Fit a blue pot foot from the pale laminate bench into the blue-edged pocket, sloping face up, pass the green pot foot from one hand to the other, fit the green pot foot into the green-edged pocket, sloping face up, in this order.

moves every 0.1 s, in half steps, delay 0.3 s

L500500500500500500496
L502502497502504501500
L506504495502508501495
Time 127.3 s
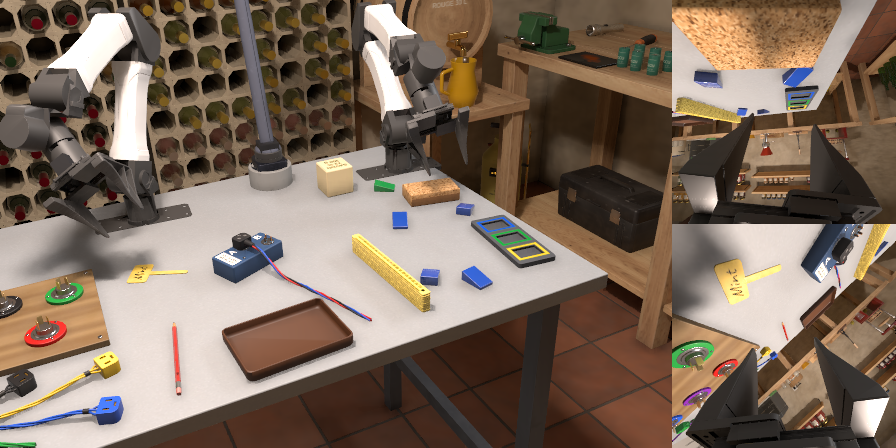C528 R401625500556563447581446522075 L549630559526561425596478516075

L513510490505516504500
L521516486508524506496
L523522483511530508500
L526526482514532511496
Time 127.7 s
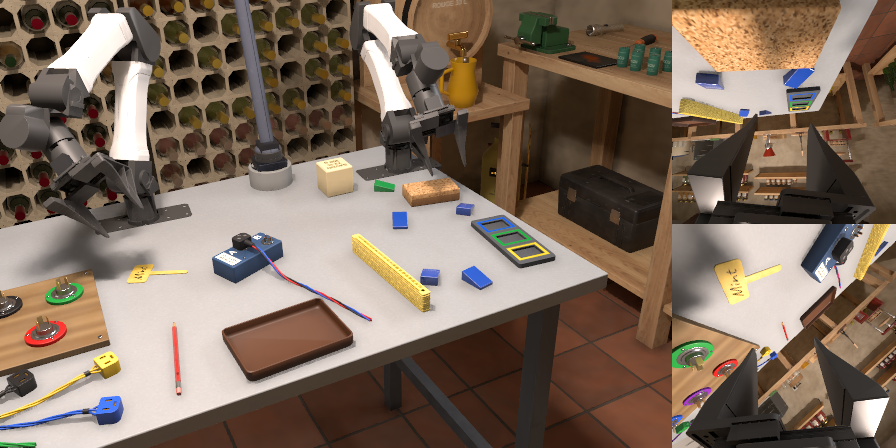C528 R401625500556563447581446522075 L550631558523562425597478512066

L526528482516534512500
L525532484517534511500
L520534487517534511500
L516538489516532509500
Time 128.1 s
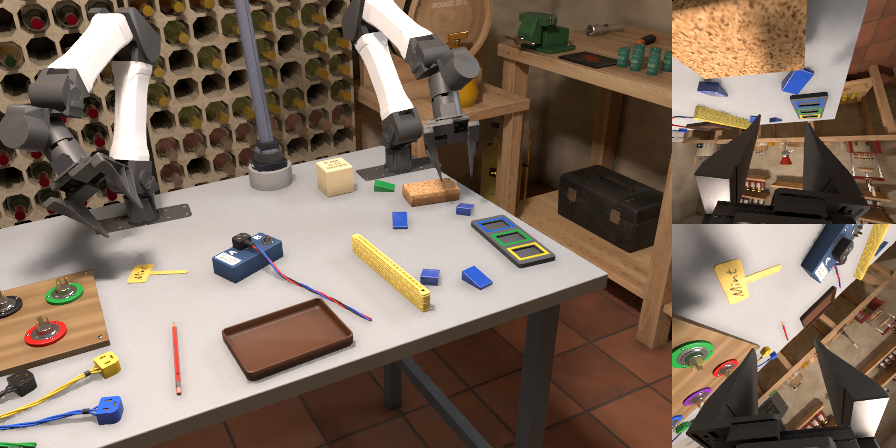C528 R401625500556563447581446522075 L555635555505569428598484492058

L510532493513526510500
L505524496510518507500
L500514500506512505500
hold
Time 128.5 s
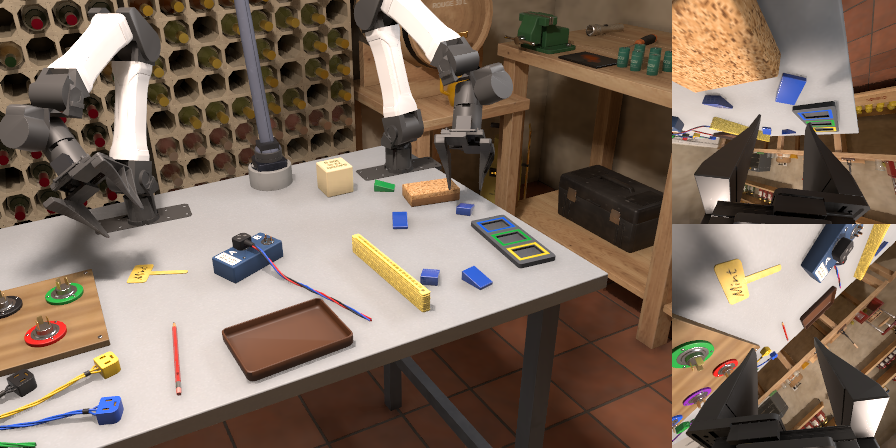C528 R401625500556563447581446522075 L559641552486576436595491470058

L500504500
L500502500
hold
hold
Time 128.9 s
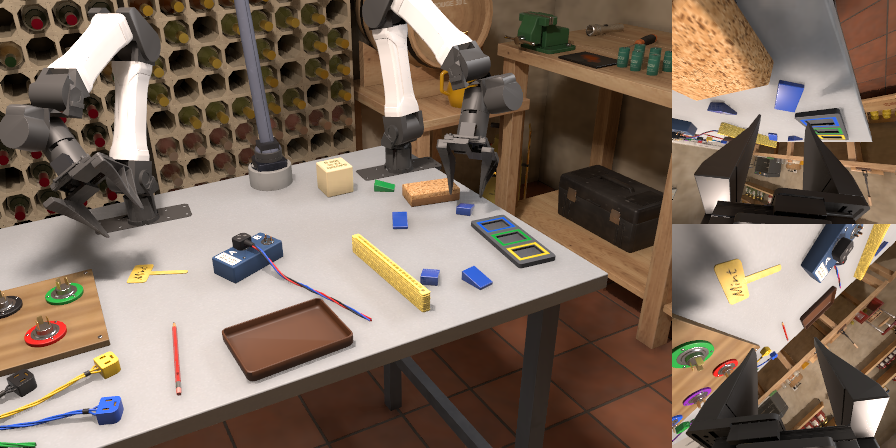C528 R401625500556563447581446522075 L559644552480577440593495463058

L497508498502500501500
L496518495502498501500
L495528494503496500500
L496532492
L496528492
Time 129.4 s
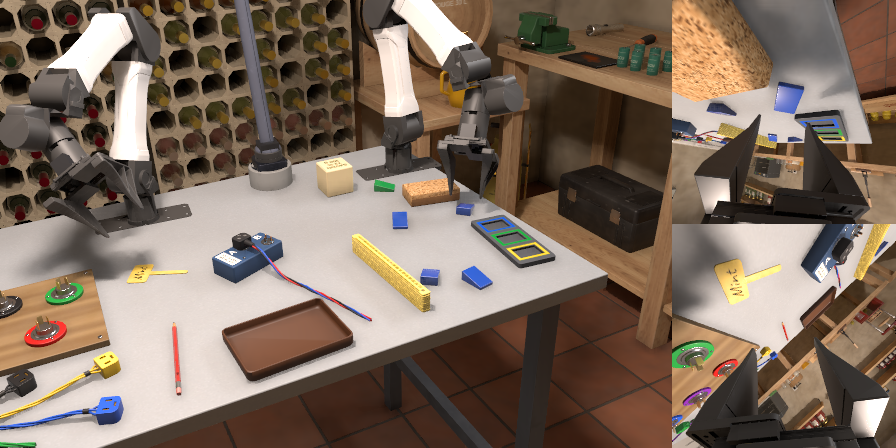C528 R401625500556563447581446522075 L559645552480578440593496463058

L496520495
L498512499
L500506500
hold
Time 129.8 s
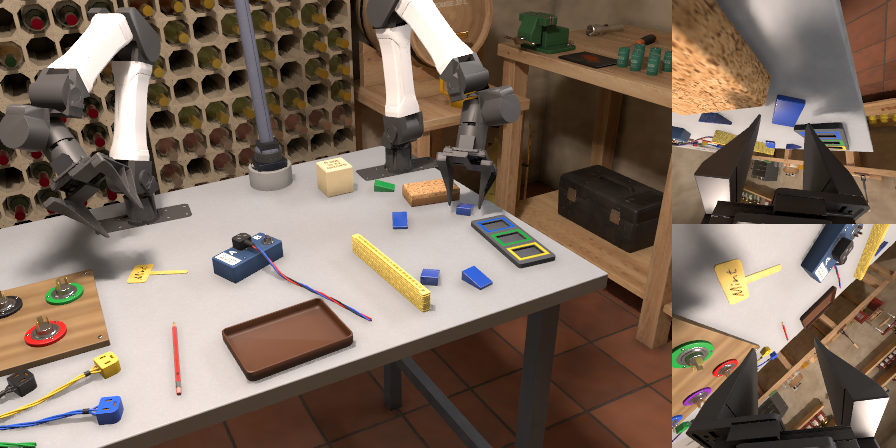C528 R401625500556563447581446522075 L558650551481578441593496464058

L500500500500500500467
hold
hold
L500502500
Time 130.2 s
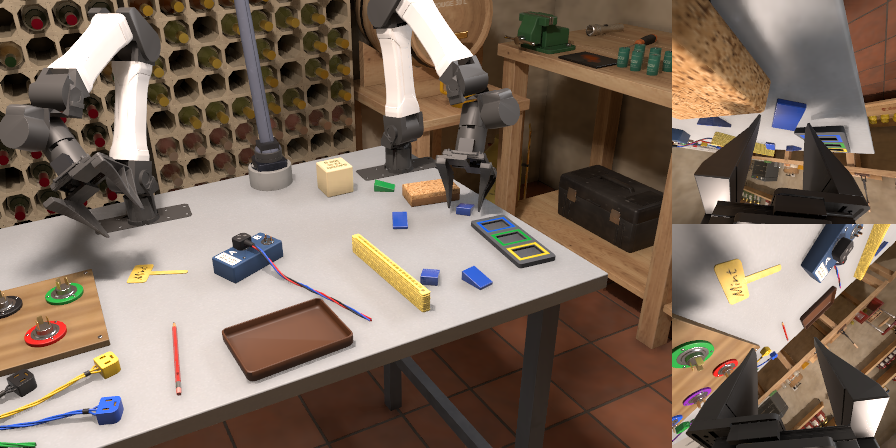C528 R401625500556563447581446522075 L558651550481578441593496464058

L502498501
L505484506500502500494
L506468512
L508458513498502499500
L506460512
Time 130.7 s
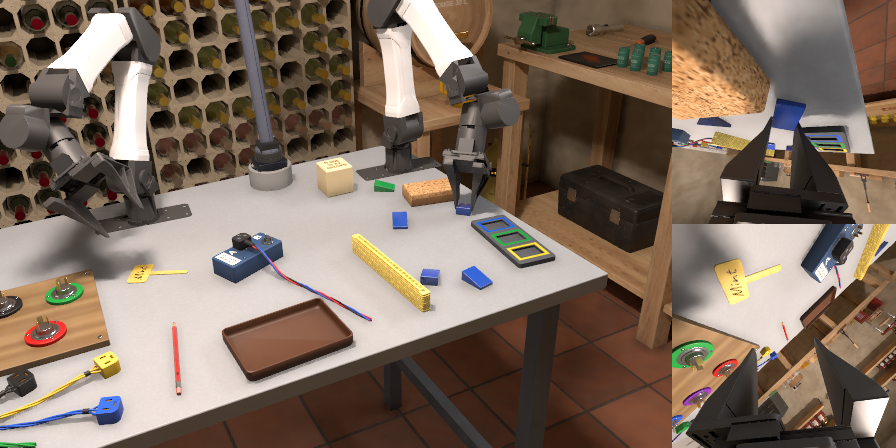C528 R401625500556563447581446522075 L558651550481578441593496464029

L504472508
L500484503
L500492500
hold
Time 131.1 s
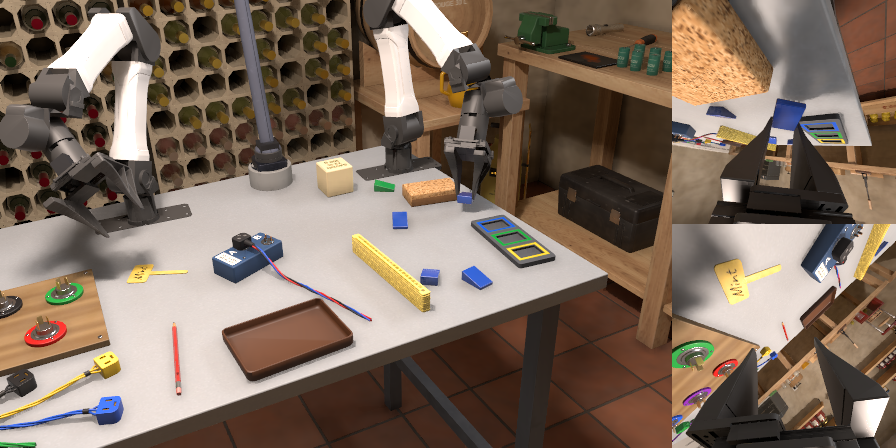C528 R401625500556563447581446522075 L559645553481578441593495463029

hold
L499500494500506500500
L501502488502512501500
L504500478502524501500
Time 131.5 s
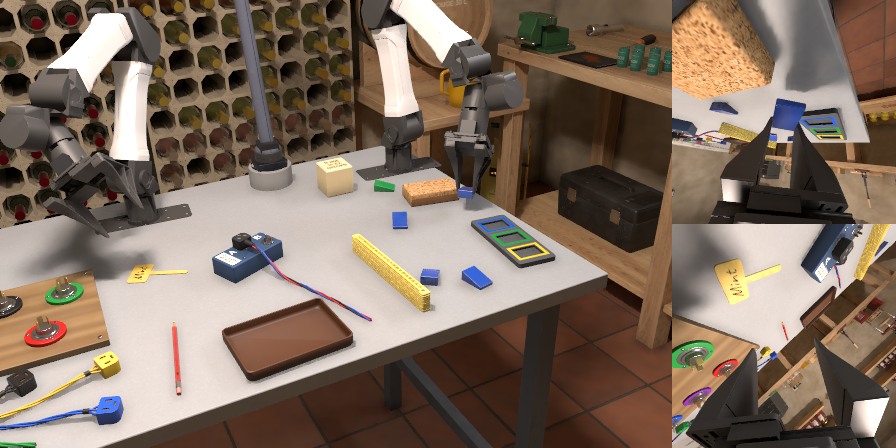C528 R401625500556563447581446522075 L559643553481578441593495463029

L505496471500532500500
L507496465501538498500
L507496460501542498500
L509498459501542498500
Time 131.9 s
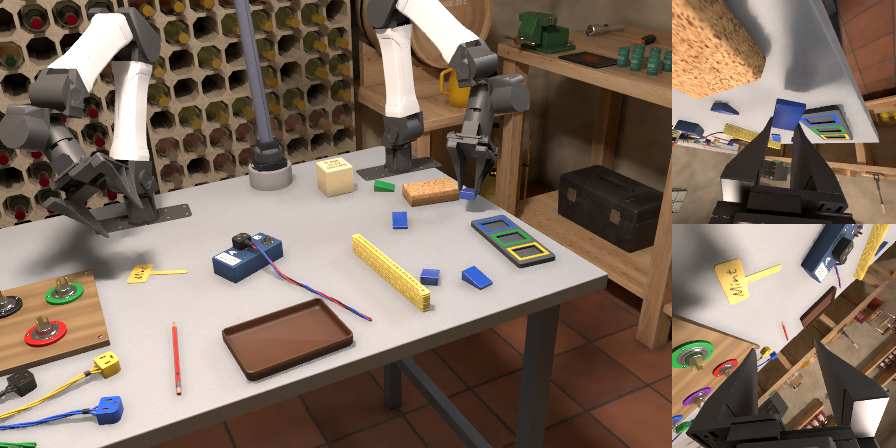C528 R401625500556563447581446522075 L560643551475579444589496454029

L509500462500542500500
L508504463500542500500
L509506462500542500500
L511508463501542498500
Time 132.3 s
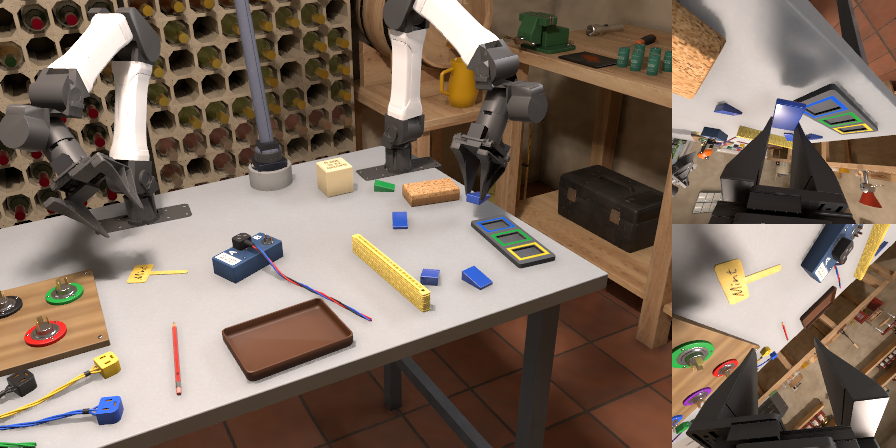C528 R401625500556563447581446522075 L562643544463580453574495433029

L511512466503542500500
L509516469503540500500
L508520473500538500500
L506518479500530500500
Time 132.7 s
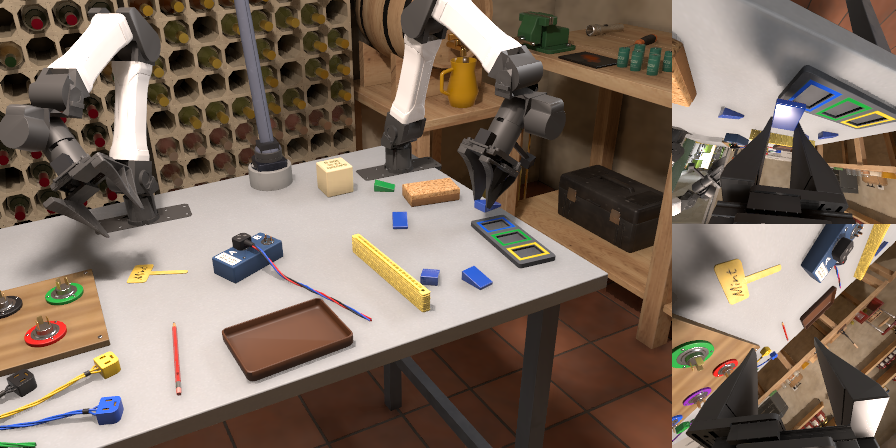C528 R401625500556563447581446522075 L564644537452580465553495416029

L504514488500520500500
hold
L500504497500506500500
hold
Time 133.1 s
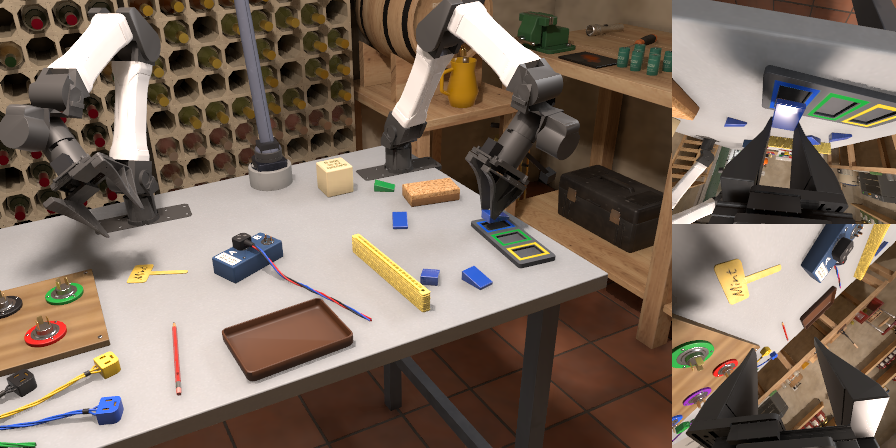C528 R401625500556563447581446522075 L566647532446581476534495406029

hold
hold
L502502501
L502506501
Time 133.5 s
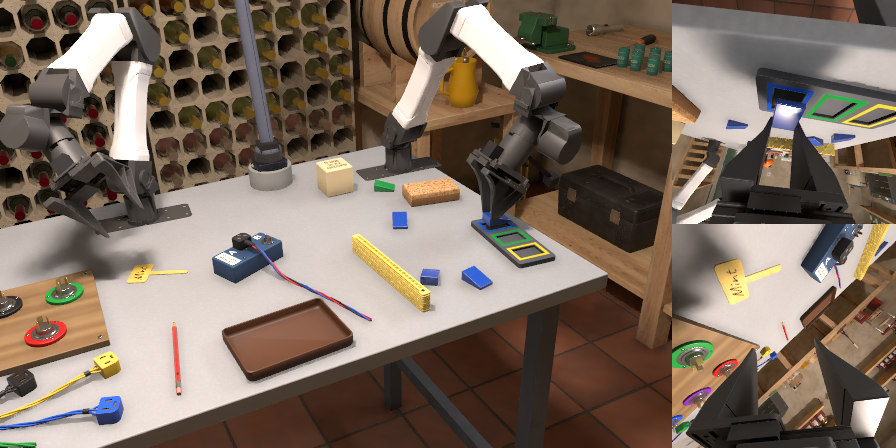C528 R401625500556563447581446522075 L566648531445581478530495405029

L502510501
L502514501501500498500
L500516503
L503516502
L500514500
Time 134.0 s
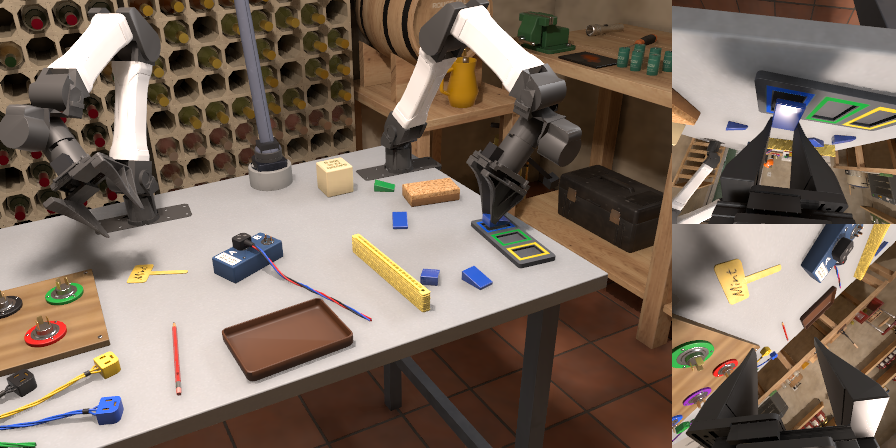C528 R401625500556563447581446522075 L566649531445581478530495405029

hold
L502500501
L500496500
hold
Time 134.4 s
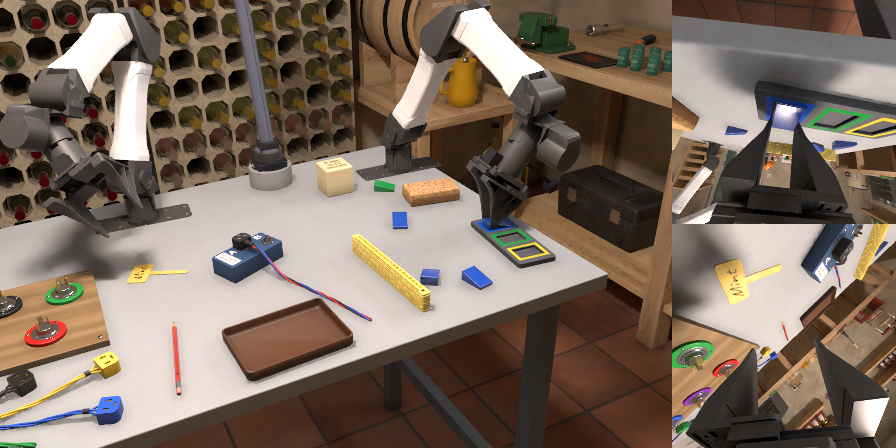C528 R401625500556563447581446522075 L566652532445581479530496405029

hold
L503498500498500499516
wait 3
R505500504500498500497 L502496501500500500500
R516498512503496500500 L506490502
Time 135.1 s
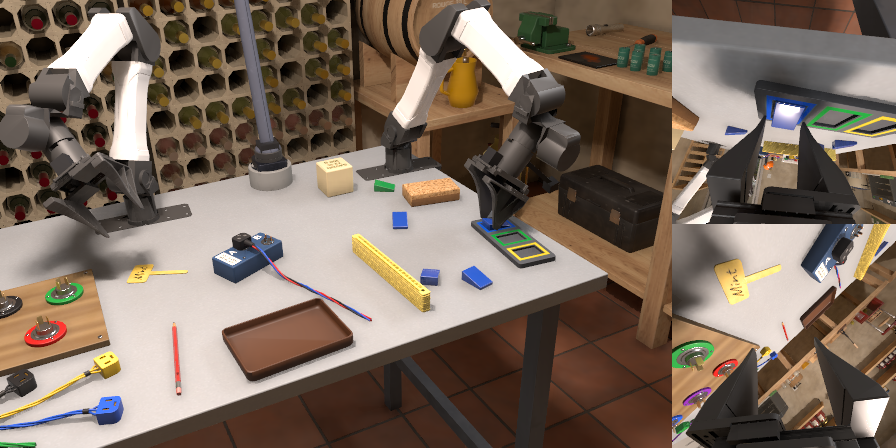C528 R401625500556563447581446522075 L566651532446581478530495405045

R533494525504492501500 L510472503500500500488
R554490541505484504500 L518450506497498498500
R576490555505476506495 L524430508495494494523
R594490569506472509500 L528416509492488491500
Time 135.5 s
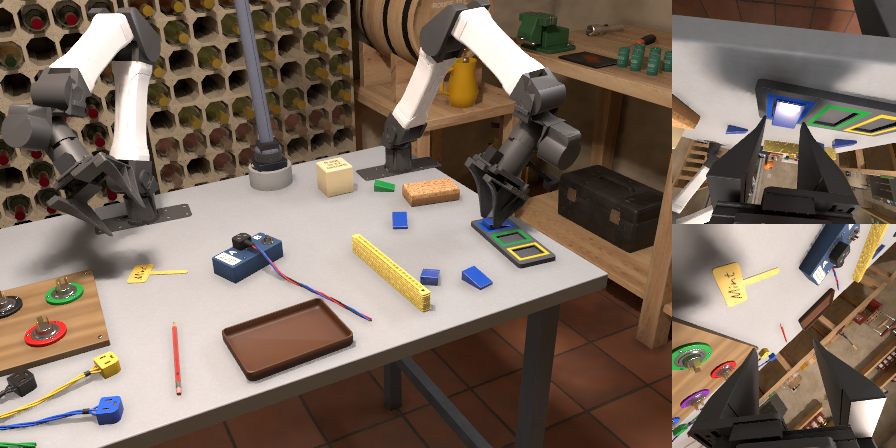C528 R402625501557563448581446523072 L567650532446581479530495405043

R603492576506468509497 L528420506490486490524
R605494577504468508500 L524436505492488491500
R603498579504466508497 L515460504495492494500
R603500579503466510500 L508480503
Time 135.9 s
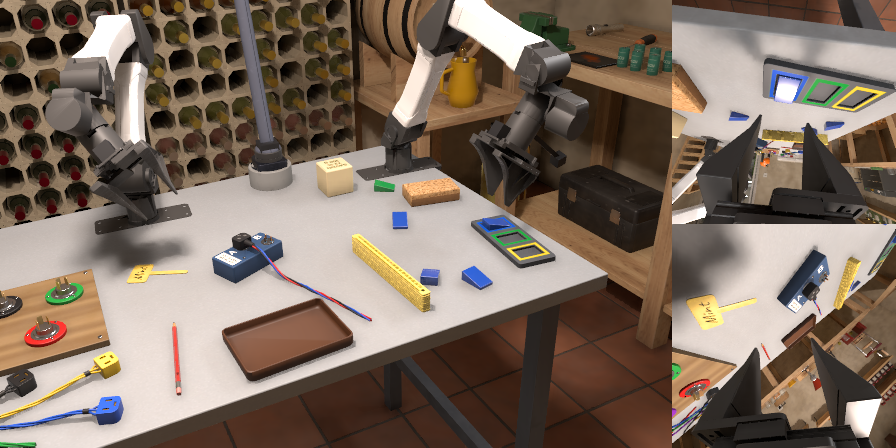C528 R417623512562567459579448534064 L571637533450582473535490407059

R604504581503466510500
R605506583503466510500
R605508583503466510495 L500498500
R605510580502466511500
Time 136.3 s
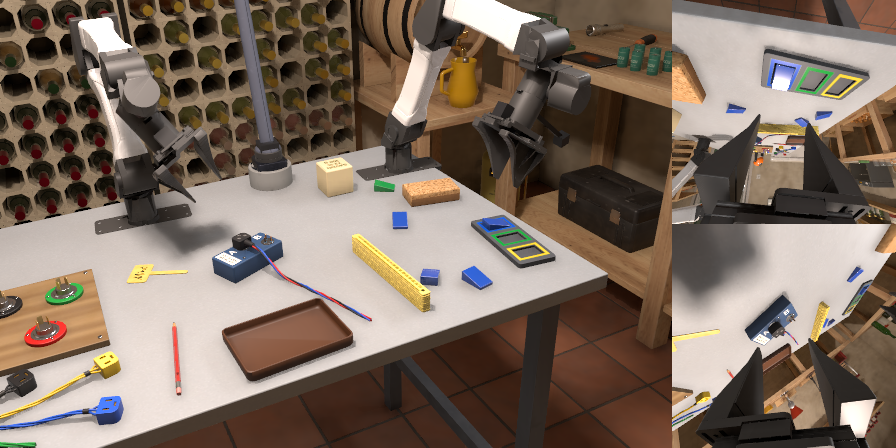C528 R437622526565571475572451549061 L574630534454583468539486409059

R607512581502466511497
R605516583502466511500
R604520581500466510500
R602522580500466510500
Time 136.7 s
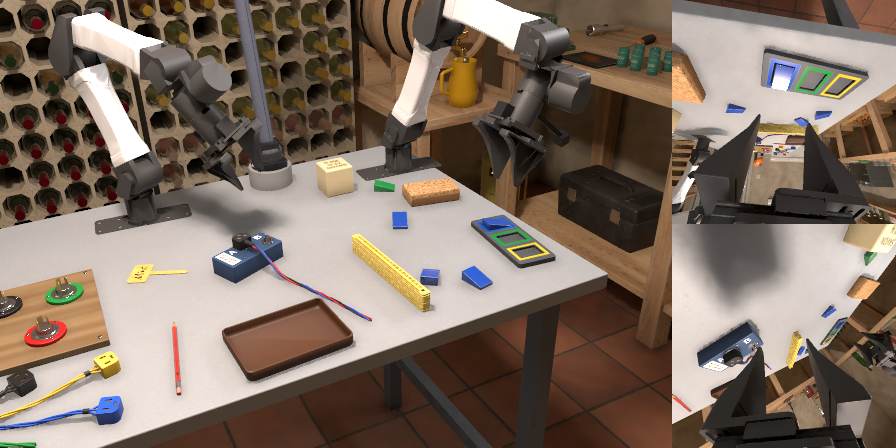C528 R457624541565576490563455563053 L574630534454583468539486409059

R599524578499466512500
R599528578498464513500
R596534578496462512497
R595538580496462512500
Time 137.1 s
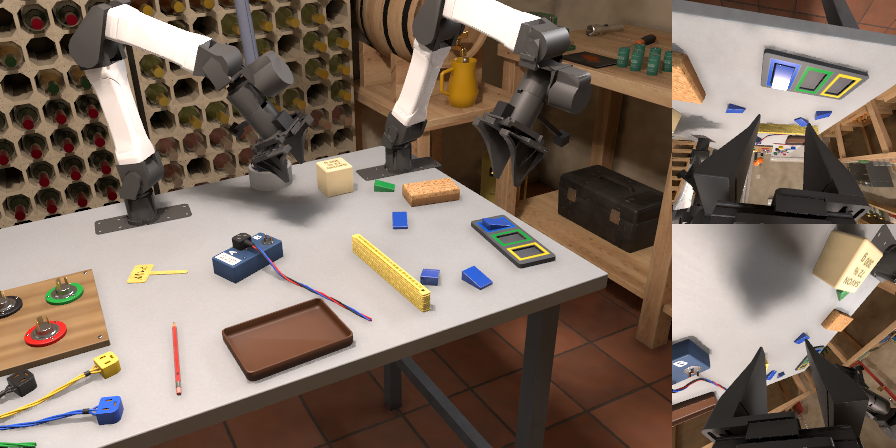C528 R477627556561580503550459576053 L574630534454583468539486409059

R592542577497464510500
R592548575497466510500
R586554568497468510500
R577556561497472510500
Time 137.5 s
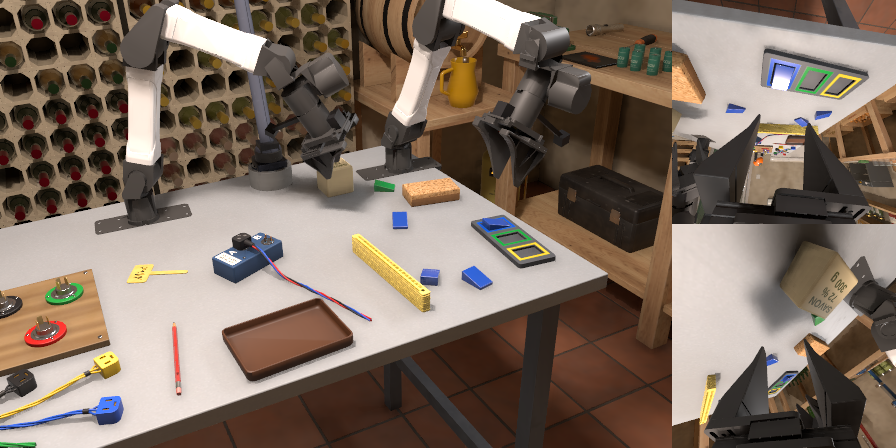C528 R495633571553584515533463587050 L574630534454583468539486409059

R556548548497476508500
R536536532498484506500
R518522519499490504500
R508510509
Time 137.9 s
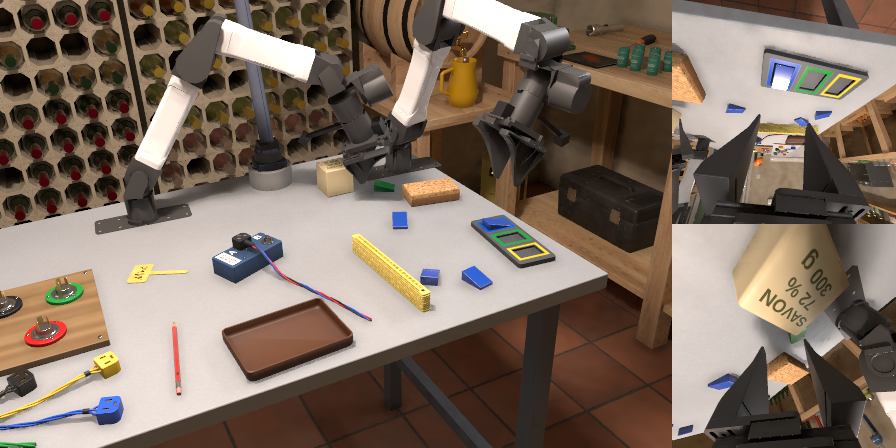C528 R511642583544587523518466593050 L574630534454583468539486409059

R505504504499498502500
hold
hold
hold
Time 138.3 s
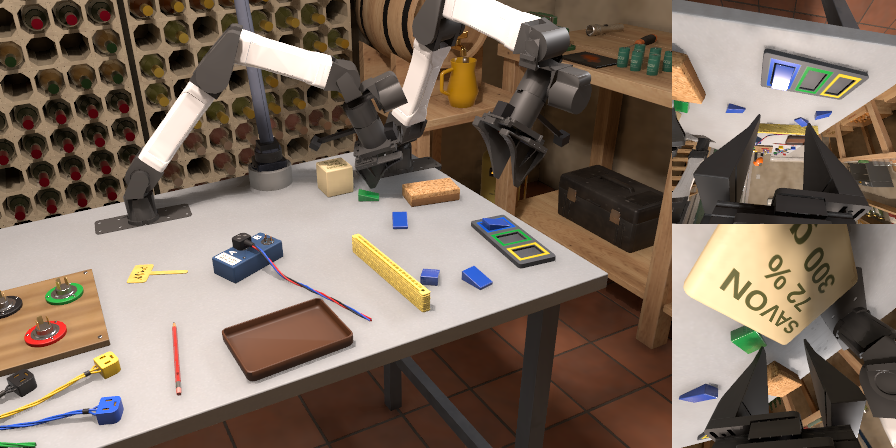C528 R515646587541588525513468594050 L574630534454583468539486409059

R498498496495498504500
R496496489490498510500
R489492479481496518500
R482492471475496526500
R475498466470494530500
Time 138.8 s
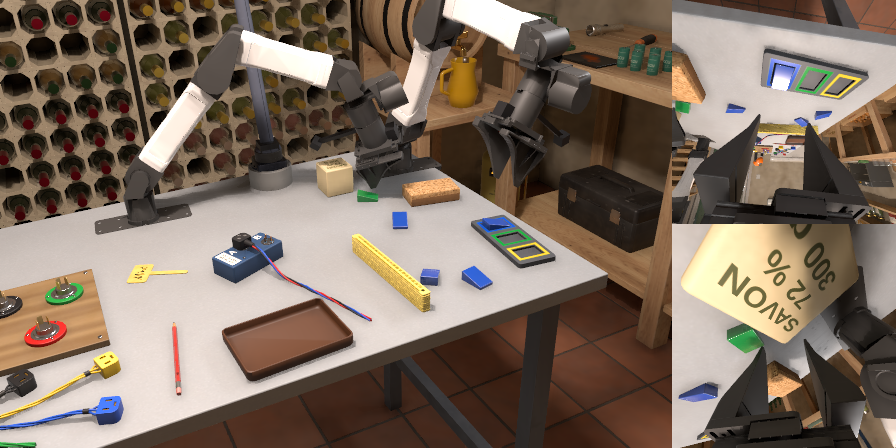C528 R515646587540588524513469594050 L574630534454583468539486409059

R471504465470494530500
R475508473477494523500
R482508484485496516500
R490506493491498508500
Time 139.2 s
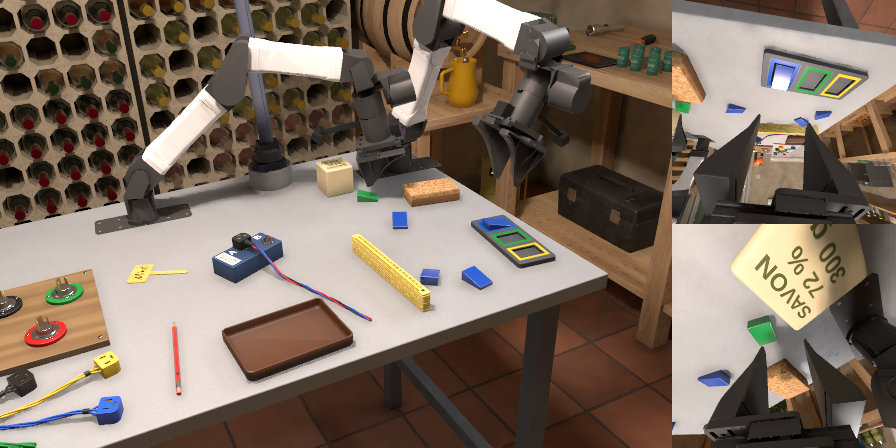C528 R512645582527596511514485598050 L574630534454583468539486409059

R495504496
hold
hold
hold
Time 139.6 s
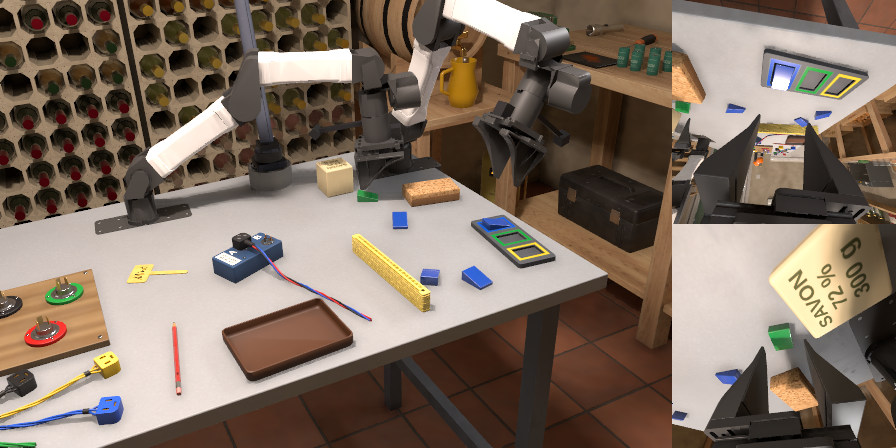C528 R509646578516599501512497599050 L574630534454583468539486409059

R499510494499500502500
R500518490
R500528493
R500534493502500501500
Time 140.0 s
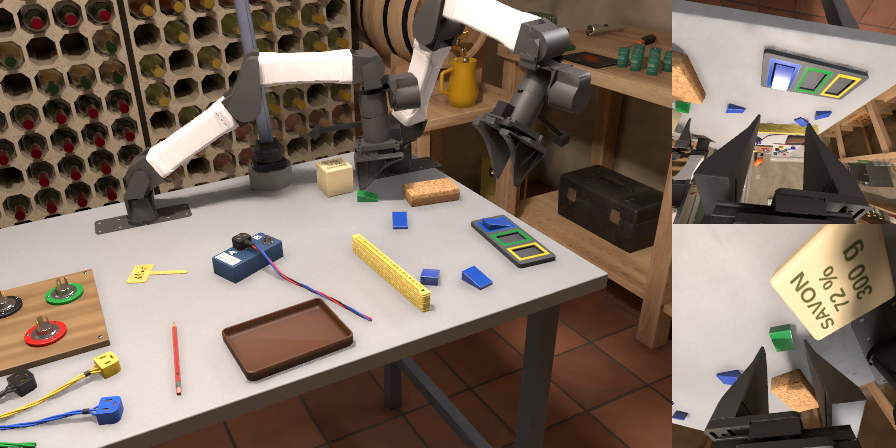C528 R509646578515599500512498599050 L574630534454583468539486409059

R501530496
R501522498500500500500
hold
R501502498
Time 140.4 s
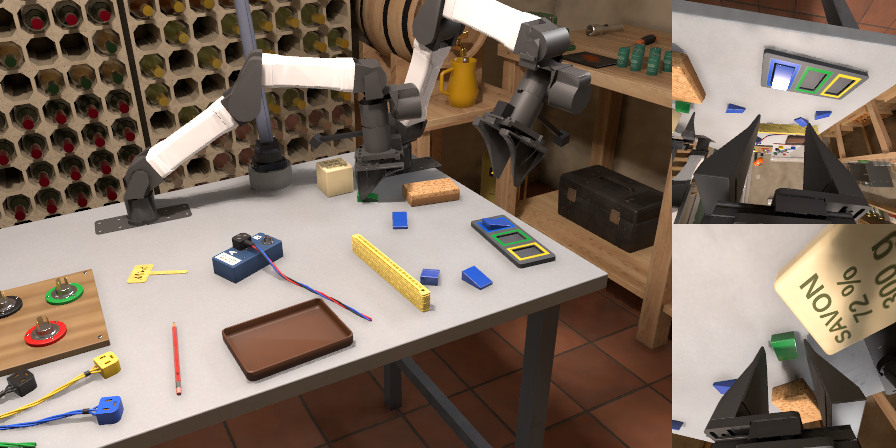C528 R508652577514599500512498599050 L574630534454583468539486409059

hold
R501498498500500500475
hold
hold
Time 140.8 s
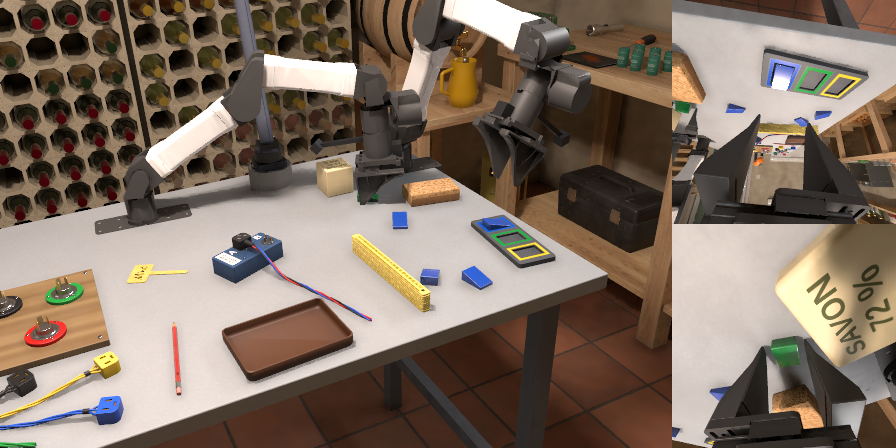C528 R508654577514599500512498599050 L574630534454583468539486409059

R500500500
R500498500
R498482499500500500494
R496466499
R496470499
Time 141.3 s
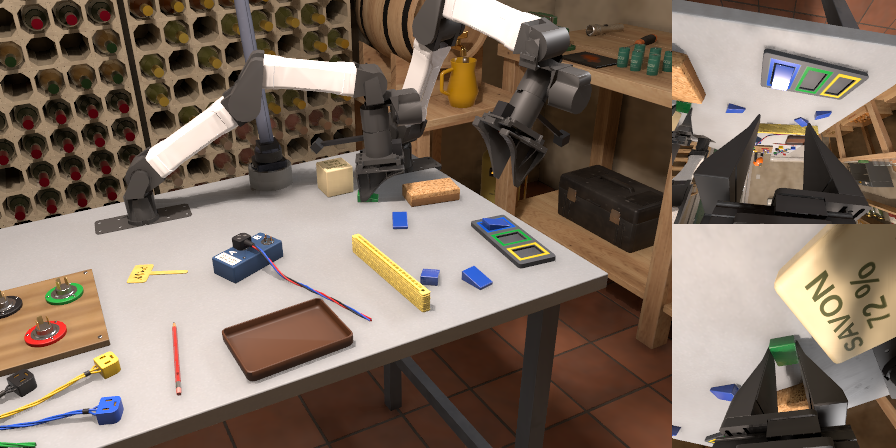C528 R509654577514599500512498599029 L574630534454583468539486409059

R497482500
hold
hold
hold
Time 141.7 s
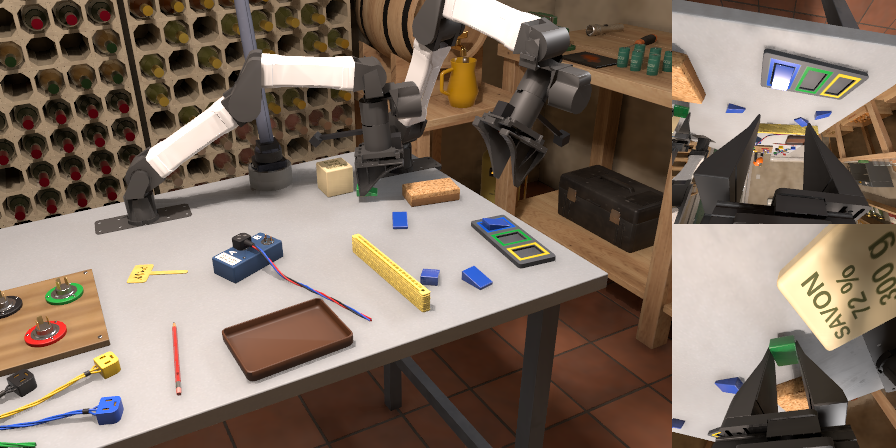C528 R508649576514599500512498599029 L574630534454583468539486409059

R501502486
R503504467500500500500
R504508445
R502514431498498499500
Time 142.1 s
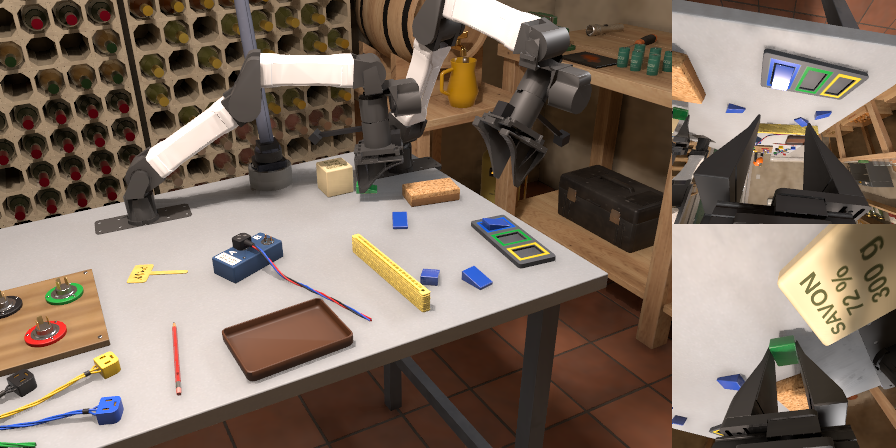C528 R508648576514599500512498599029 L574630534454583468539486409059

R503518437
R504520452
R505516471
R502514487500500500516
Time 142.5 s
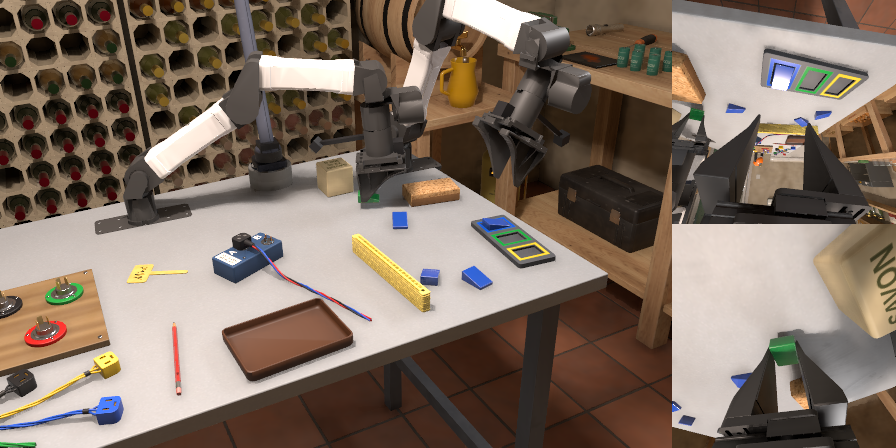C528 R509650566515599500512499599029 L574630534454583468539486409059

R500508497
hold
hold
hold
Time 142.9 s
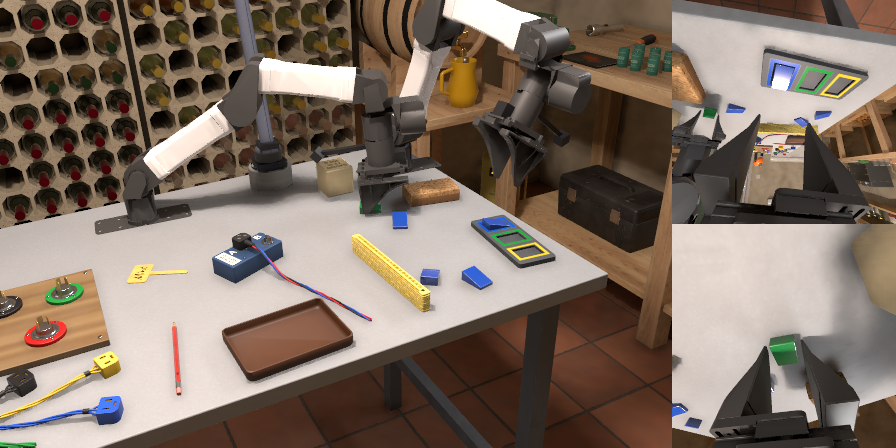C528 R510653561515599499512499599045 L574630534454583468539486409059

R502498501499498494500
R500496503498498486504
R500492503498500473500
R498490503498500463503
R498488503498500456500
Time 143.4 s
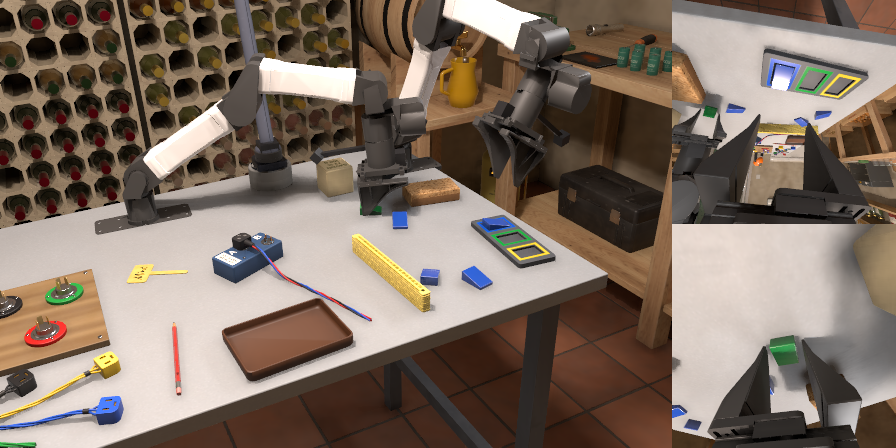C528 R509653561516599499512499599045 L574630534454583468539486409059

R493488502497500455500
R494486501495500454500
R493486500497500455504
R493486500497500455500
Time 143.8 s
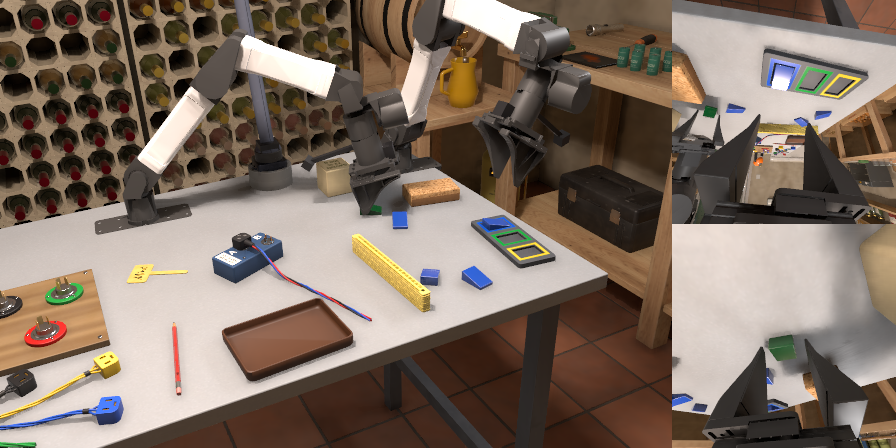C528 R509652562536593498511498599052 L574630534454583468539486409059

R492486501497498458500
R494488501497500468500
R496490502497500478500
R497494500498500486500
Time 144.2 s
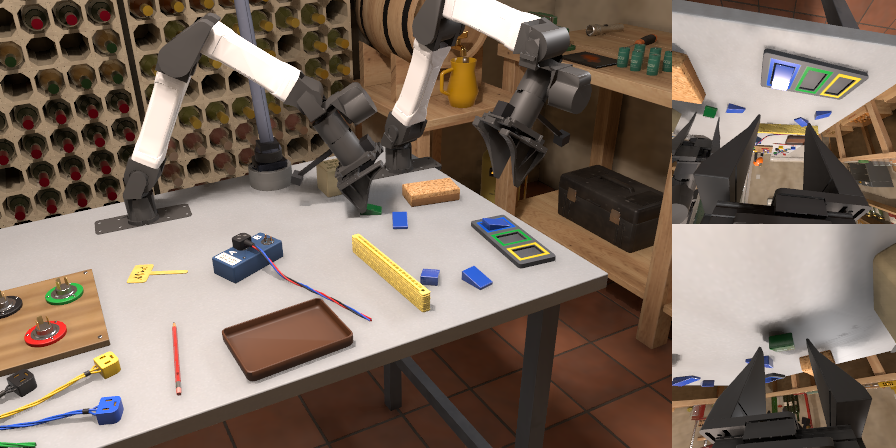C528 R508649562562579496511497599056 L574630534454583468539486409059

R498498499500500493503
hold
hold
hold
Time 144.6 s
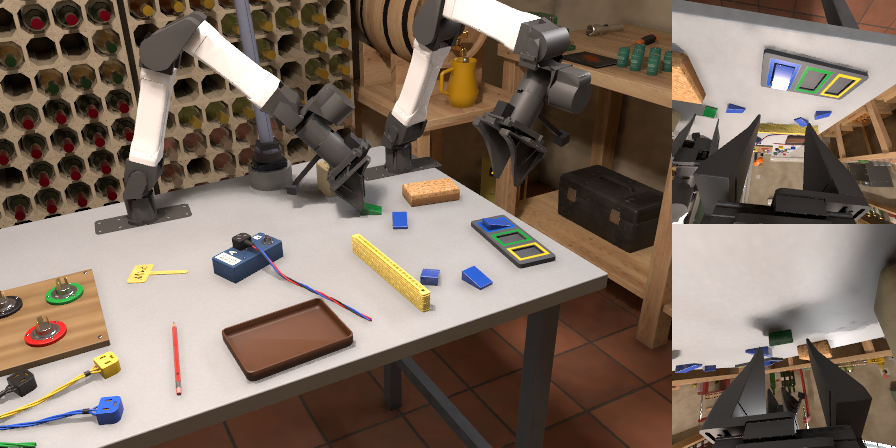C528 R507647562574567495510496599056 L574630534454583468539486409059

hold
R501506498
R502514494502502501500
R504518495
R505518496503502500500
R506510499503502500500
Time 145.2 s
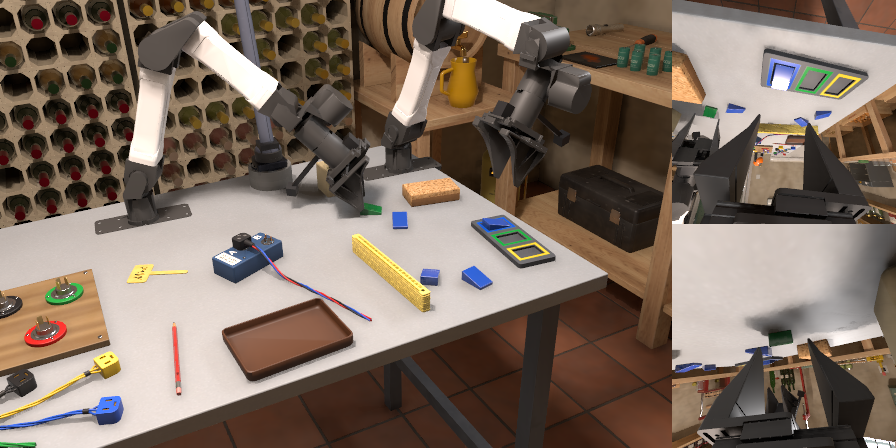C528 R507648562575566495510496599059 L574630534454583468539486409059

hold
hold
R500500500500500500466
hold
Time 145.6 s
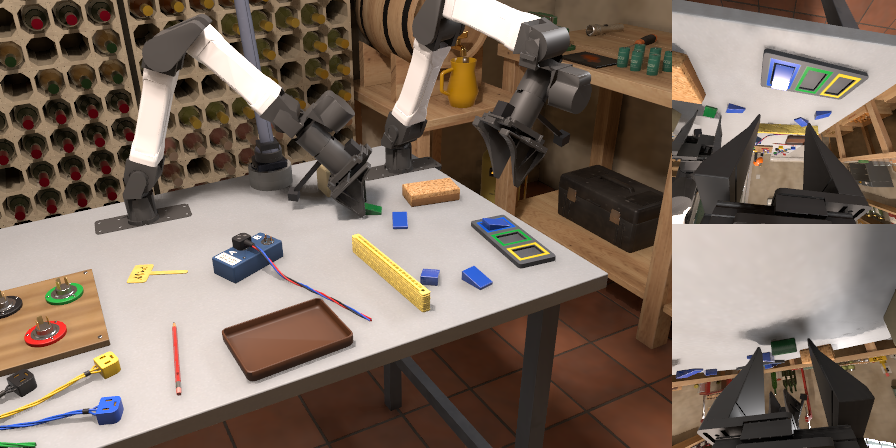C528 R508651561574567495512495599059 L574630534454583468539486409059

hold
hold
R500498500
R493484502500500500494
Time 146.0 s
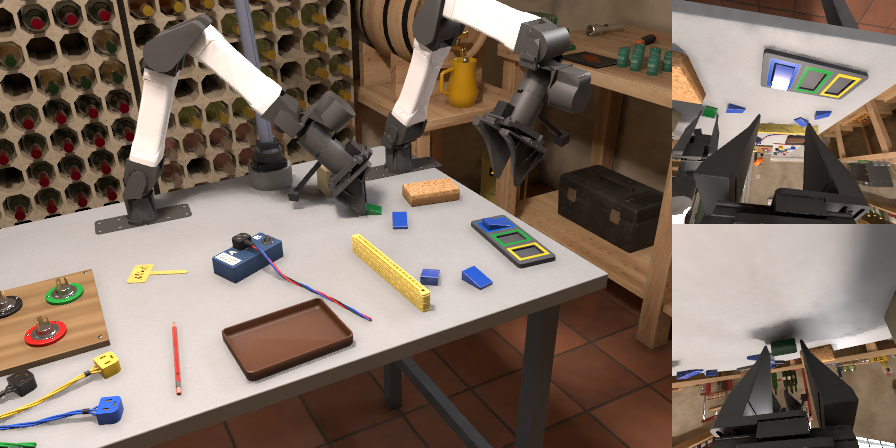C528 R508651561574567495512495599030 L574630534454583468539486409059

R486468502
R484456501501500498500
R489456502
R493470502
R497482500
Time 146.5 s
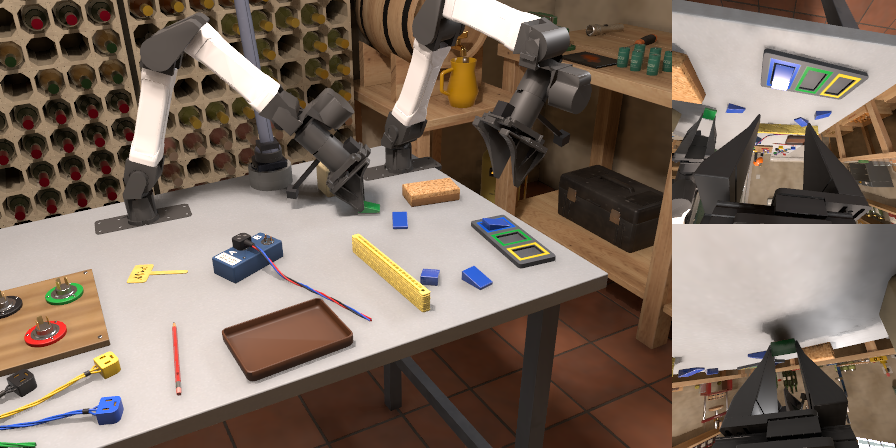C528 R507648561574567495512495599029 L574630534454583468539486409059

L500500503
hold
hold
R489480492499496494500 L483496502499502502500
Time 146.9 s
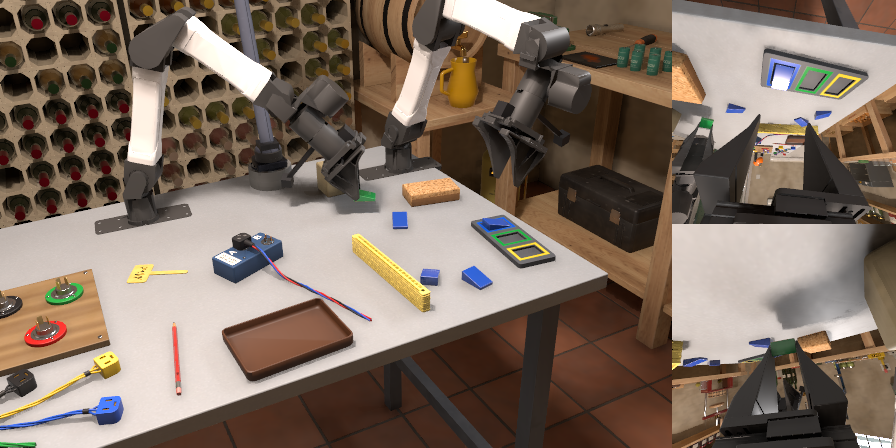C528 R505643561574567495512495599029 L574630534454583468539486409059

R476460479496490492500 L462494507499506504500
R457434465495482486500 L433488515500510510500
R445418456496478482500 L410484522499514514500
R446420459496478482500 L389478531499516517500
R459440469498482486500 L379476536501516518500
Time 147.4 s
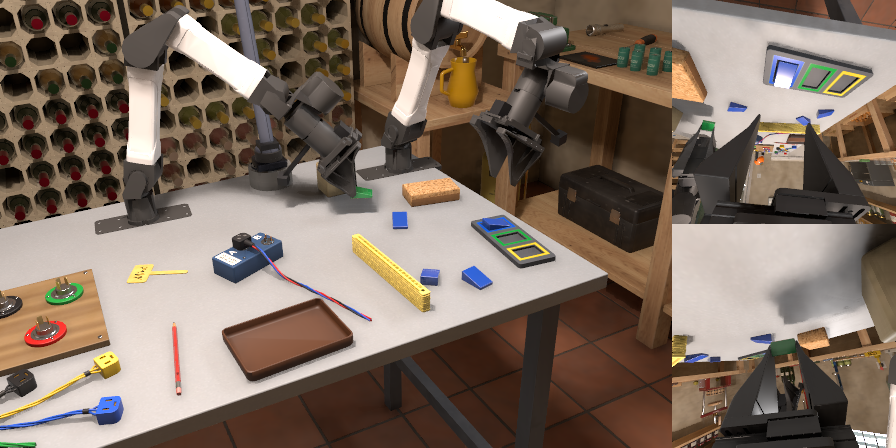C528 R503639559576565496509495599029 L571629534453582468537486408059

R473464482 L373474539503516520500
L373476539501518521500
L371478535500518520500
L369480534500518520500
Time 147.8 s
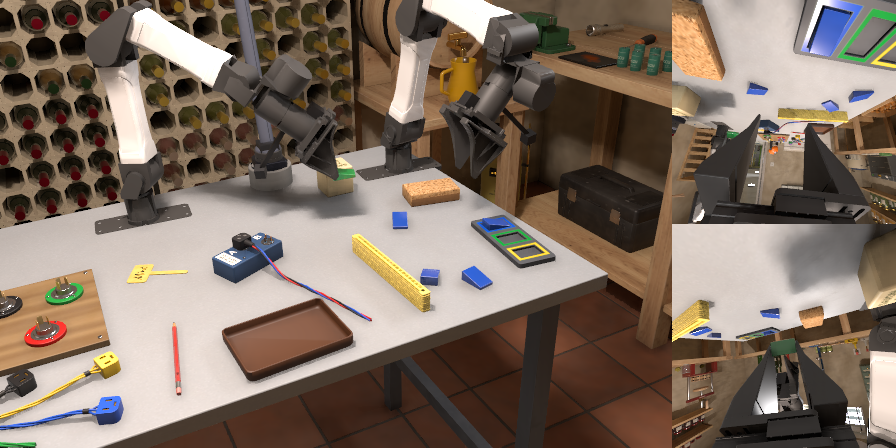C528 R494626552582557505496497600029 L552626539442577473530489405059

L370484532503518520500
L374490530504516518500
L385498523503514515500
L405504516502510511500
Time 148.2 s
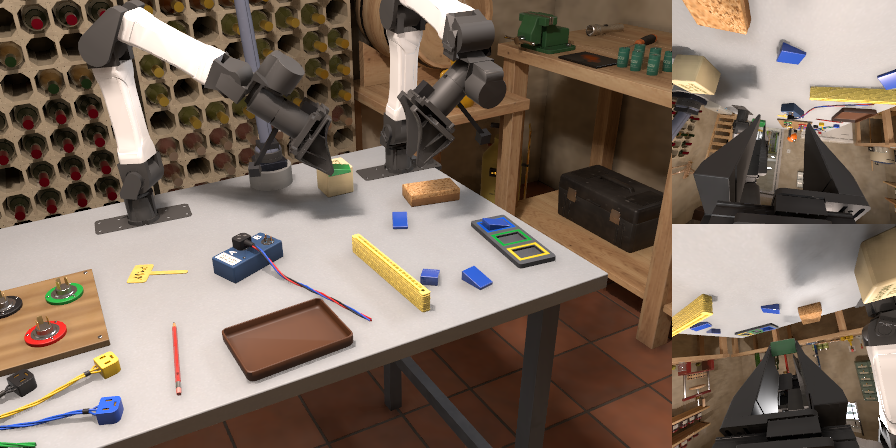C528 R492624551582556506494497600029 L527621545430568481520493402059

L434506510
L461506505
L480506503
hold
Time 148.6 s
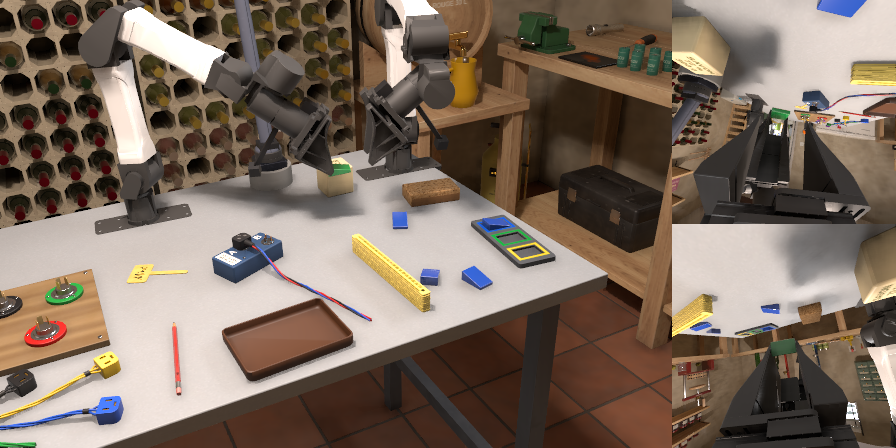C528 R492624551582556506494497600029 L506620549422561488511496401059

L497502500
hold
hold
L491502498500500503500
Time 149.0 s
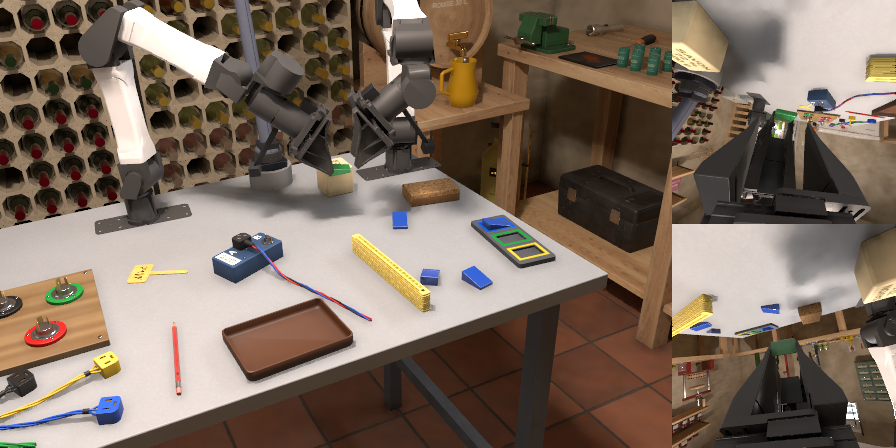C528 R492624551582556506494497600029 L500621550421560489510496401059

L480506497500502503500
L469508494
L464510495
L468510496
L478508499
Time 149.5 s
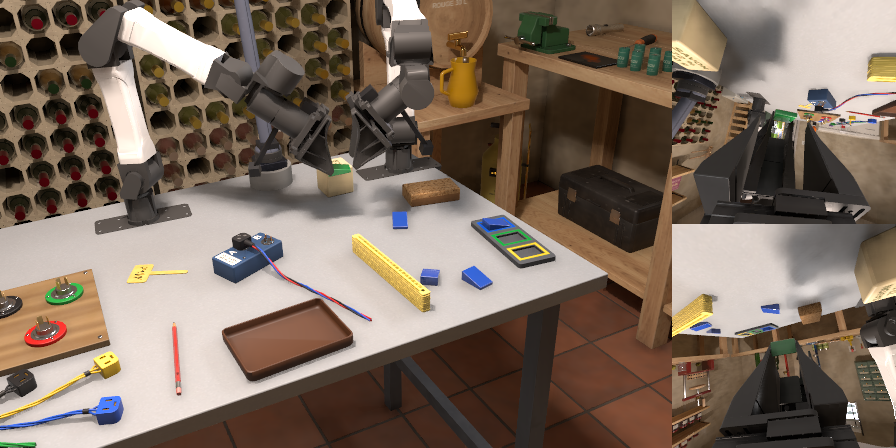C528 R492624551582556506494497600029 L499622549420559490510496401059

L488506499
hold
L500500500499500502500
L500500500500500500467
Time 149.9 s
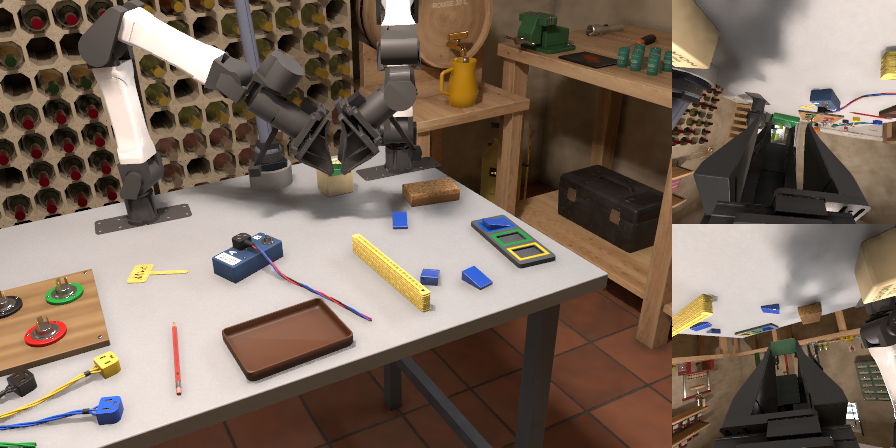C528 R492624551582556506494497600029 L493624548420559490510496401059

L499500502500500500500
L500500500
hold
L500500500500500500494
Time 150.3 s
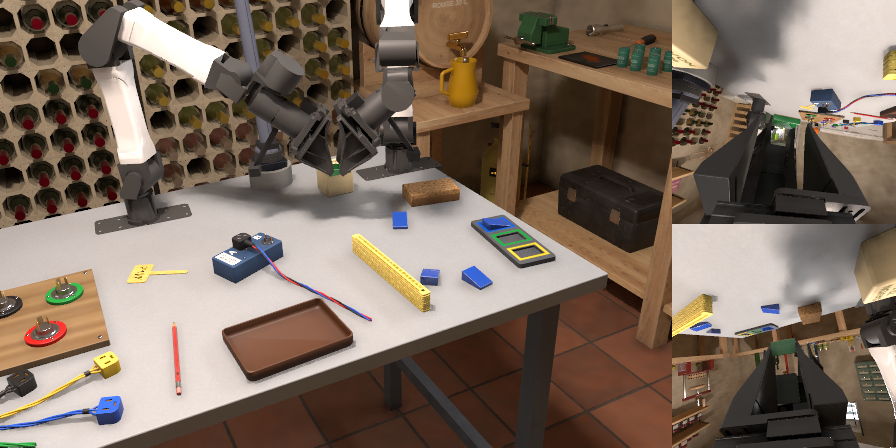C528 R492624551582556506494497600029 L492624548420559490509496401050

hold
hold
hold
R500500500498498499529
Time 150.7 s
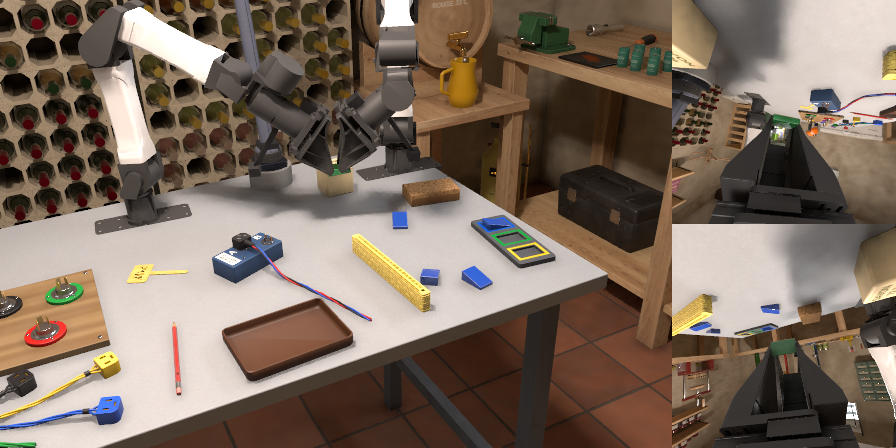C528 R492624551582556506494497600029 L492624548420559490510496401029

hold
hold
hold
R492496501
R473492499502500501500
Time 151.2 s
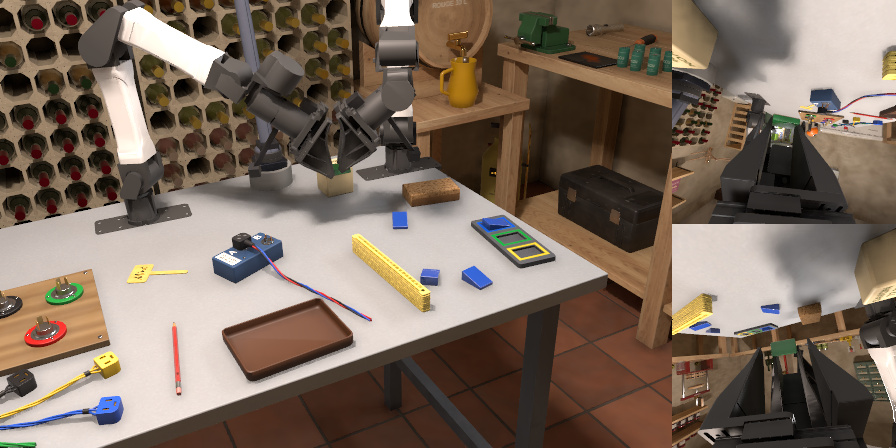C528 R492624551582556506494498600058 L492624548420559490510496401029

R442486496 L506502499500498500500
R410480492 L515504497500494500500
R402478491 L526506492500484500500
R412482493 L540506487500472500500
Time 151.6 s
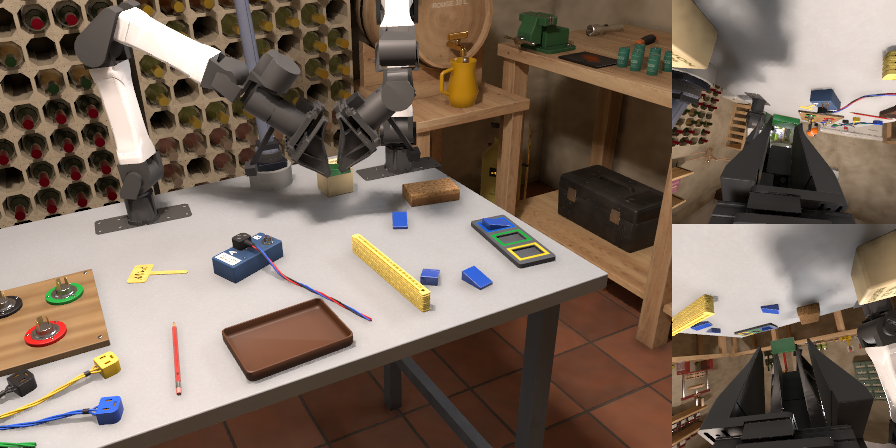C528 R489623550582556507494497600058 L493624548420559490510496401029

R440488497499500502500 L549506482499456502500
R468494499 L555506477499442502500
L558506474499432502500
L559506472500428503500
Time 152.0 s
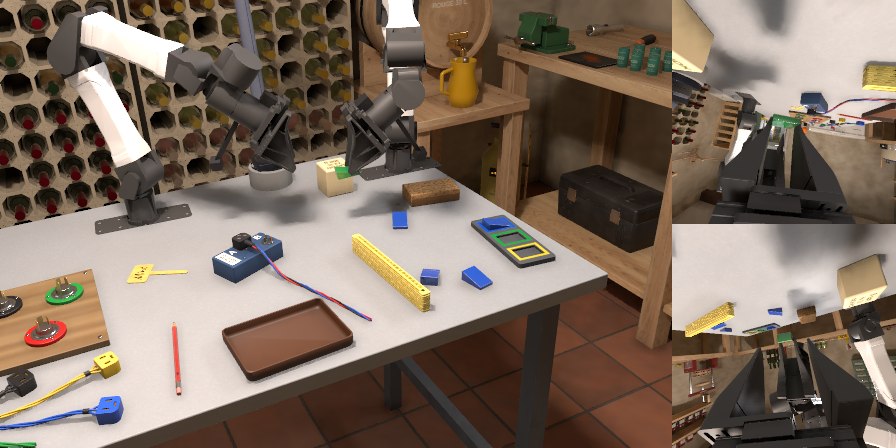C528 R472619549582557506494497600058 L498625547422559480522496403029

L560506470500426503500
R499502502 L561506469499426504500
L560504468499426504500
L557502468499428504500
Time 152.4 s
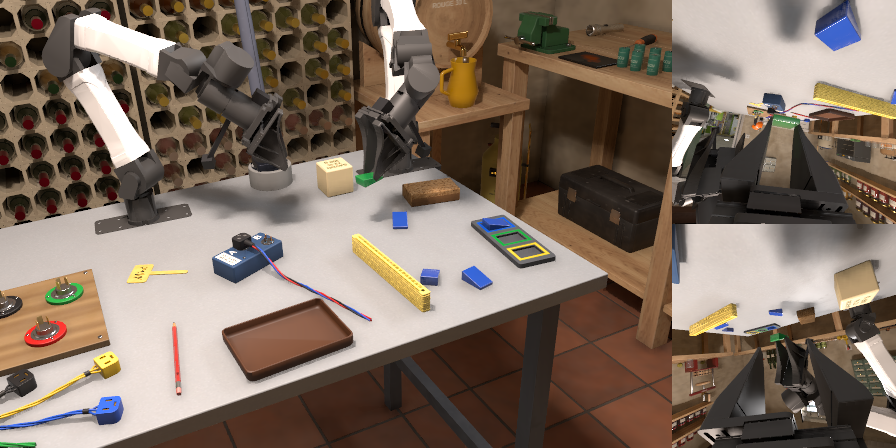C528 R470618548582557506494498600058 L509627543437559449561497421029

L557504468499426504500
L559506469500426503500
L561508469501426506500
L561506469499428504500
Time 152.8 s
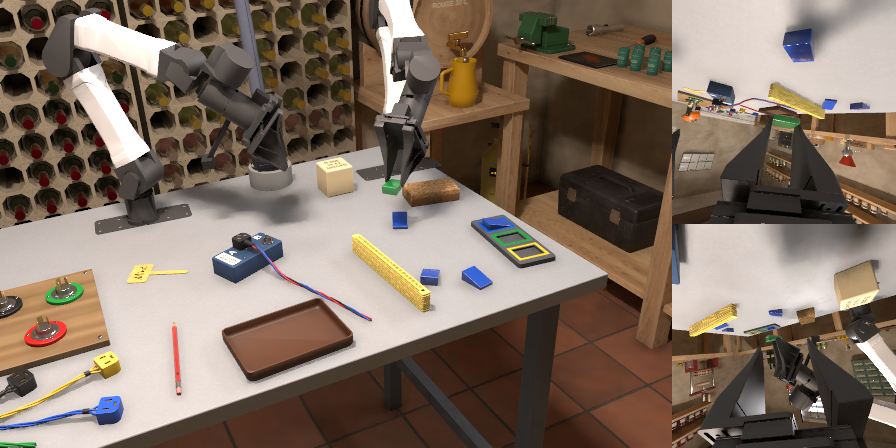C528 R470618548582557506494498600058 L520628538466559427591499458029

L560508470499428504500
L560510470499426504500
L562512472501424506500
L561514476501426506500
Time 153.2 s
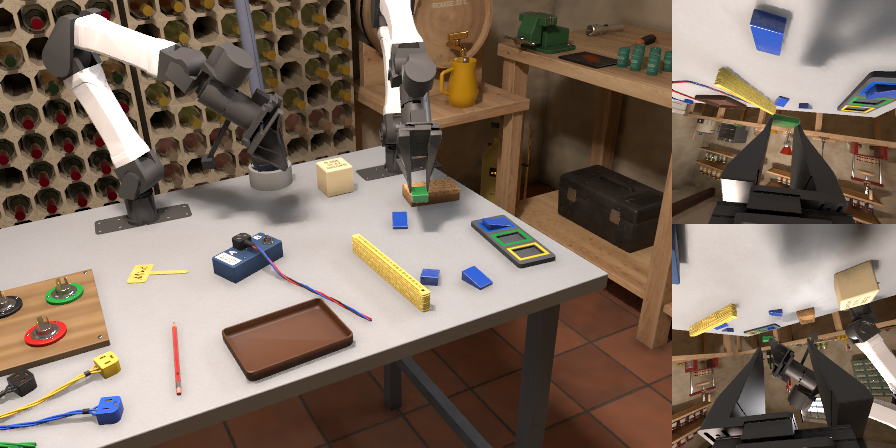C528 R470618548582557506494498600058 L532630533502560420600502504029

L563514477502426504500
L566516480504426505500
L567518478501424506500
L563518480501424506500
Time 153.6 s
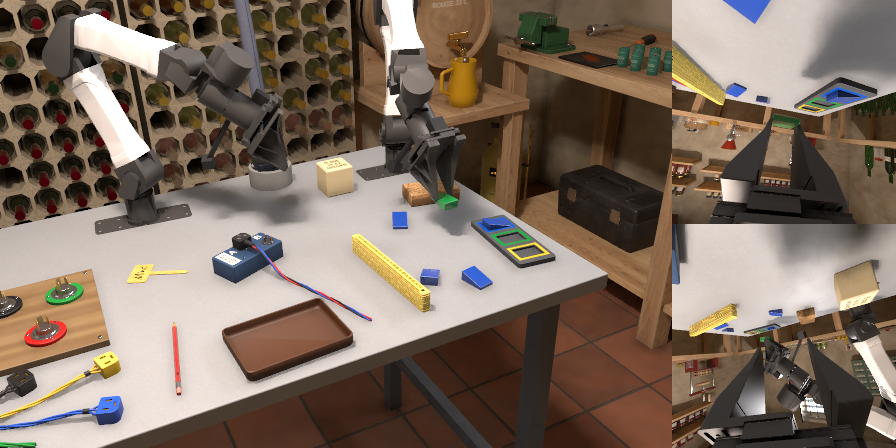C528 R470618548582557506494498600058 L543633528537561430586505550029

L562520482502426504500
L559522482502426504500
L558524484502426504500
L555526487502428504500
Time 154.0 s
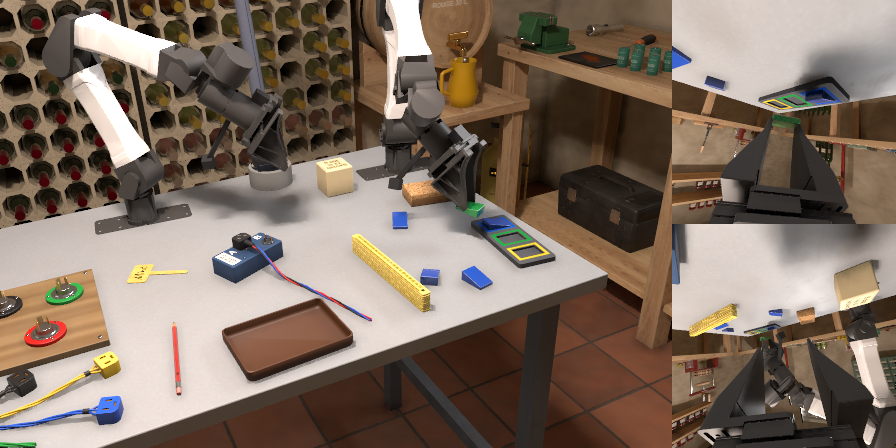C528 R470618548582557506494498600058 L557637524565564460547507588029

L552526487500430503500
L546526490500436503500
L539524492500444503500
L529522495502456504500
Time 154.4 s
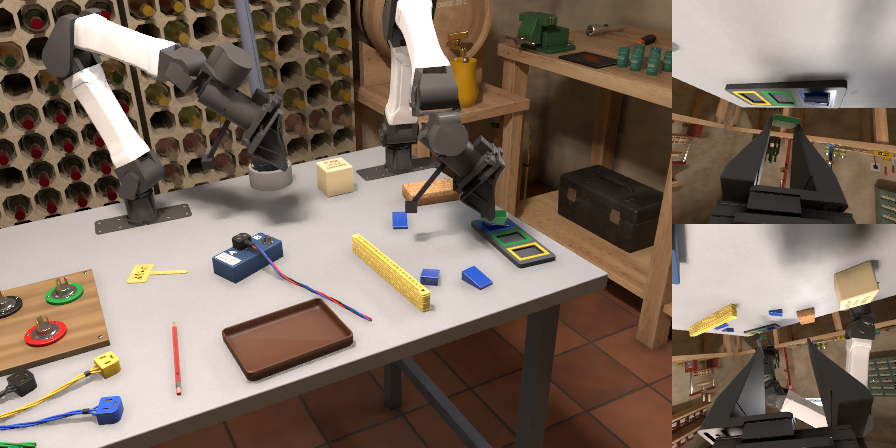C528 R470618548582557506494498600058 L566641521574567489508507599029

L522518497500468503500
L513512500502478501500
L507506500500488500500
L503502500500494500500
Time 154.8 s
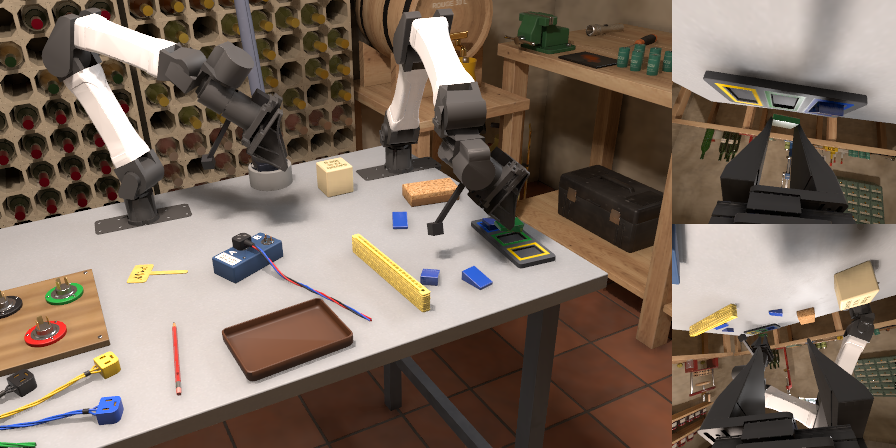C528 R470618548582557506494498600058 L572646519571569514475507597029

L503502500
L503500500500498500500
hold
L500500500
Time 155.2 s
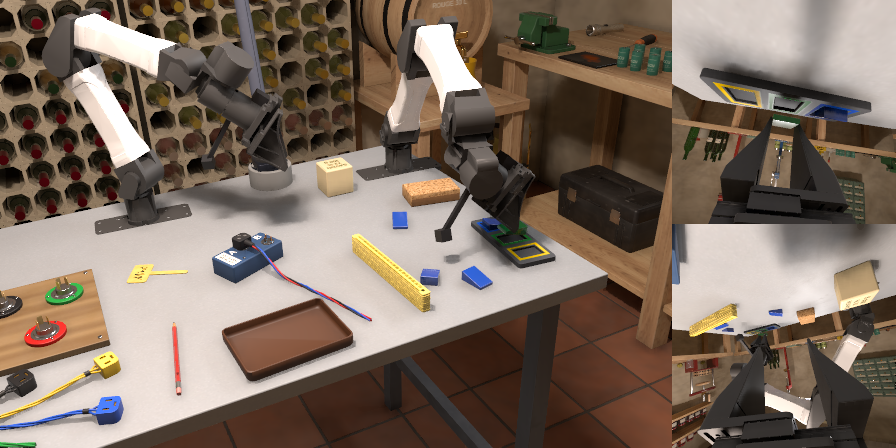C528 R470618548582557506494498600058 L573647519570569519468507594029

hold
L500502503500500500509
L500504503
L500504503502502501500
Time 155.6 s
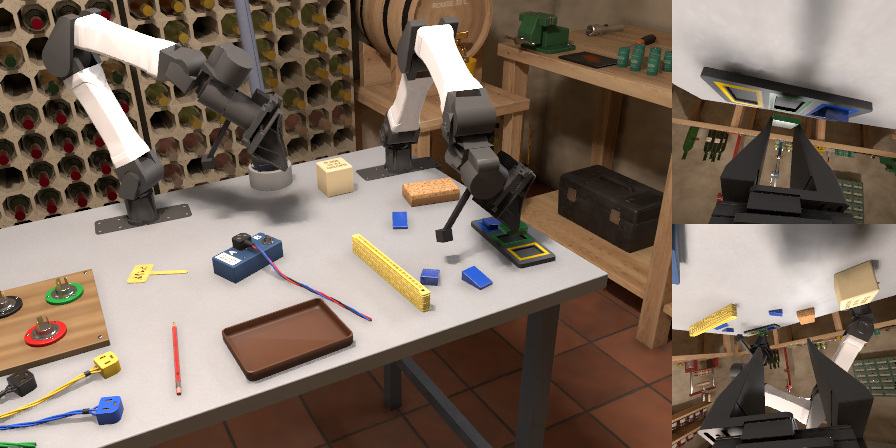C528 R470618548582557506494498600058 L574647519570569519467507594029

L500504500
L500506500501502498500
L500508500501502498500
L502510501
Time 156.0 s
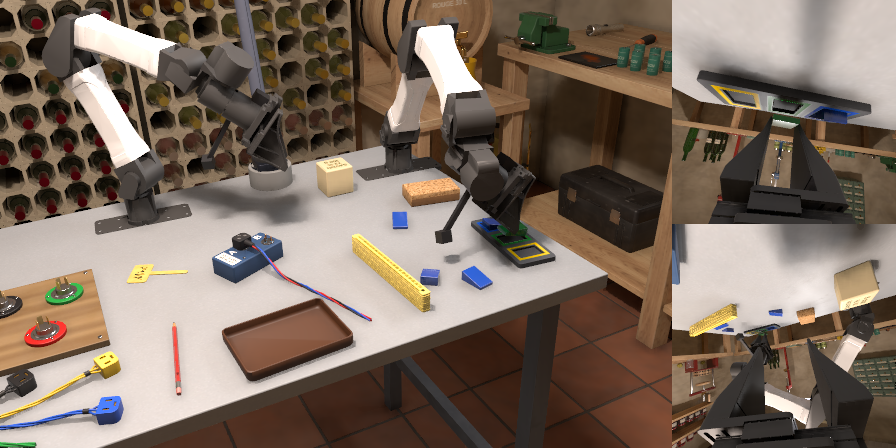C528 R470618548582557506494498600058 L574648519570569519468506595029

L502512501
L502514501
L503514502503502500500
L503512502
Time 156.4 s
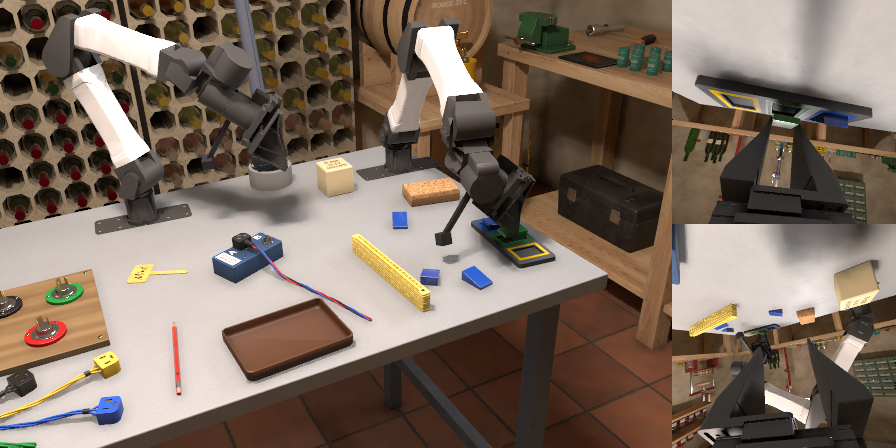C528 R470618548582557506494498600058 L573649519570569519469506595029

L499512502502500501509
L499512502502500501500
hold
L499504502
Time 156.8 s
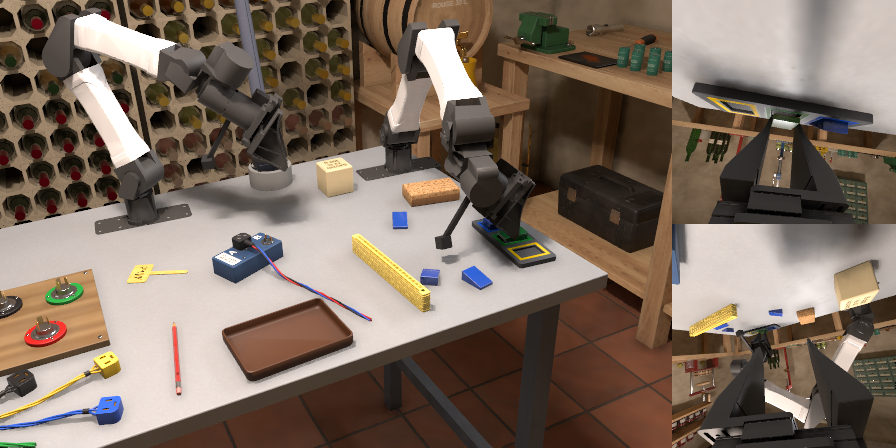C528 R470618548582557506494498600058 L574651519571568519469506595030

L496498502
L497496500
hold
hold
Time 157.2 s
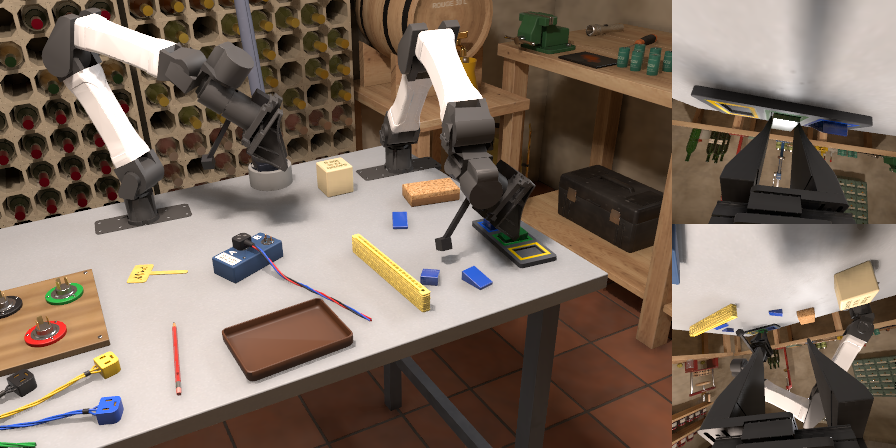C528 R470618548582557506494498600058 L574651520571568519469505595029

L499500502
hold
hold
L497504500
L498508499500500500500
L500508500
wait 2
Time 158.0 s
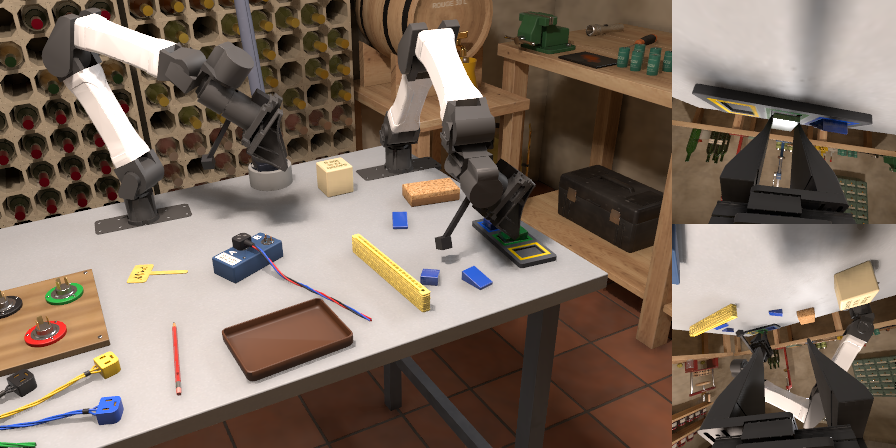C528 R470618548582557506494498600058 L574651519571568519469505595029

L499504502502500501516
hold
L500504500
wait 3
L497498498497500500500
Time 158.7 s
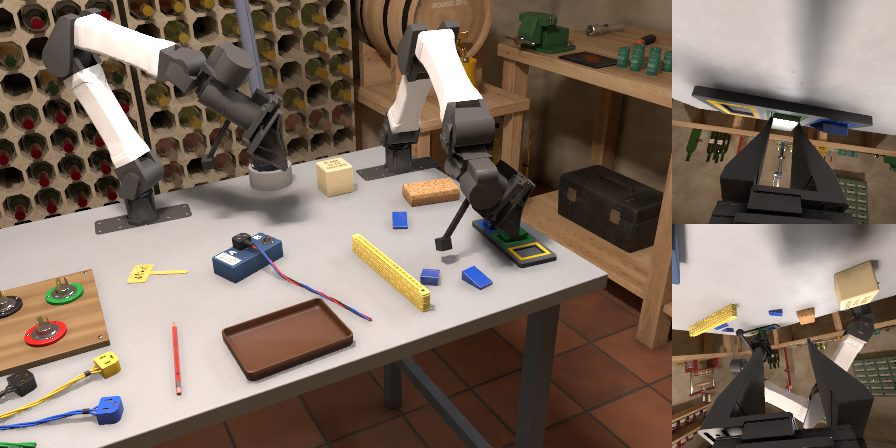C528 R470618548582557506494498600058 L574651519571568519469505595029

L492488494
L484464491494500501505
L472436487489504502500
L462412484487510500504
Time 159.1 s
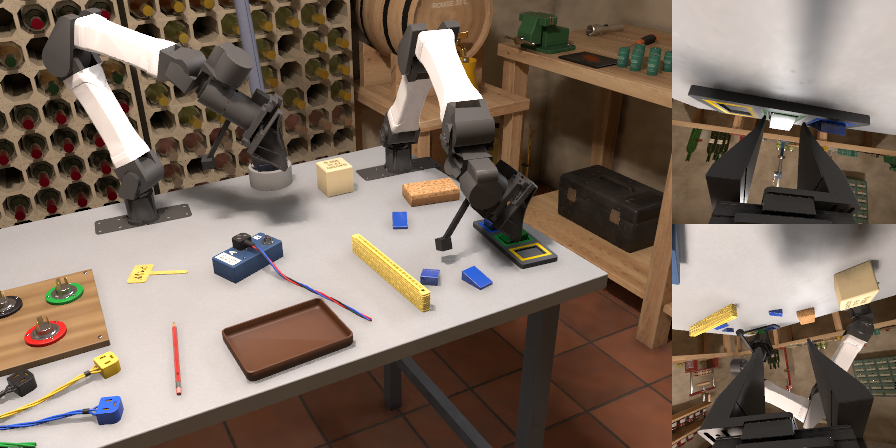C528 R470618548582557506494498600058 L574651519571568519470506595045

L455398483487514500500
L458406486489514502504
L469428491492510501500
L481456495494506501500
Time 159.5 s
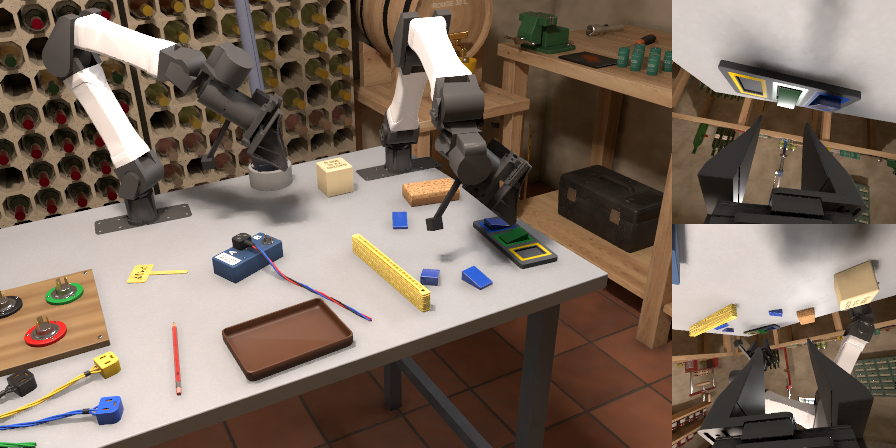C528 R470618548582557506494498600058 L567636516572569510474512596054

L491478498
L496492499500502500500
hold
hold
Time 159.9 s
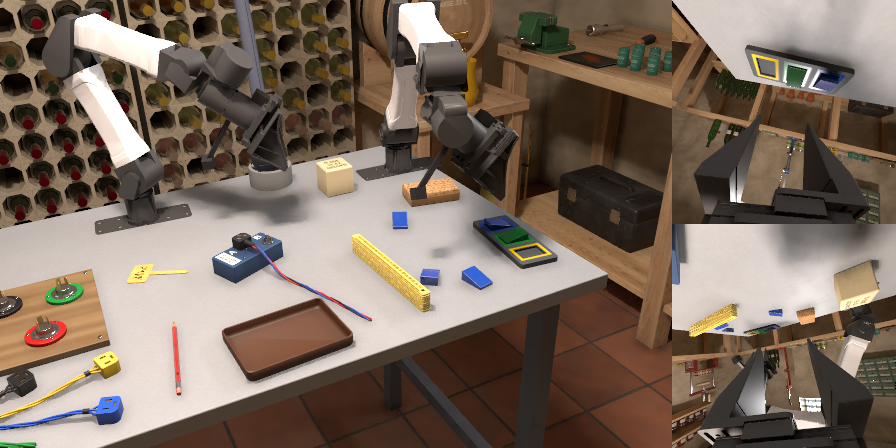C528 R470618548582557506494498600058 L563626515572569504479516596058

hold
hold
hold
hold
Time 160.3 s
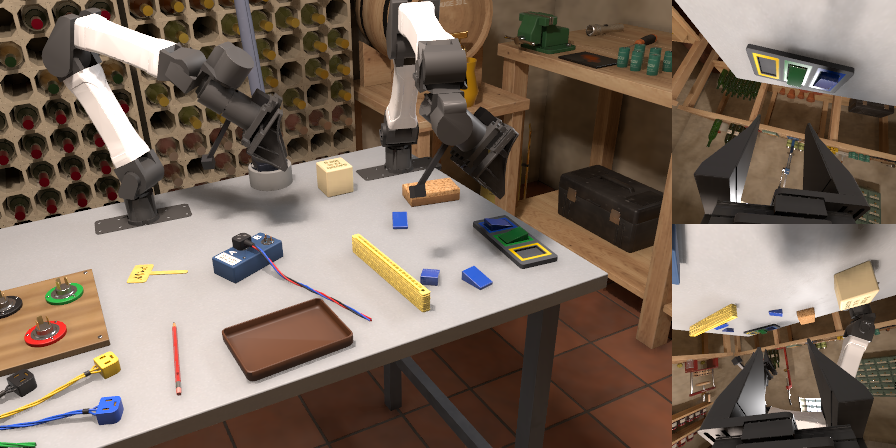C528 R470618548582557506494498600058 L563626515572569504479516596058

hold
hold
hold
hold
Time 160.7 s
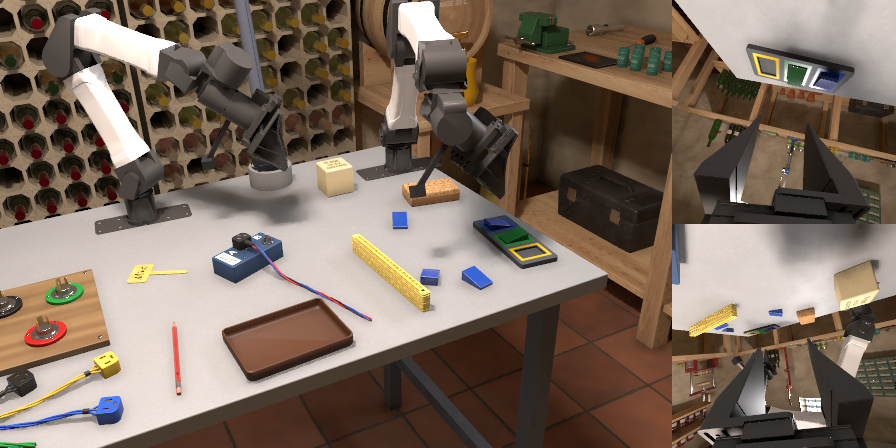C528 R470618548582557506494498600058 L563626515572569504479516596058

done
